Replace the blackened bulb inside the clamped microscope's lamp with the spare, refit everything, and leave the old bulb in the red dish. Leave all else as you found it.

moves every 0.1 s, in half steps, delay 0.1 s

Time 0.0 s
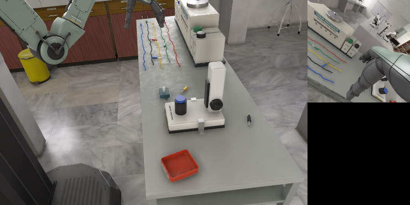C538 R481585492500600500600500509115t519487648i527625649m505626650r484626645e404578435

hold
Rm500498500
Ri497500500m500477498r500488501
Ri495500500m501448482r500451492
Ri493500499m502437455r502430465
Rm502455450r503442438
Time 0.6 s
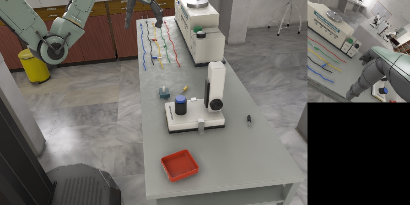C538 R481585492500600500600500509105t519487648i524625649m505597645r484605646e404578435

Rm502482466r503474446
hold
Rm500499493
Ri500501500m500499494
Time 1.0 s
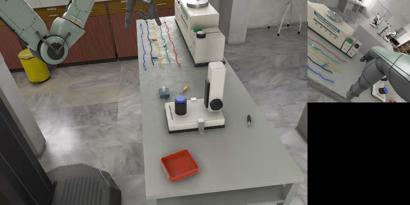C538 R481585492500600500600500509081t520487647i520621650m508553595r486548581e404578435

R503502488500502500500t500503501i500497500
R511508472500504500500t500507501i500493500
R518516451500508500500t500510501i500491500
R526522428500514500500t500511500i500491500
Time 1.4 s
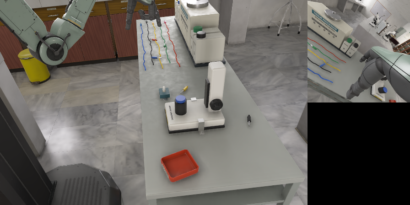C538 R482586490500600500600500507075t520490648i520617650m508552589r486548580e403579434

R530524415500518500500t500510500i500490500
R532526409500520500500t500510500i500490500
R533528407500522500500t500510500i500495500
R533528407498524499500t500504500i500496500
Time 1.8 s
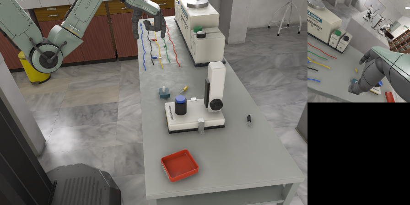C538 R489592469499600501600501492053t520506649i520602650m508552589r486548580e400582424

R533526407498524499500t500504500
R531528407498524499500t500501500
R533526407498526499500t500510500i500490500m500500498r500501498
R533526407498526499500t500501500i499500500m500501500r500501499
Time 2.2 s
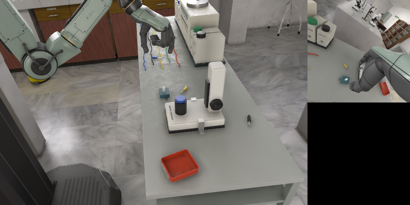C538 R496598449499600501597501474046t520510649i520599650m508552589r486548580e399583418

R533528407498524499500t499500500m500500501
R533528407498524499500t500498500i500505500
R533528407498524499500
R533530407499522497500
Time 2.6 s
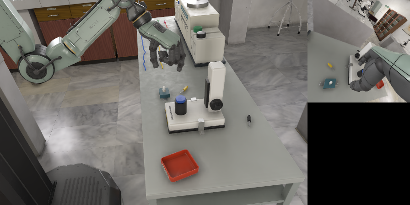C538 R504604428499600501590501457044t520513649i519600650m508552590r486549579e400583415

R532534416499520497500
R528540425498518499500
R520540446498514499500
R511536472498508499500
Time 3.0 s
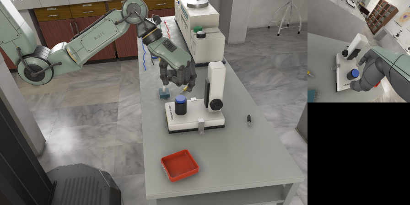C538 R510612410499600501583501444044t520513649i520600650m508552590r486549579e402582412

R503524493498504499500
R500510500
hold
hold
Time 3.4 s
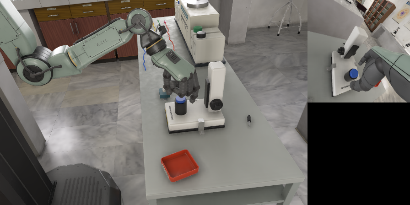C538 R511616408500600500581501442044t520513649i520600650m508552590r486549579e402582412

R501508503500516500500t500502500i500498500
R500516504500532500500t500505500i500495500
R501516507500536500500
R501516507500536500500t500504500i500495500
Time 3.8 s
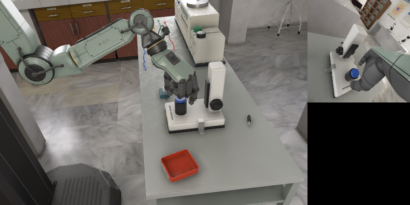C538 R511618409500600500574500433041t520515649i520598650m508552590r486549579e403582413

R498516504498538499500t500504500i500495500
R500516500498538499500t500504500i500495500
R500516500500536500500t500504500i500495500
R500516500499530502500t500504500i500495500
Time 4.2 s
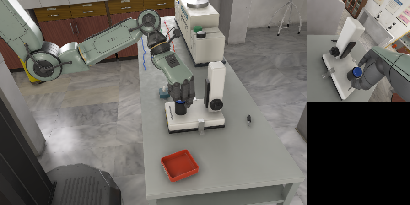C538 R511622409501600500549500413032t520521649i520591650m508552590r486549579e410580416

R500510500499516502500t500504500i500494500
Rt500504500i500495500
R500500500500496500500t500505500i500494500
R500500500500494500500t500505500i500499500
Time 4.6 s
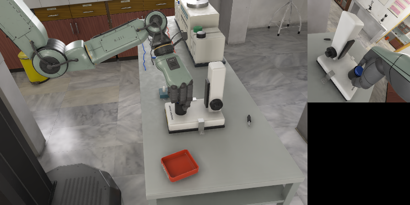C538 R511624409500600500539500408024t520525649i520585650m508552590r486549579e412579417

R500500500502494501500t500505500
R500500500500490500500t500507498i501490498m500500499
R500500500500468500500t501520495i503476494m500500497r500500497
R500500500500444500500t503532490i506465488m500500496
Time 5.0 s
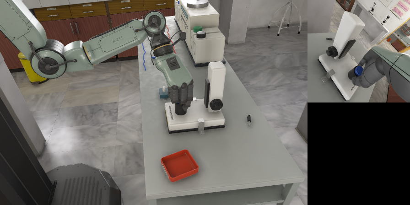C538 R511624409500600500544500410021t520528649i520585650m508552590r486549579e411580416

R500498500501434498500t502535488i507463486m500500496r500500496
R502498501501432498500t498536488i507462486m500500496r500500497
R504498502501430498500t494535488m500500496r500500497
R503500503501432498500m500500496r500501497
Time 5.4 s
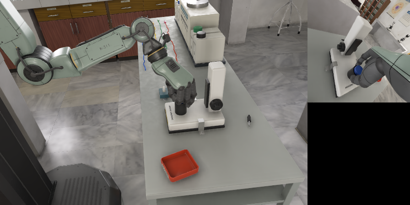C538 R511624409500600500583500444019t526530649i523582650m508552584r486549574e399583411

R499498497501436498500m500500496r500501497
R499498497501452498500
R499498497501476498500m500500496r500501497
hold
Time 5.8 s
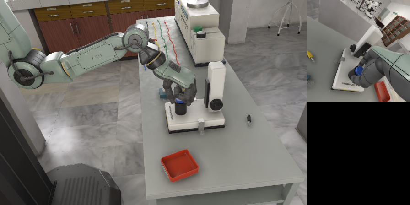C538 R511624410500600500598500479018t524530649i520582650m508552579r486550571e396584409

Rm500501498r500501497
R500498496
R502498495500504500500t498518496i503480495
R505498494499508502500t501500500i500499500m500499501r500500501
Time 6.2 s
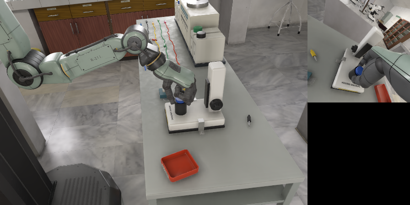C538 R511624410500600501598500482019t522530649i520582650m508553576r486551568e396584409

R513500482499516502500t501500500i500501500
R521500459500528504500t500501500
R528500449501536507500t498504499i500502500
R536500455503538508500t498508499i500502500
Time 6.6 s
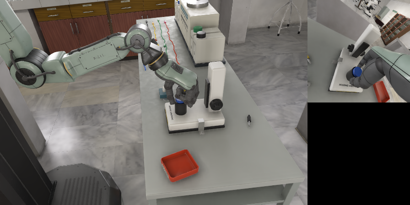C538 R513624405497600501595503467031t523517650i520583650m508552577r486551569e402582409

R544498472503540508500t501509499i499505500r500499501
R545496492503540508500t504509499i499505500m500500506r500498505
R534496511504540506500t507507499m500500507r500498507
R518496528501540503500t508503500m500500507r500499507
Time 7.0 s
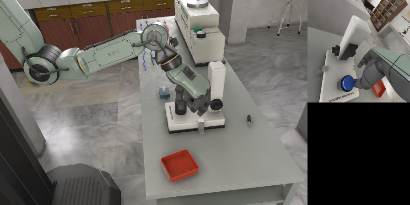C538 R520624399493600505584509446025t515525648i519587650m508552579r486550571e412580409

R501498536499540502500t507498500m500501506r500499505
R482500534499538502500t505494501r500500503
R469502525499532502500t502492501m500500503r500500502
R458502516499524502500t498490502m500500502
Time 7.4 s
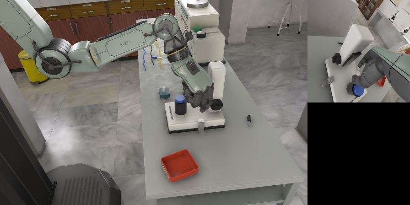C538 R521623406494599508563511423020t525532647i519589650m508552588r486549579e417578413

R454502504499514502500t495489502
R455504488t491490501
R463504470t489495500
R477504459t488501500
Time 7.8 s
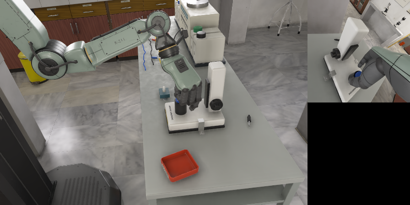C538 R513623407494599509557511418035t526516649i519589650m508552589r486549579e411580413

R498502455t490507499
R516502459t494510499
R528500471t499512499
R538500484498502499500t504512500
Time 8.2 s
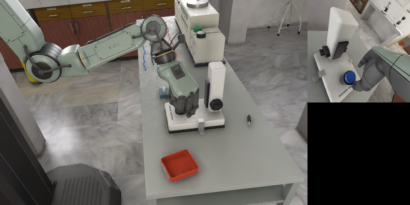C538 R512623399494599509557511419037t512515648i519589650m508552589r486549579e411580411

R540500503t507511500
R537500521t510507500
R524500535498502499500t511501501
R507502543495502496500t509497501
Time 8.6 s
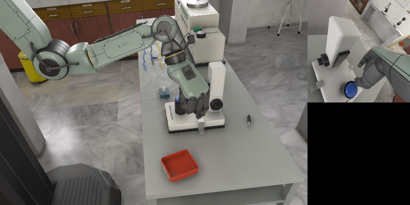C538 R520623398494599509557511418020t514531647i519589650m508552589r486549579e418577411

R489504543492502494500t506493502
R472504538492502494500t503489502
R458504529491502496500t498488502
R445506519491502496500t495487501
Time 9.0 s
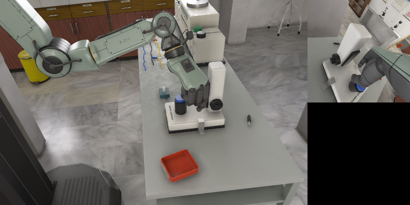C538 R520623407498600504557505418019t527533648i519589650m508552589r486549579e416578414

R451504511t491489500
R472502503498500499500t491494500
Rt496501500
Rt499504500
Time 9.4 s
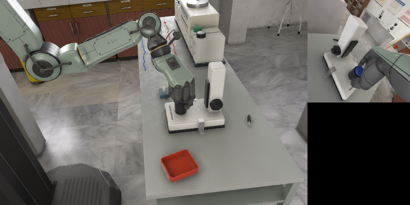C538 R511623409500600500557500418033t519519649i519589650m508552589r486549579e407581415

hold
Rt501503500
hold
R502500496
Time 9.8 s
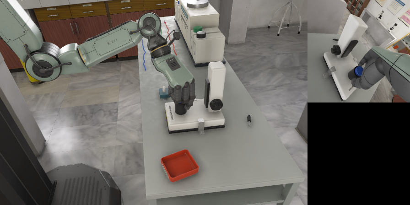C538 R511623409500600500557500418028t519523649i519589650m508552589r486549579e407581415

R504502491
R500500476504500502500
R494498460505500504500
R497498453506500505500t499504499
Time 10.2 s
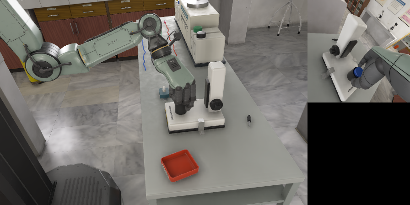C538 R511623407499600501557502418031t521520649i519589650m508552589r486549579e407581414

R508498453506500505500t499508499
R524496461506502505500t501511499
R537496473507502503500t503512499
R544496491505500502500t506512499
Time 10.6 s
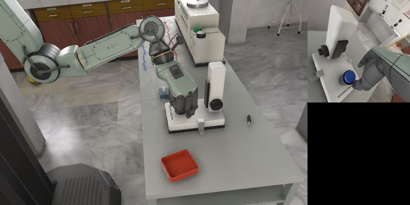C538 R512623398495600506557508418033t514518649i519589650m508552589r486549579e410580411

R542496504502500501500t508508500
R533498500t508502500
R517500488t507498501
R482500481t500495501
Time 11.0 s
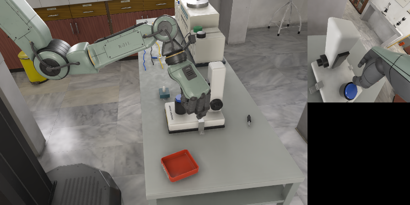C538 R520623397494599509557511418021t520531648i519589650m508552589r486549579e418577410

R452498485t498494501
R440500506497500497500
R443502529494500495500t498498500
R461502548491500496500t499499500
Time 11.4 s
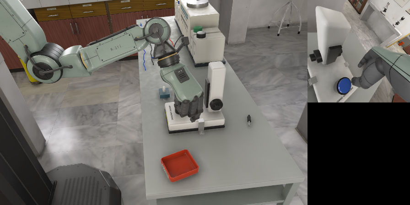C538 R511623395496600507557508418027t520525649i519589650m508552589r486549579e407581411

R482502560493504497500
R508502559493516497500
R525502546493530497500
R523502528496548498500
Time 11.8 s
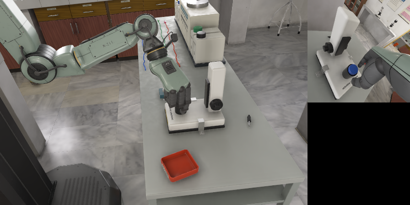C538 R509623407499600501550501413027t520524649i519589650m508552589r486549579e409580415

R508500510500562500500
R502498501500566500500
R500498500500560500500
R500500500501538503500
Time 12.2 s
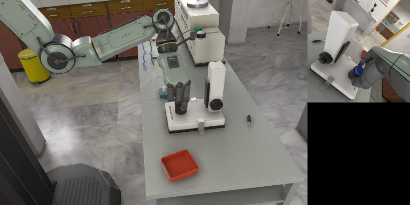C538 R511623409501600500512500401027t520524649i519589650m508552589r486549579e419576419

hold
hold
hold
R500498500500498500500t500502500i501497500
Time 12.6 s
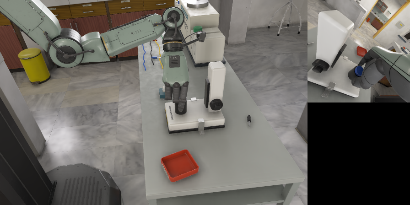C538 R511623409500600500495500400027t520524649i519589650m508552589r486549579e425573420

R500500500500496500500t500506500i501493500
R500500500500494500500
R500500500500490500500t499505500i500494500
R500500500501470498500t500503499i500495499
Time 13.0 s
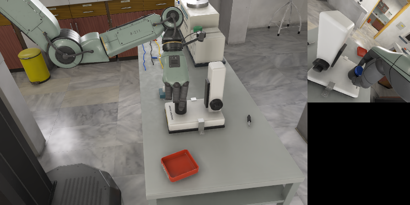C538 R511623409500600500498500400022t520528649i520585651m508552589r486549579e424574420

R500500500501444498500t500510498i501489498m500500497r500500498
R498498499500428500500t501516496i503483495m500500496r500500496
R498498499500422500500t501516496i503482495
R501498498501422498500t501517496i503481495m500500496r500500497
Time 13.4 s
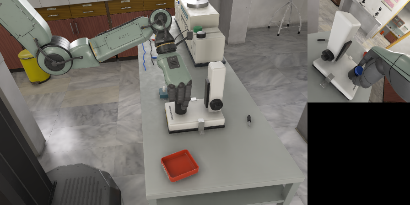C538 R511623409499600500534500406020t520529649i520583650m508552587r486549577e414579417

R501496498501426498500t500517496m500500496r500500497
R500496500501430498500i502482496m500500496r500501497
R500496500501432498500m500500496r500501497
R500496500501436498500m500500496r500501497
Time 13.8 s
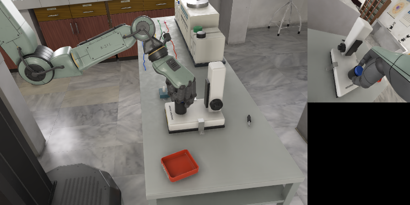C538 R511623409499600500579501439020t520529649i520583650m508552582r486549573e401583412

R500496500501440498500
R501496498501440498500m500501497r500501497
R501494498503440499500
R500494500503440499500
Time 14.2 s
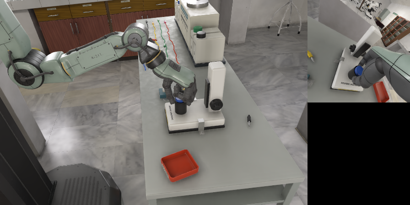C538 R511623409500600499599500488020t520529649i520583650m508553577r486550569e396584408

R500494500502438501500m500501499r500501499
R501494498502438501500
R501494498500438500500
R500496500500436500500
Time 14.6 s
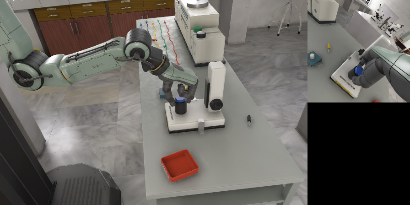C538 R511623409500600500594500534020t519529649i520583650m508554576r486552568e402582405

R500500500502432501500
R502500501502428501500
R503500499501426503500
R500498500499426502500
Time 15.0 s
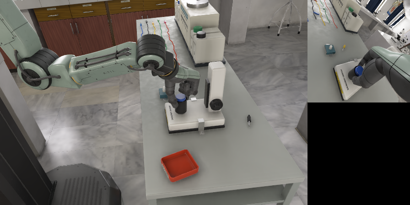C538 R511622409501600500564500577020t519529649i520583650m508554576r486552568e414578401

R500498500499432502500
R500498500501456503500
hold
R498500499500498500500
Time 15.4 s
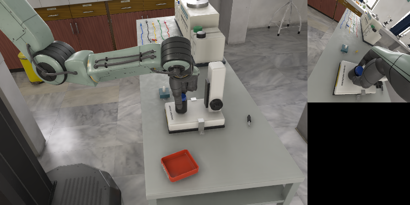C538 R511622409500600500528500596020t519529649i520583650m508554576r486552568e424574398

hold
R500498500
R500486500500504500500
R500468500500506500500
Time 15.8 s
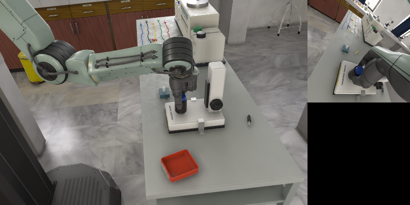C538 R511622409500600500528500596020t519529649i520583650m508554576r486552568e424574398

R500442500499512502500
R501422498499520502500
R497446472500524500500
R496486437500528500500
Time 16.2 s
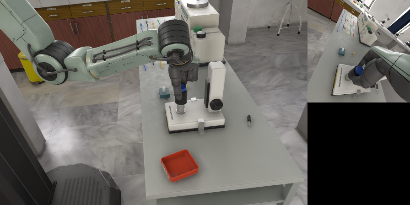C538 R511608408500600500540500592020t519529649i520583650m508554576r486552568e423574398

R509522418502530501500
R527544420502530501500
R544554428500530500500
R555554437498530499500
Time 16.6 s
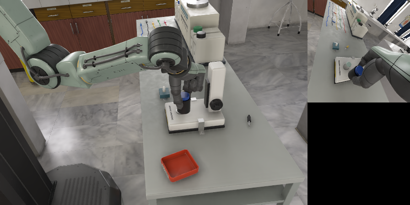C538 R514614392499600501559500581020t519529649i520583650m508554576r486552568e423574392

R561554444498530499500
R562554445498528499500
R551554455498522499500
R538552469497518497500
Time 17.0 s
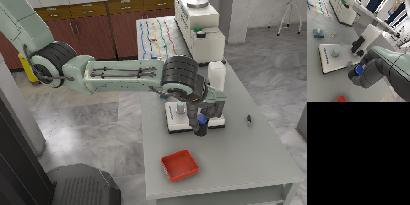C538 R527626379499600501575500566020t519529649i520583650m508554576r486552568e430569387

R521542483497512497500
R507526494497506497500
R500514500498504499500
Rt503517496
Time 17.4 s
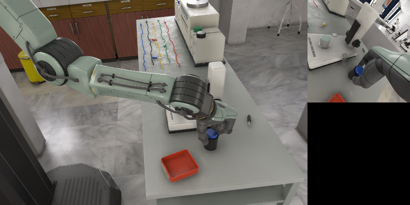C538 R531634376500600500580500561020t519529649i520583650m508554576r486552568e431568387

hold
hold
Rt501510498i502489498
R500502500500504500500t499502500i500498500
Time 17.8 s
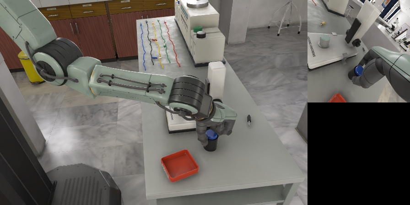C538 R531634376500600500580500560020t520529649i520583650m508554576r486552568e431568387

Rt499500500i500501500
R500500500500504500500t499500500
R500500500500506500500t500499500i500501500
R500496500500506500500
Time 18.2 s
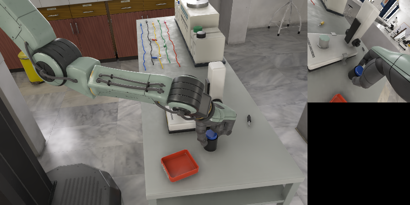C538 R531634376500600500582500558023t519528649i520585650m508554576r486552568e430568387

R500480500500508500500t500496500i499504500
R499460502500510500500t501492499i500508499m500499506r500498505
R492436507500518500500m500499507r500497508
R483426514500526500500t500497500i500503500m500500507r500497508
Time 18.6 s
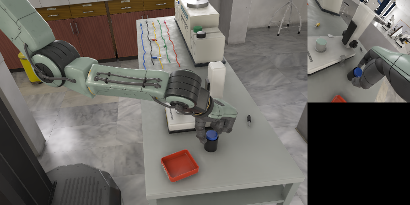C538 R531630376500600500585500552029t519523649i519589650m508554577r486551569e428570388

R461448533500530500500m500500507r500499506
R441478552500532500500i500499500m500499506r500500504
R432500568499534502500m500499505
R432508577499534502500
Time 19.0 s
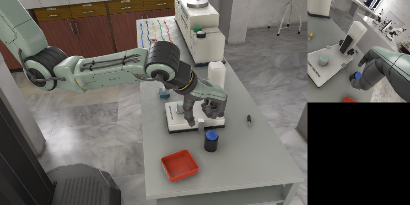C538 R521619385500600500596500529033t519520649i519592650m508552588r486548579e411579399

R446510585500534500500
R466510590500530500500
R482508578502522501500r500500501
R495506555502514501500
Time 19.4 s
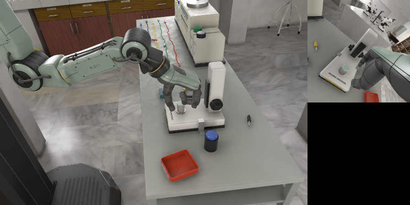C538 R511620403500600500600500506033t519520649i519592650m508552589r486548579e397583407

R501504531502508501500
R501500513
R499500502500500500500
hold
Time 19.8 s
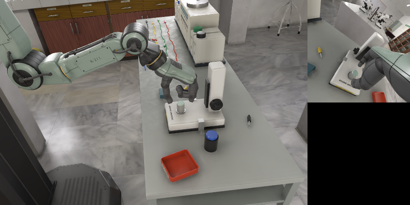C538 R511621409500600500600500500033t519520649i519592650m508552589r486548580e397583408

R500500500
R500502500t500504500i500496500
R500506500t500505500i500495500
R500510500t500505500i500495500
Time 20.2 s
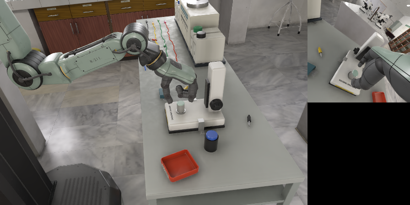C538 R511622409500600500600500500028t519523649i519589650m508552589r486548580e397583408

R500512500t500504500i500495500
R500514500t500504500i500495500
R500516500t500504500i500495500
R500516500t500504500i501495500
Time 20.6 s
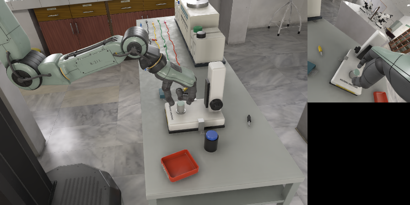C538 R511624409500600500600500500022t520527649i520584650m508552589r486548580e396584408

R500514500t500504500i501495500
R500510500t500505500i501495500
R500506500t500505500i500496500
Rt500505500i500496500
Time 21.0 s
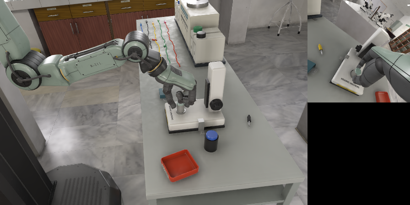C538 R511627409500600500600500500013t520533649i521578650m508552589r486548580e396584408

R500502500500496500500t499500500i499500500
Rt500504499i501495499m499500499r500500499
R500500500500496500500t501509497i502491497m500500496r500500496
R500488500500496500500t501513496i502488496
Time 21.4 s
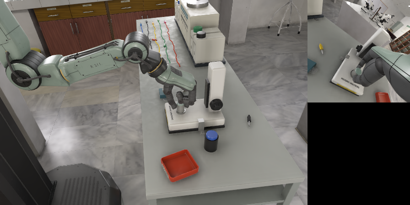C538 R511627409500600500600500503011t519535649i521576650m508552588r486548578e396584408

R500470500500496500500t501512497m500500496r500500496
R500444500500496500500i501488497m500500496r500500497
R500420500500494500500m500500496r500500497
R498432514500492500500t502512497m500500496r500501497
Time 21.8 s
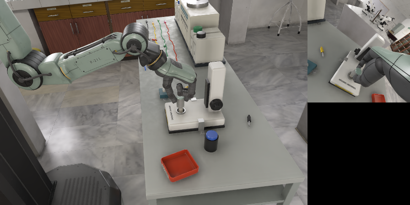C538 R511616409501600500600499507010t519535648i521575650m508553582r486549574e398583408

R493468539499492502500i502489497m500500496r500501497
R491512559499492502500
R490550570500490500500m500500497r500501497
R489572572502490501500
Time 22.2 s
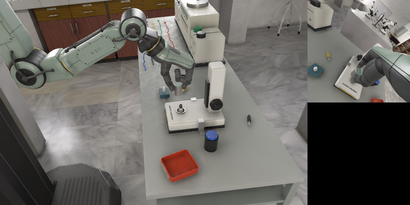C538 R509617421500600499599500513010t519535648i521575650m508553578r486550570e397583409

R489578568502492501500m500501498r500501497
R491572558501494498500
R492566542501494498500
R495550526
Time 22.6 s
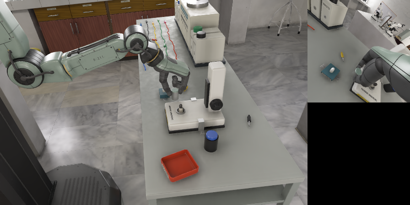C538 R507632433500600499598500519010t519535648i521575650m508554576r486551567e394584411

R498534510
R499518502500498500500
hold
hold
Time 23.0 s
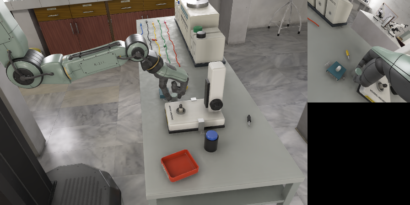C538 R507637435500600499598500520010t519535648i521575650m508554576r486551567e394584411

Rt503512497r500501500
R500502500502502501500t501506499i500495499
R500502500502504501500t499500500i500501500r500499500
R500500500500506500500t500499500r500499500
R498500499
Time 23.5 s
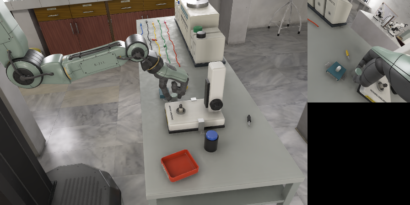C538 R507637435500600500598500519011t519534648i521576650m508554576r486551567e394584411

R498500499500504500500t500499500i500501500
R498498499500506500500t500499500
R498484499t500495500i499506500m500500501r500500501
R502468496500504500500t501494500i499507500m500499506r500499506
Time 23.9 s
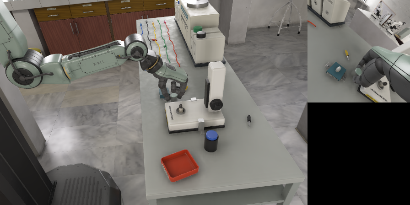C538 R507637434500600500599500514014t519533648i521578650m508554576r486551567e393584411

R505456480500506500500t501496500m500500507r500499508
R507454459500508500500m500500507
R511460437500510500500m500500507r500499506
R513470423500512500500m500498505
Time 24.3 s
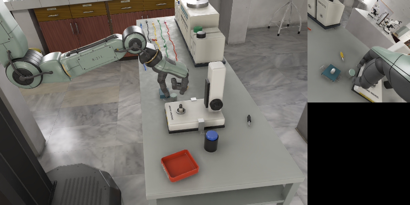C538 R508627428500600500600500509022t519528648i520585650m508553584r486549575e394584410

R514480421500512500500m499500504r500499503
R512486431497510501500
R508490449497506501500m500501501
R506492468r500500501
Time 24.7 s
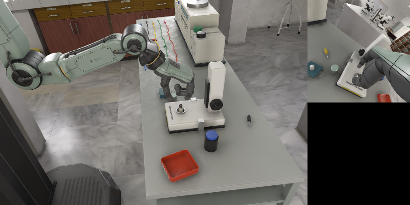C538 R510623412500600500600500501022t519528648i520585650m508552589r486548579e396584408

R503496484500502500500
hold
hold
hold
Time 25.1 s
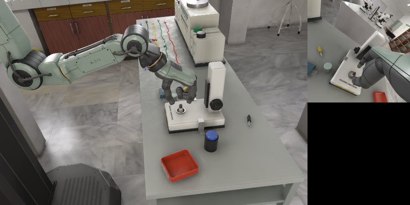C538 R511622409500600500600500500022t519527648i520585650m508553589r486548580e397583408

R499502502t500503500i500496500
R500506500t500505500i500495500
R500510500i500495500
R500510500t500504500i500495500
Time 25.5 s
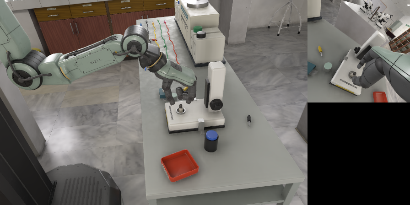C538 R511623409500600500600500500017t520531648i520581650m508553589r486548580e397583408

R500512500t500503500i501495500
R500514500t500503500i501494500
R500512500t500504500i501495500
R500510500t500504500i500495500
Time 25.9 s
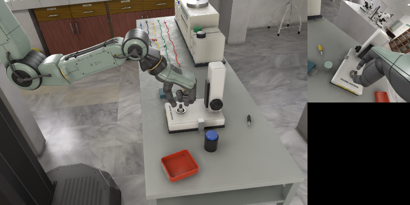C538 R511626409500600500600500500011t520534649i521576650m508553589r486548580e396584408

R500510500t500504500i500495500
R500510500t499504500i500495500
R500506500t500504500i501494500
R499504502t500504500i500499500
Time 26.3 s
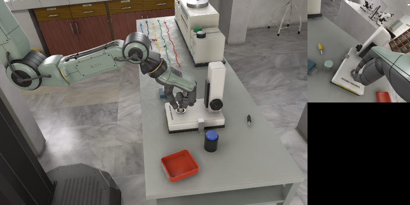C538 R511628409500600500600500500003t520539649i521570651m508553589r486548580e396584408

R499504502500498500500t500504500
R497504501500496500500t500505499i501492498
R498502499500496500500t502516494i504479492m500500497r500501497
R500502500500496500500t503527489i506468486m500499496r500500496
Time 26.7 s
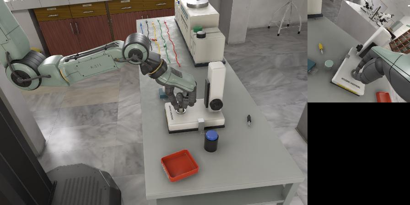C538 R511628409500600500600500502000t519542649i521569651m508553589r486548580e396584408

R500502500499494502500t504530487i507466483m500500496
Ri506467484m500500496r500500497
R498498499500498500500t504531487m500500496r500500497
R498494499m500500496r500500497
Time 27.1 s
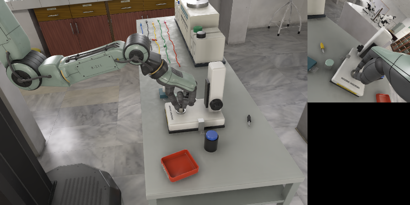C538 R511628409500600500600500505000t519543648i522566650m508553584r486549575e396584408

R498490499m500500496r500501497
R498484499m500500496r500501497
R498480499
R498484499t505530487m500501497r500501497
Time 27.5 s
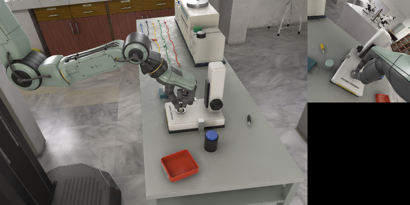C538 R511626409500600500600500506000t519544648i522566650m508553579r486549571e396584408

R500484500
R502484501
R502484501r500502498
R500486500
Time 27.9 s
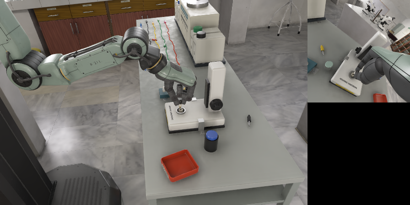C538 R511623409500600500600500506000t519544648i522566650m508554576r486550569e397583408

R500490500
hold
hold
hold
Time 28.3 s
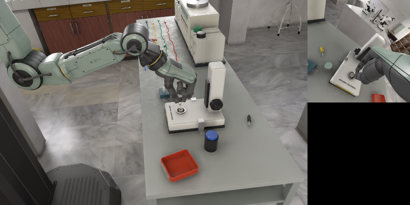C538 R511621409500600500600500506000t519544648i522566650m508554576r486552567e397583408

R498504481498498499500t505526489i505471487
R494508460496498498500t505523491i505474489
R491514437490494498500t505521492i504476490
R491518419481488494500t504519493i503477490
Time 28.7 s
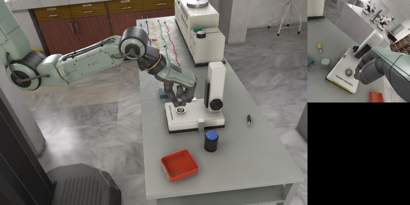C538 R510622403501600498600499507000t519544648i522567651m508554576r486552567e397583407

R488520406475486491500t504519493i504478491
R487522404474484490500t503517494
R487524404472482489500t508515495
R486522406472484489500t512517495i500482493
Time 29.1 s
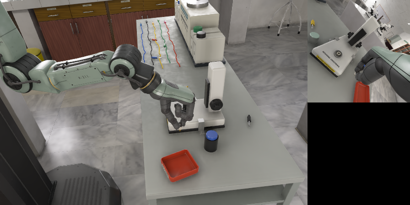C538 R508627379510597478598495521000t514543648i523564650m508554576r486552567e392584405

R486520410474486490500t512518494i502484493
R487520417477488492500
R491516437485490493500t506518494i503483493
R495510458491494496500t502518494
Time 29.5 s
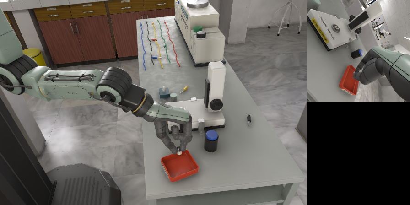C538 R505631362518592465595493531000t523542648i522566650m508554576r486552567e389584404

R498502479
hold
R500500500
hold
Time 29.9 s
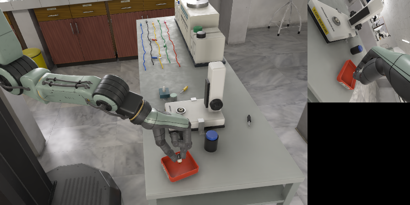C538 R505632358520591463594492533000t523542648i522566650m508554576r486552567e389584404

R500502500t500517494
R501516503
R501528503
R501528503
R501520503
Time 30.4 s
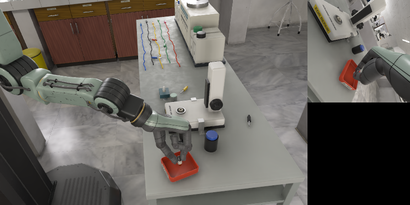C538 R505635359520591463594493532000t522542648i522566650m508554576r486552567e389584404

R500510500
R500504500
hold
hold
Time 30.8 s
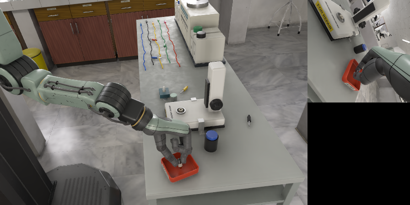C538 R505638359520591463594492532000t522543648i522566650m508554576r486552567e389584404

R500502500500502500500t500513496i502486495
Rt500504499i501495499
R500502500501504498500t500499500i500501500
R498502499501504498500
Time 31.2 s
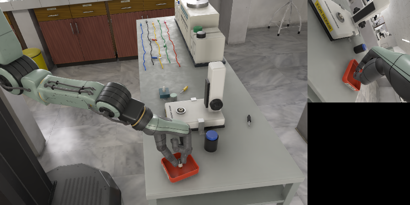C538 R505638359520591463595492532000t521542648i522567651m508554576r486552567e389584404

R498502499501504498500t501499500
R497498501501504498500t501499500i500500499
R499482508502502501500t501497500i500503500
R498468519504500502500t499493500i499509499m500500502r500498503
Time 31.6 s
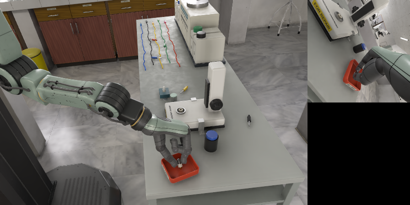C538 R505638359520591463595491529002t522540648i522568650m508554576r486552567e388585404

R496466547507500503500t498491500i498511500m500497505r500497507
R494474576508500506500t498494500i499508500m500499508r500497508
R493482593510498507500t499498500m500500505r500498507
R492488600513498506500t499501500m500500503r500499505
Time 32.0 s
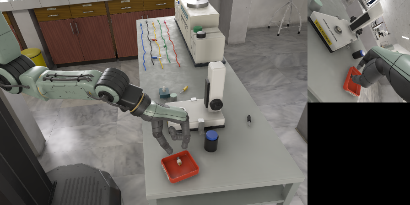C538 R504631372517593467596492528015t520532648i520579650m508552583r486549575e385585407

R492492600513498506500m500500503r500500504
R492492600512498508500
R494490600514496508500m500500503
R493490602515496507500m500500503
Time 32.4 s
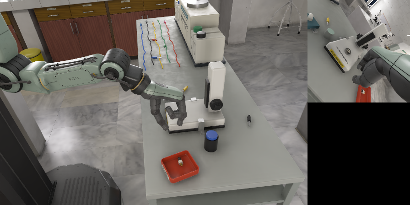C538 R502629391513596475596494529014t520532648i521580650m508552586r486548579e383585408

R491492601516498507500
R492492600516498509500m499501502
R494492600514496508500
R494492600515496507500
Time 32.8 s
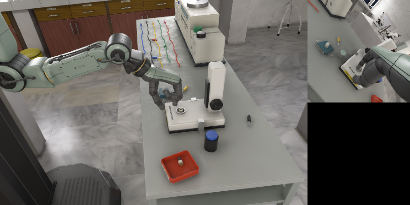C538 R500627414508599485595497530014t520533648i521580650m508552589r486548580e383585409

R494492600515498507500
R492494600512498508500
R493502593510498507500
R493510583511498505500
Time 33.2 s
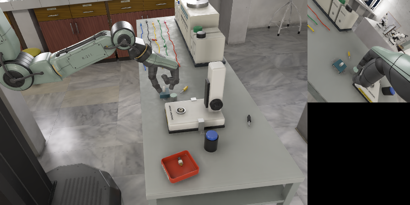C538 R499626437503600494595499531015t520533648i521580650m508552589r486548580e387585410

R496520553509498504500
R498526523
R500518504
R500506500503500499500
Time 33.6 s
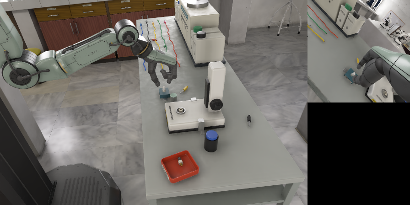C538 R497630449500600499595501532015t520533648i521580650m508552589r486548580e389584412

hold
hold
R501504498t500501500i500498500
R501510498t500504500i500494500
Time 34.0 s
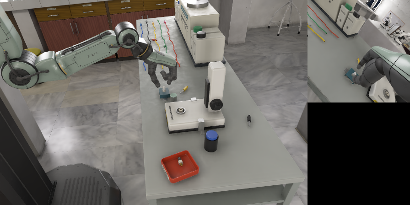C538 R497630450500600500595500532015t520533648i521580650m508552589r486548580e388585412

R499516497t500504500
R498518499t500504500i501494500
R500518500t500503500i501494500
R500516500t500503500i501494500
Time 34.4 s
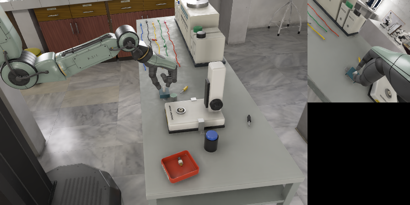C538 R497634449500600500595500532007t520537648i521573650m508553589r486548580e388585411

R500512500t499504500i500494500
R500508500i500494500
R500504500500498500500t500504500i500499499
R498502499500496500500t500501500i500496499
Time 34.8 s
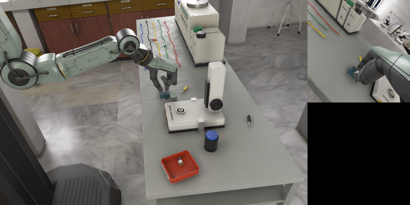C538 R498636449500600500595500533001t519540649i522567651m507553589r486548580e388585411

R498502499500496500500t501505499i501493498m500500499r500500499
R500498500500496500500t501508497i502488496m501500496r500500496
R498482499499500502500t501509497i502487496
R501464492500506500500i502488496m500500496r500500496
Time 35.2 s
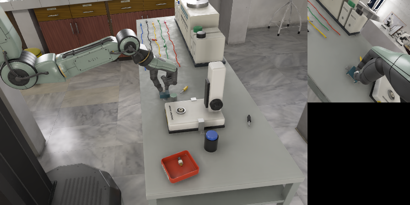C538 R498636449500600500594500535000t519541648i522567651m508553587r486548577e388585411

R511452466500512500500m500500496r500500497
R521452435500518500500t501510497i502490496m500500496r500501497
R531462413500522500500m500500496r500501497
R535474404499524502500
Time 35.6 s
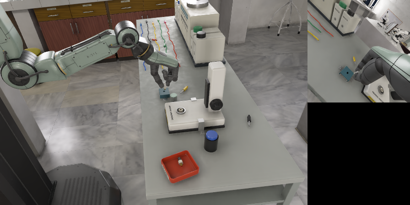C538 R500627442500600500596499527000t519541648i522566650m508553582r486549573e389585411

R537478400499524502500m500500496r500501497
R534482401498522499500
R531494408498520499500m500501497r500501497
R527504422498516499500
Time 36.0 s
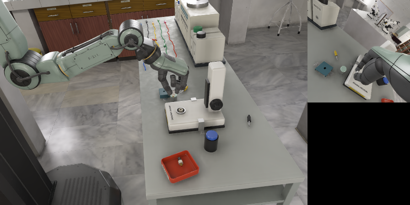C538 R507622420500600501600500510000t519542648i522566650m508553578r486550570e394584409

R517516453498512499500
R508524482
R502516496498502499500
hold
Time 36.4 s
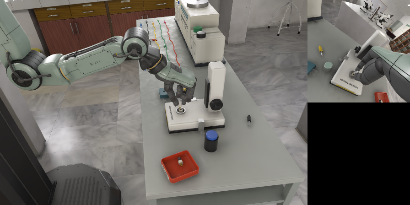C538 R511625409500600501600500501000t519542648i522566650m508554577r486551568e396584408

hold
R503500503
R506502505
R505504504
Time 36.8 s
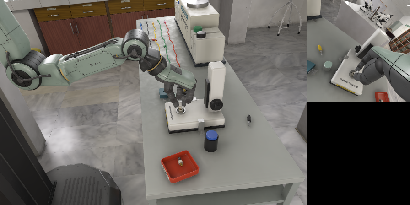C538 R511625409500600500600500501000t519542648i522566650m508554576r486551568e397583408

R502506501t502509498m500500499r500501499
R500506500
R500506500
R500508500
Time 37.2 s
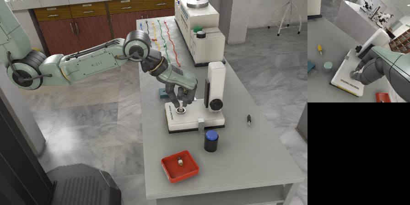C538 R512627409500600500600500501000t519541648i522566650m508554576r486552567e397583408

R500508500
hold
hold
Rt503513496i502488496m500500501r500500501
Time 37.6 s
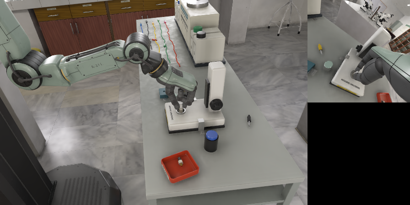C538 R512628409500600500600500501000t519541649i522566650m508554576r486552567e396584408

R499502502500498500500t504521493i503479492
R499504502t504527489i504474488
R500510500499498502500
R500516500t505527489i505473488m500500499
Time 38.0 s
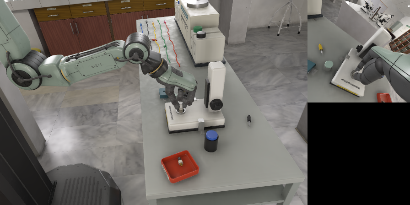C538 R512628410501600500600499501000t519542648i522565650m508554577r486552568e396584408

R500524500
R500530500
R498536499t503528490i504473488r500500499
R498542499
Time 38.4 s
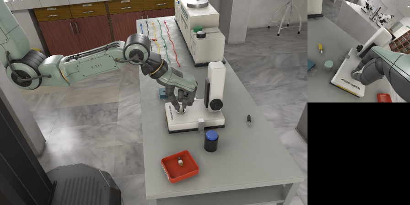C538 R512629410501600500600499502000t519541648i523563650m508554576r486552568e397583408

R498546499
hold
R496542500
R496532500
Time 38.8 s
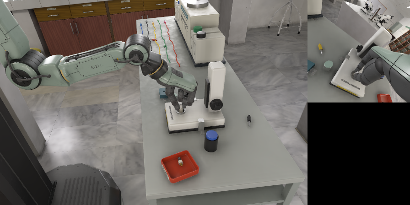C538 R512629410502600500600498502000t518540648i523562650m508554576r486552567e397583408

R496522498
R496510498
R496502498
R498498499
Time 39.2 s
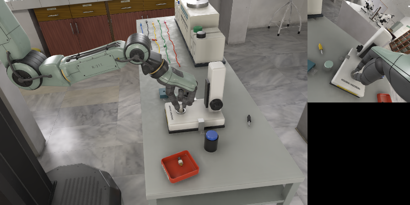C538 R512628410500600500600500502000t518541648i523563650m508554576r486552567e397584408

R498496499500500500500
hold
Rt504527489i504473486
hold
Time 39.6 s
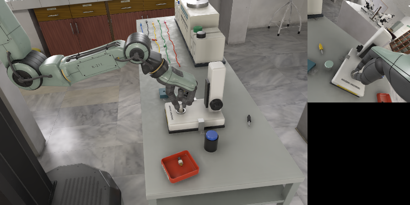C538 R512628410500600500600500502000t518541648i523564651m508554576r486552567e397584408

hold
R500498500
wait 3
R498496499500498500500t503516495i502483493
R498496499500496500500t500503499i500497499
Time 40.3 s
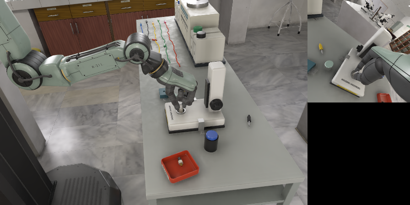C538 R512628410500600500600500502000t518541648i523564650m508554576r486552567e396584408

R498496499500496500500t500499500i501500500
R496496498500496500500i501500500
R494496499500494500500t500499500i500500499
R494494499
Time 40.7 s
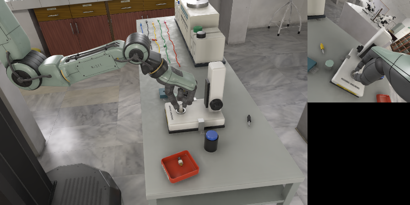C538 R511628410500600500600500506002t518540648i523567651m508554576r486552567e396584408

R495480502499496502500t500496500i500502499
R497466512500494500500t501493500i499508499m500500502r500498505
R493482545500492500500t501491500i497513498m500499509r501497508
R489510578502490501500t501490500i497513500m500499506r501497508
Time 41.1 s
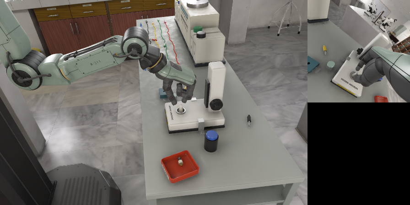C538 R510623414501600500599500511012t518533648i522576649m508553579r486549572e396584408

R487530591502488501500t501491500i498510500m500499509r500499507
R487536586500488500500t501495500i499505501m500500506
R487530567500490500500t501499500m500500506r500500503
R492520542
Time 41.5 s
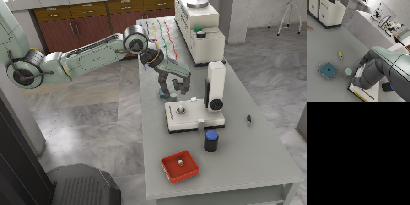C538 R508630432500600499598500519025t519525648i520586650m508552588r487548579e394584411

R497510521r500500501
hold
hold
hold
R496508498t500503500i500495500
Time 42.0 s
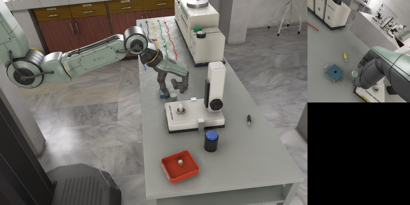C538 R507631434500600500598500519024t520526648i520586650m508552589r487548580e394584411

R496516498t500504500i501494500
R496522498t500504500i501494500
R498524499t500503500i501494500
R500520500t500503500i501494500
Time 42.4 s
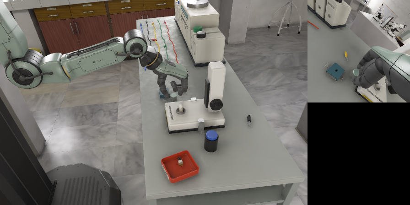C538 R507634434500600500598500519018t520530648i520581650m508552590r487548580e393584411

R499514502500498500500t499503500i500494500
Rt499504500i500494500
R500502500500496500500t500499500i500498499
R500500500500496500500t501504499i501495498m500500499r500500499
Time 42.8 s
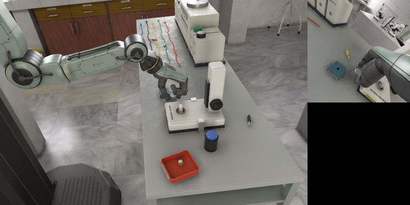C538 R506637434500600500598500520012t519532649i521575651m508552590r487548580e393584411

R501498498500496500500t502510498i502491497m500499496r500500496
R500482500500498500500t502514497i502489497
R500460496500504500500m500500496r500500496
R503438479500508500500i501488496m500500496r500500497
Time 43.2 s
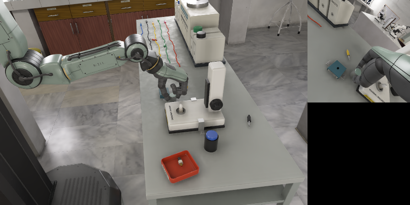C538 R506634434500600500597500522010t519533648i522573650m508552586r487548576e393584411

R508428458500512500500m500500496r500500497
R515430434500514500500m500500496r500501497
R517438420499516502500i502488497m500500496r500501497
R516454413499516502500
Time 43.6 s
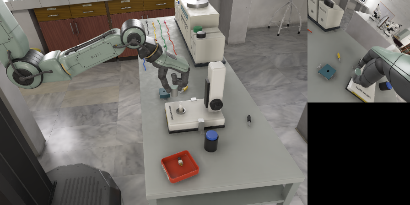C538 R508621426501600500599499515010t519533648i521573650m508552582r487549572e395584410

R515472414500514500500m500500497r500501497
R510514445500512500500
R504552482497510501500m500501498r500501498
R501556498497508501500
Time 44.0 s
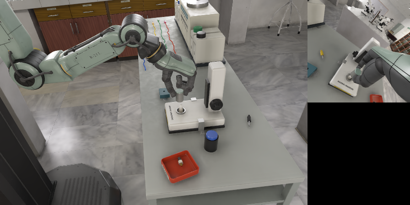C538 R511616409500600501600500504010t519533648i521573650m508552578r487550569e398583408

R499536502m500502498r500502499
R499518502
hold
hold
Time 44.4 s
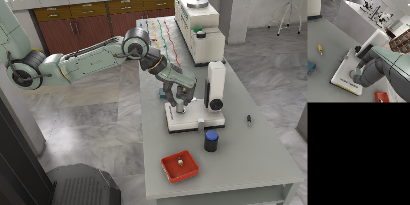C538 R511625409500600500600500500011t519533648i521573650m509554575r487552567e396584408

hold
hold
R504498500
R506500501
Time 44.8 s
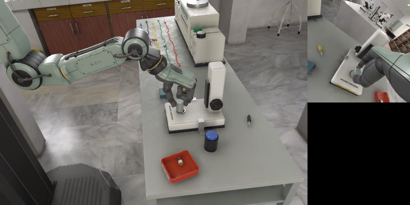C538 R511625409500600500600500501011t519533648i521573650m509554575r487552567e396584408

R504502500
R500504500
R500506500
R500506500
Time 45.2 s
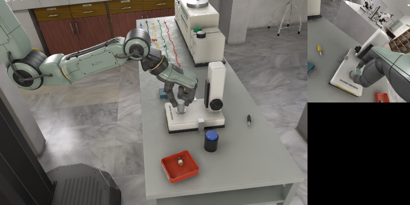C538 R512626409500600500600500501011t519533648i521573650m509554575r487552567e397583408

R500504500
hold
hold
hold
R500502500
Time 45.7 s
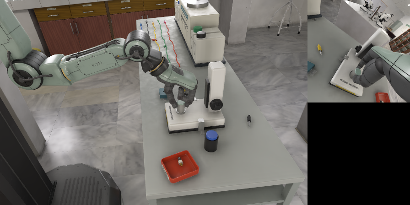C538 R512626409500600500600500501011t519533648i521573650m509554575r487552567e397583408

R500504500
hold
hold
hold
R500500500500502500500t501506499i501494499
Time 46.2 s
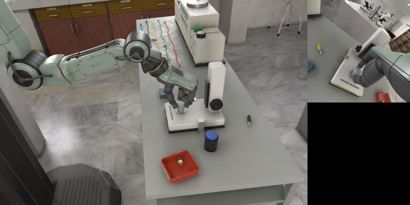C538 R512627409500600500600500501011t519533648i521573650m509554575r487552567e397583408

R500500500500504500500t500501500i500499500
R497500501500506500500t500499500i500501500
hold
R496498498500504500500t500499500
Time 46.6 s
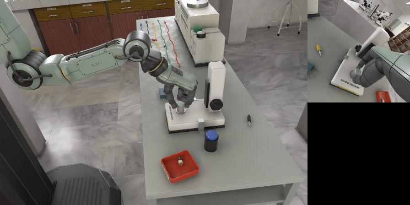C538 R512627409500600500600500497014t519532649i521575651m509554575r487552567e396584408

R496496498500506500500t500499500i500501500
R497482501t500495500i499505500m500500501r500500501
R500466496500504500500t500492500i498512499m500500502r500498505
R499464469500506500500t500490500i498513499m500498508r500499506
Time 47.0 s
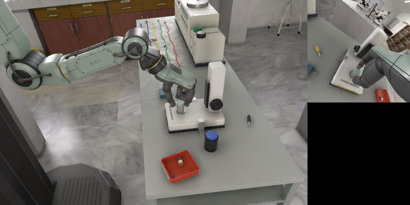C538 R511623409500600500600500494022t519527649i520581650m509554576r487551569e396584408

R498472442500506500500t500490500i499512500m500497510r500499506
R513490423500508500500i500508500m499498509r500499506
R532510416500510500500m499500506r500498505
R550520419499512502500t501500500r500498504
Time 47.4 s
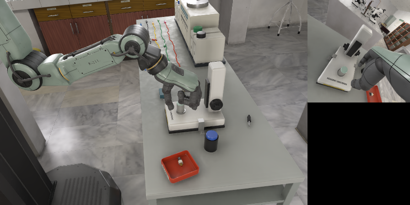C538 R513620396500600500599500489035t519518649i519593650m508551587r487550576e398583406

R562520427500510500500t501502500m500501502
R565518435498508499500
R559516443498508499500t500501500
R545510459498506499500
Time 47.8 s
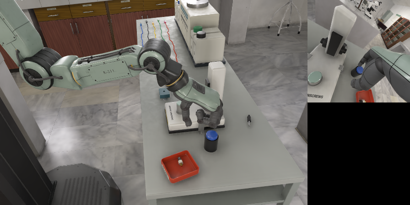C538 R527625378499600501598501481035t520519649i520594650m508552589r487548579e414578400

R529506476498504499500
R516504490
hold
hold
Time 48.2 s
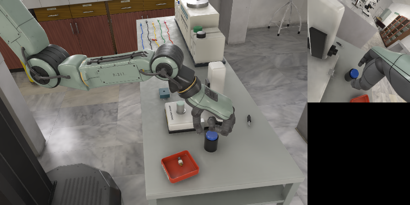C538 R531626375499600500598501479035t520519649i520594650m508553589r487548579e418577398

hold
hold
R499510502t500501500i500498500
R499522502t500505500i500495500
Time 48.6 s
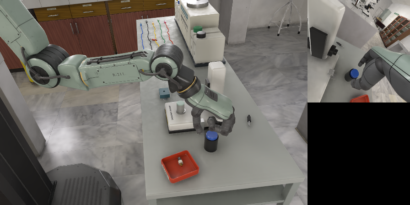C538 R531626375500600500598500479035t520519649i520593650m508553589r487548579e418577399

R500530500
R500530500t500504500i500495500
R500526500t500504500i500495500
R500518500i500495500
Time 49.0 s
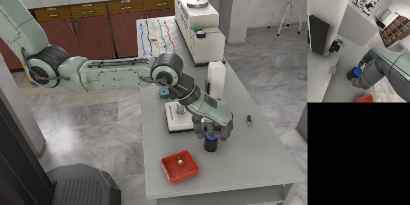C538 R531633375499600500598501479027t520524649i520587650m508552589r487548579e418577399

R500508500501498498500t500504500i500495500
R500502500501496498500t500504500i500495500
R500500500500496500500t500502500i500497500
R500498500500496500500t500508498i501492498m500500498r500500498
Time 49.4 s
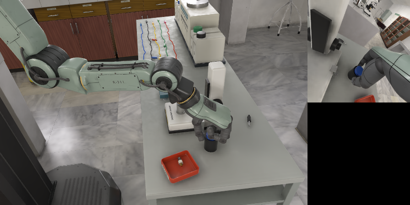C538 R531634375500600500598500481023t520527649i520585650m508552589r487548579e417577398

R500484500500492500500t501514497i502486497m500500496r500500496
R496464505500488500500t501516496i502484496
R486448520500480500500t501517496i502483496m500500496r500500496
R475444541500472500500m500500496r500500497
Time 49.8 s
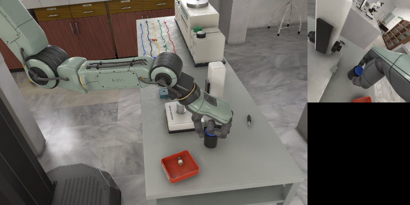C538 R530627377500600500600500491021t520528648i520583650m508553585r487548575e417577398

R468446556500468500500m500500496r500500497
R463454562499466502500m500500496r500501497
R462460564501466503500
R463464562502466501500m500500496r500501497
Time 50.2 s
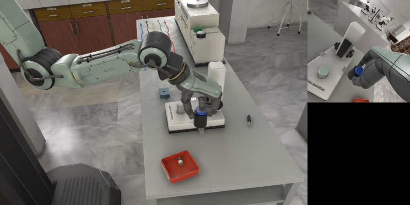C538 R523617388501600499599500513021t519528648i520583650m508553580r487549571e413579400

R462464564502464501500
R461466566501464503500
R460476568501468503500m500501498r500502498
R463492562501472503500
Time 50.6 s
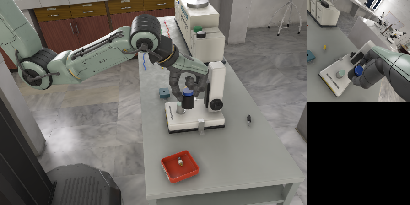C538 R514610404501600499592500540021t519528648i520583650m508553577r487550568e408581403

R478512538502480501500
R492524512502488501500
R499520502t501513498i502486497
R500506500502498501500t501508499i501491498
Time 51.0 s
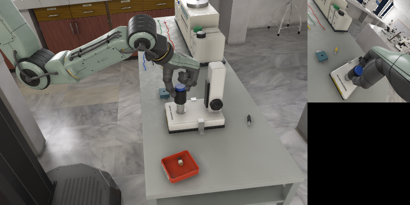C538 R511613409500600500587500550021t519528648i520583650m508554576r487552567e406581404

Rt501507499i501492499
hold
R500502500
R503518499500498500500
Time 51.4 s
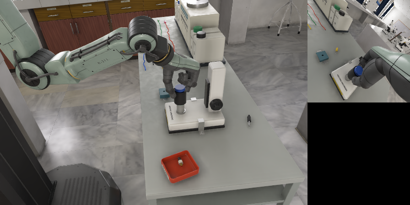C538 R511613409500600500587500550022t520527649i520583650m508554576r487552567e406581404

R503532499500496500500
R502540501500494500500
R500540500500494500500
R498530499500496500500
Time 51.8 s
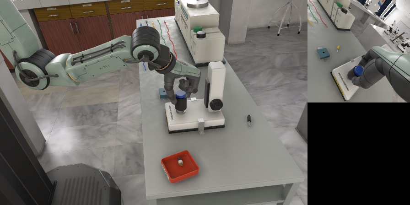C538 R511620409500600500585500553022t520527649i520583650m508554576r487552567e406581404

R500518500
R500508500500512500500
R497502501500530500500
R497504501498544499500t501510498i501491498
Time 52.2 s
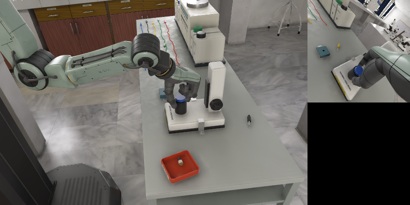C538 R511623409500600501589500545022t519527649i520583650m508554576r487552567e403582405

R497504501498552499500t501511498i501489497
R497502501500558500500t502513498i502488497
R497502501500560500500t502514497i502486497
R497502501500560500500t503516497i503484497
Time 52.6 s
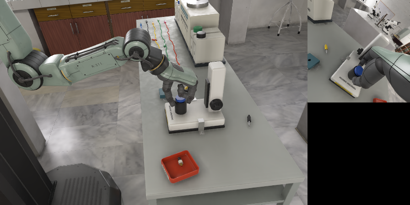C538 R511623409500600500599500510021t519528649i520583650m508554576r487552567e398583407

R497502501500560500500t503517496i502483496
R499502502500560500500
R499502502497562501500
R499502502497564501500
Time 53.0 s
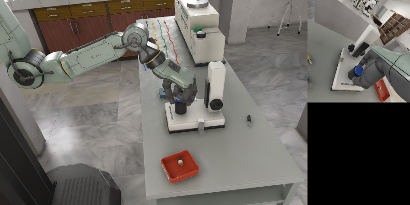C538 R511623409500600501594500466021t519528648i520583650m508554576r487552567e396584410

R499502502500566500500
R499502502500564500500
R501502503499560502500
R502500501499544502500
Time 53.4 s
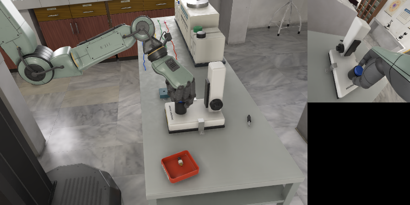C538 R511623409501600500564500423021t519528648i520583650m508554576r487552567e405582414

R500494500499520502500
R500492500
hold
hold
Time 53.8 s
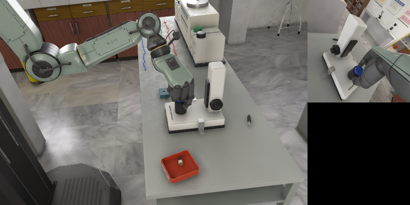C538 R511623409500600500557500418021t519528648i520583650m508554576r487552567e407581415

R505498498t502512498i502488498
R511500494t500503499i500497499
R530500492504500502500t500501500i500501500
R549500489507500503500t501502500i500502500
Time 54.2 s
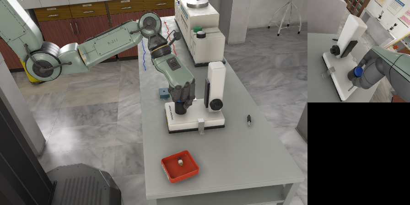C538 R512623409499600500557500418025t517524649i520581650m508554576r487552567e408581415

R553500476506502505500t502505500i499504501
R540498461506502505500t501508499
R516498450508500506500t498507499i500504500
R492498446507498503500t495507498
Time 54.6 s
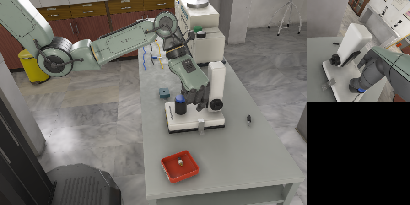C538 R522623403495600507556508418028t526522649i519585650m508554576r487552567e419577413

R469498457505498502500t491504499
R455498478t488500499
R451502502t491495500
R457506522t494492500
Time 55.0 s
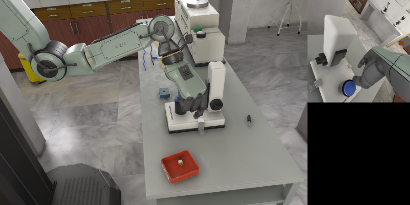C538 R514622397495599509556511418020t517531647i520588650m508554576r487552567e413579410

R474506539t497490501
R492504547499500502500t501490502
R515502544t505491502
R535502534t509494502
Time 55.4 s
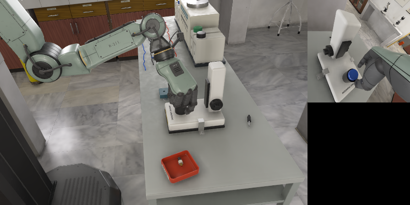C538 R511623404494599509556511418030t509522647i520588650m508554576r487552567e410580412

R545502512t512500501
R547502488t512506501
R533502467t508510500
R514502454t504513499
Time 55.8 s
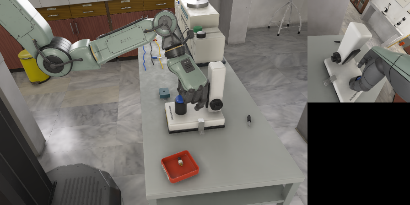C538 R521623405494599509556511418038t525513649i520588650m508554576r487552567e419577413

R490504454t499514499
R470504460t494512499
R453504477t492507499
R450504499t489500500
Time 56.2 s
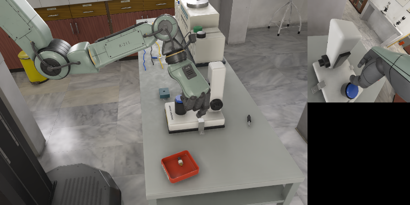C538 R517623397494599509556511418019t526533647i520588650m508554576r487552567e415578410

R457506522t490495500
R468506542t492490501
R486506560t497487502
R505506566t502485503
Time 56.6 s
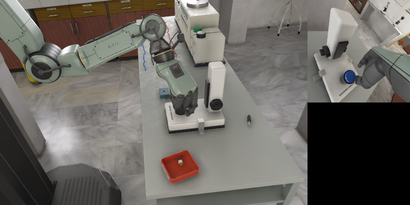C538 R510623403494599509556511418022t509530646i520588650m508554576r487552567e409580412

R539502550t508488503
R560502518t508495501
R561500482t504502500i500501500m500499506r500498505
R546500453t502504500m500499507r500499506
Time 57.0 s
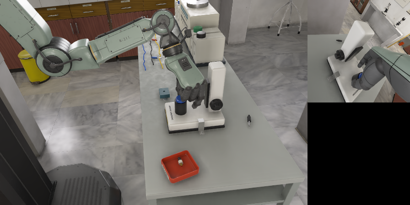C538 R519623410494599508556511418033t518519649i520588650m508554576r487551567e417578415

R516500437501498498500t501504500m500501508r500499506
R488500435499494497500m500500507r500499507
R462502454497482497500t499501500m500499506
R446500480494470495500m500500503r500499504
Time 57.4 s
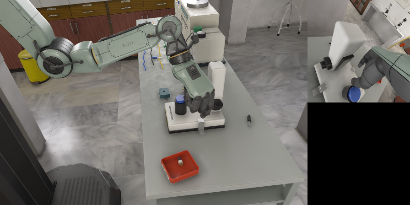C538 R521623397494599508559510420028t520524649i520589650m508553586r487549577e420577411

R439502514493464492500m500500502
R447502544493464492500
R473502565494464493500
R497504569496462494500
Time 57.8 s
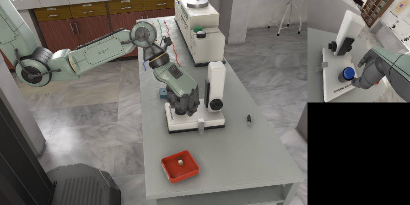C538 R510624403499600501581502441027t519524649i520589650m508552589r487548579e400583410

R504504544497458497500
R502502514500454500500
R500500500502448501500m500500501r500500501
R499498497503442499500
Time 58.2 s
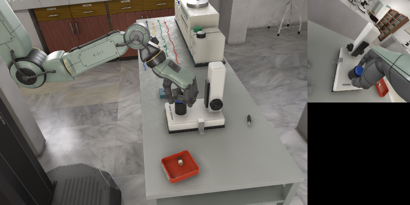C538 R511624409499600499596500473028t519524649i520589650m508552589r487548579e396584410

R501500498503442499500
R501500498500442500500
R501500498500442500500
R500500500500444500500
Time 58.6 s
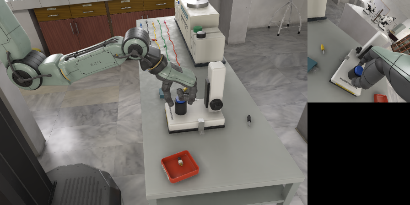C538 R511624409500600499598500518028t519524649i520589650m508552590r487548580e398583407

R500500500502450501500
R500500500502468501500
R501500498500488500500
R500500500500498500500
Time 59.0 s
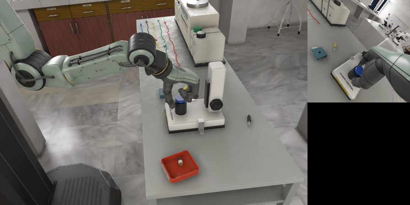C538 R511624409500600500591500542028t519524649i520589650m508552590r487548580e402582405

hold
Rt500501500i499499500
R501500498500502500500t500505500i500495500
R500500500500504500500
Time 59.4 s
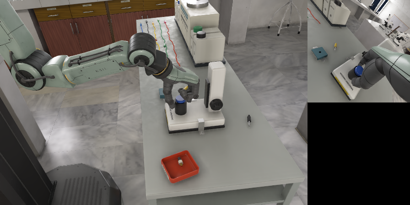C538 R511624409500600500591500541027t519524649i519588650m508552590r487548580e402582405

R500500500500504500500t500505500i500494500
R500500500500506500500t500500499i500494500
R500500500500514500500t501510498i501490498m500500499r500500499
R498500499500526500500t502522494i503479494m500500496r500500496
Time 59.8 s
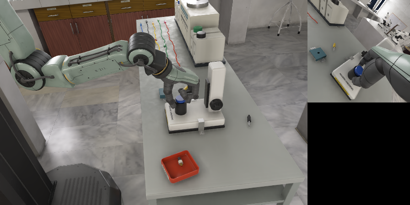C538 R511624409500600500593500537022t519527649i520584651m508552590r487548580e402582405

R497500501500540500500t504534490i506469489
R497498501500552500500i505469489m500500496r500500496
R499498502500558500500t504533490i504468489m500500496r500500497
R499498502500560500500i504468489m500500496r500500497
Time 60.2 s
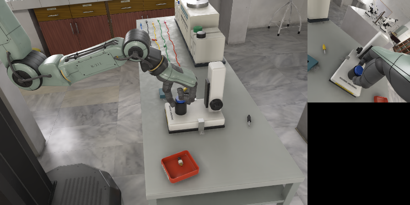C538 R511624409500600501600500505019t518530648i520582650m508552585r487549575e397583407

R499498502498560499500t505533489m500500496r500500497
R499498502497560501500m500500496r500501497
R499498502499560502500
R499498502500562500500m500500497r500501497
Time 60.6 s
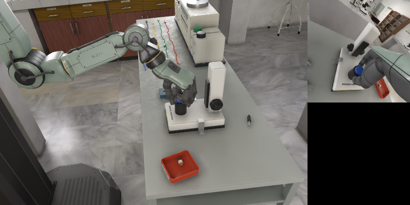C538 R511624409500600500590500455019t519530648i520583650m508552579r487549571e398583411

R499498502500564500500
R499498502499568502500m500501498r500501498
R502498501499574502500
R502498501499578502500m500501499r500502499
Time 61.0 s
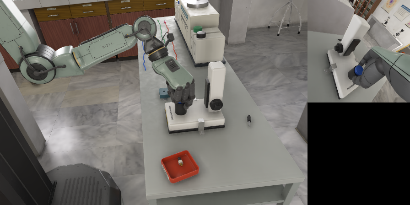C538 R511624409501600500556500417019t519530648i520582650m508553577r487551568e407581415

R501498503499576502500
R502498501499572502500
R502498501499562502500
R502498501501552503500
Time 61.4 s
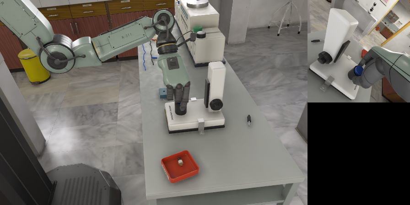C538 R511624409501600500506500400019t519530648i520582650m508554576r487552568e421575419

R502498501502536501500
hold
hold
hold
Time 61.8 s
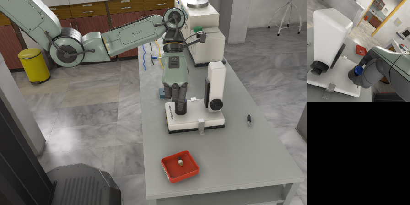C538 R511624409500600500490500400019t519530648i520583650m508554576r487552568e426573420

Rt502517496i502483496
R500498500500498500500t499500500i500499500
R500498500500496500500t500499500i500501500
R500498500500494500500
R500500500500494500500t501500500
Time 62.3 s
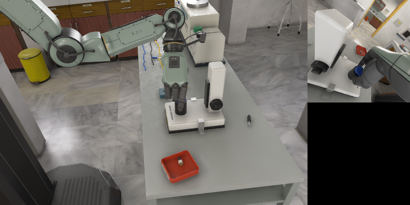C538 R511624409500600500492500400023t518527649i520585650m508554576r487552568e425573420

R500500500500492500500i500500499
R500500500500474500500t500496500i500504500m500500501r500500501
R500500500500452500500t500493500i500507500m500499506r500498505
R498500499500434500500t501495500m500500507r500497508
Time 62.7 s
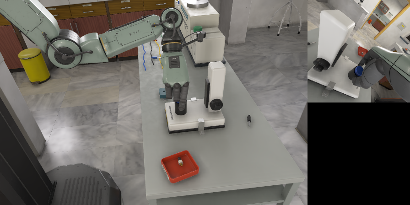C538 R511624409500600500503500400025t519526649i520586650m508554576r487552568e422575420

R499500497500424500500t501498500i500501500m500500507r500497508
R499500497500428500500m500500507r500499506
R499500497501438498500t500501500m500499506
R500500500501464498500r500500502
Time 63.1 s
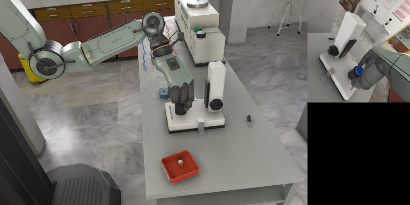C538 R511624409499600500557500418031t519522649i520590650m508553587r487549578e406581414

R500500500501488498500
R500500500
Rr500500501
Rt500501500i500498500
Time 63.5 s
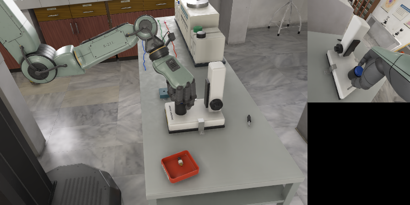C538 R511624409500600500566500425030t519522649i520590650m508552589r487549579e404582414

R500500500500502500500t500505500i500495500
R500502500499504502500i500495500
R500500500499504502500t500505500i500495500
R500500500500506500500t500504500i501494500
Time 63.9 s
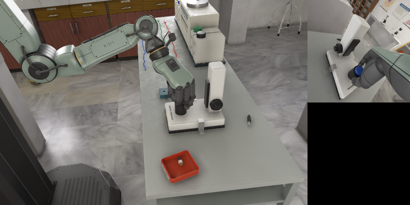C538 R511624409500600500565500424024t520526649i520586650m508552589r487549580e404582414

R500500500501516498500t500503499i500495499
R500500500500528500500t501516496i502484496m500500498r500500497
R500500500500542500500t503528492i504473491m500500496r500500496
R499500502500556500500t504532490i505469489
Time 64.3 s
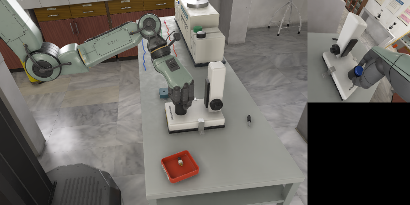C538 R511624409500600500547500412020t519529648i520583650m508552587r487549577e409580416

R501498503499564502500t504532490i505469489m500500496r500500497
R500498500499564502500t505532490m500500496r500500497
R500498500500556500500m500500496r500500497
R499498502500548500500t508532490i505470490m500500496r500500497
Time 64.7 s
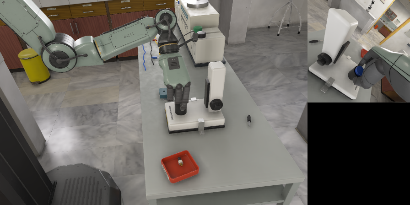C538 R511624409501600500503500400019t515529648i520582649m508552582r487549574e422575419

R497496501499530502500t510532490m500500496r500501497
hold
R500498500500500500500t511532490m500501497r500501497
hold
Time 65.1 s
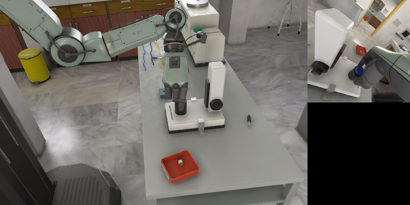C538 R511624409500600499490499400019t515529648i521582650m508552578r487550571e426573420

hold
Rt511532490m500501499r500501498
hold
Rt511529491i504473491r500501499
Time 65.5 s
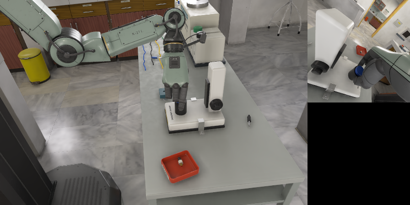C538 R511624409500600499491499400020t515529648i521582649m508554576r487551568e426573420

R500498500500500500500t505514497i501487497
R500498500500498500500t499500500i499500500m500499500r500499501
R500500500500496500500t500499500i500501500
R500500500500496500500
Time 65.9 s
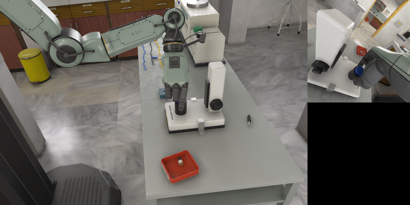C538 R511624409501600499493499400022t515528648i520584650m508554576r487550568e425573420

R497500501500496500500t501500500i500500499
R497498501500496500500t501499500i500501500
R500486500500490500500t501494500i500505500m500500503r500500502
R500470500500482500500t502490500i499510500m500499507r500499506
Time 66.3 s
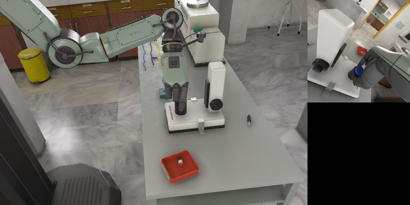C538 R511623409500600499499499400026t516525648i521586650m508553576r487550569e423574420

R498460499500476500500t503490500i499512500m500500507r500499507
R494456499500470500500t503492500i499509500m499500507r500499507
R487460499500466500500i500504500m499500507r500499505
R479466497500466500500r500500504
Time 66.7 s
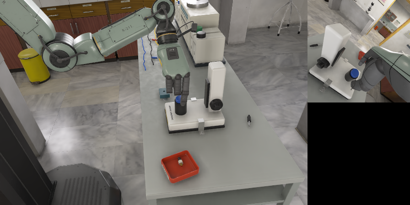C538 R510615409501600500517500401041t519515648i520598650m508553585r487549577e420576419

R469470497500466500500m500500503
R464472497500466500500
R464476497500470500500
R469480497500476500500
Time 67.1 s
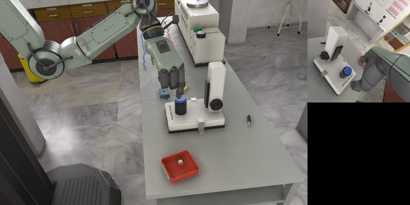C538 R502608409501600500544500410043t519513648i520598650m508553589r487549579e406581415

R481488498499486502500
R494496499
hold
R500502500
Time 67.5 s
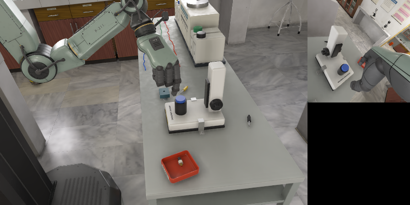C538 R500606408500600500550500413043t519513648i520598650m508553589r487549579e403582415

hold
hold
hold
hold
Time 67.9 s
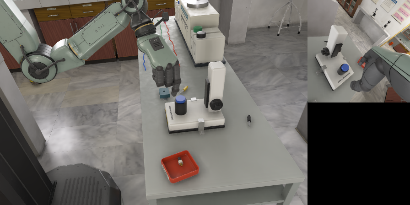C538 R500606408500600500550500413043t519513648i520598650m508553589r487549580e403582415

hold
hold
hold
hold
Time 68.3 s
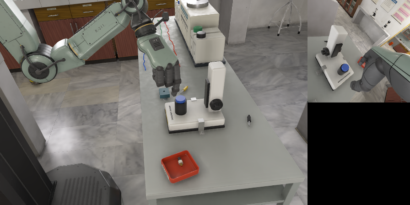C538 R500606408500600500550500413043t519513648i520598650m508553589r487549580e403582415

hold
hold
hold
hold
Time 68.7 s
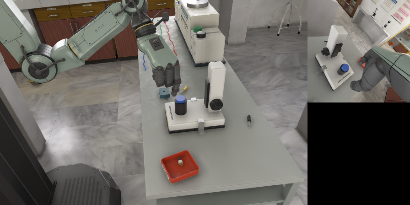C538 R500606408500600500550500413043t519513648i520598650m508553589r487549580e403582415

done
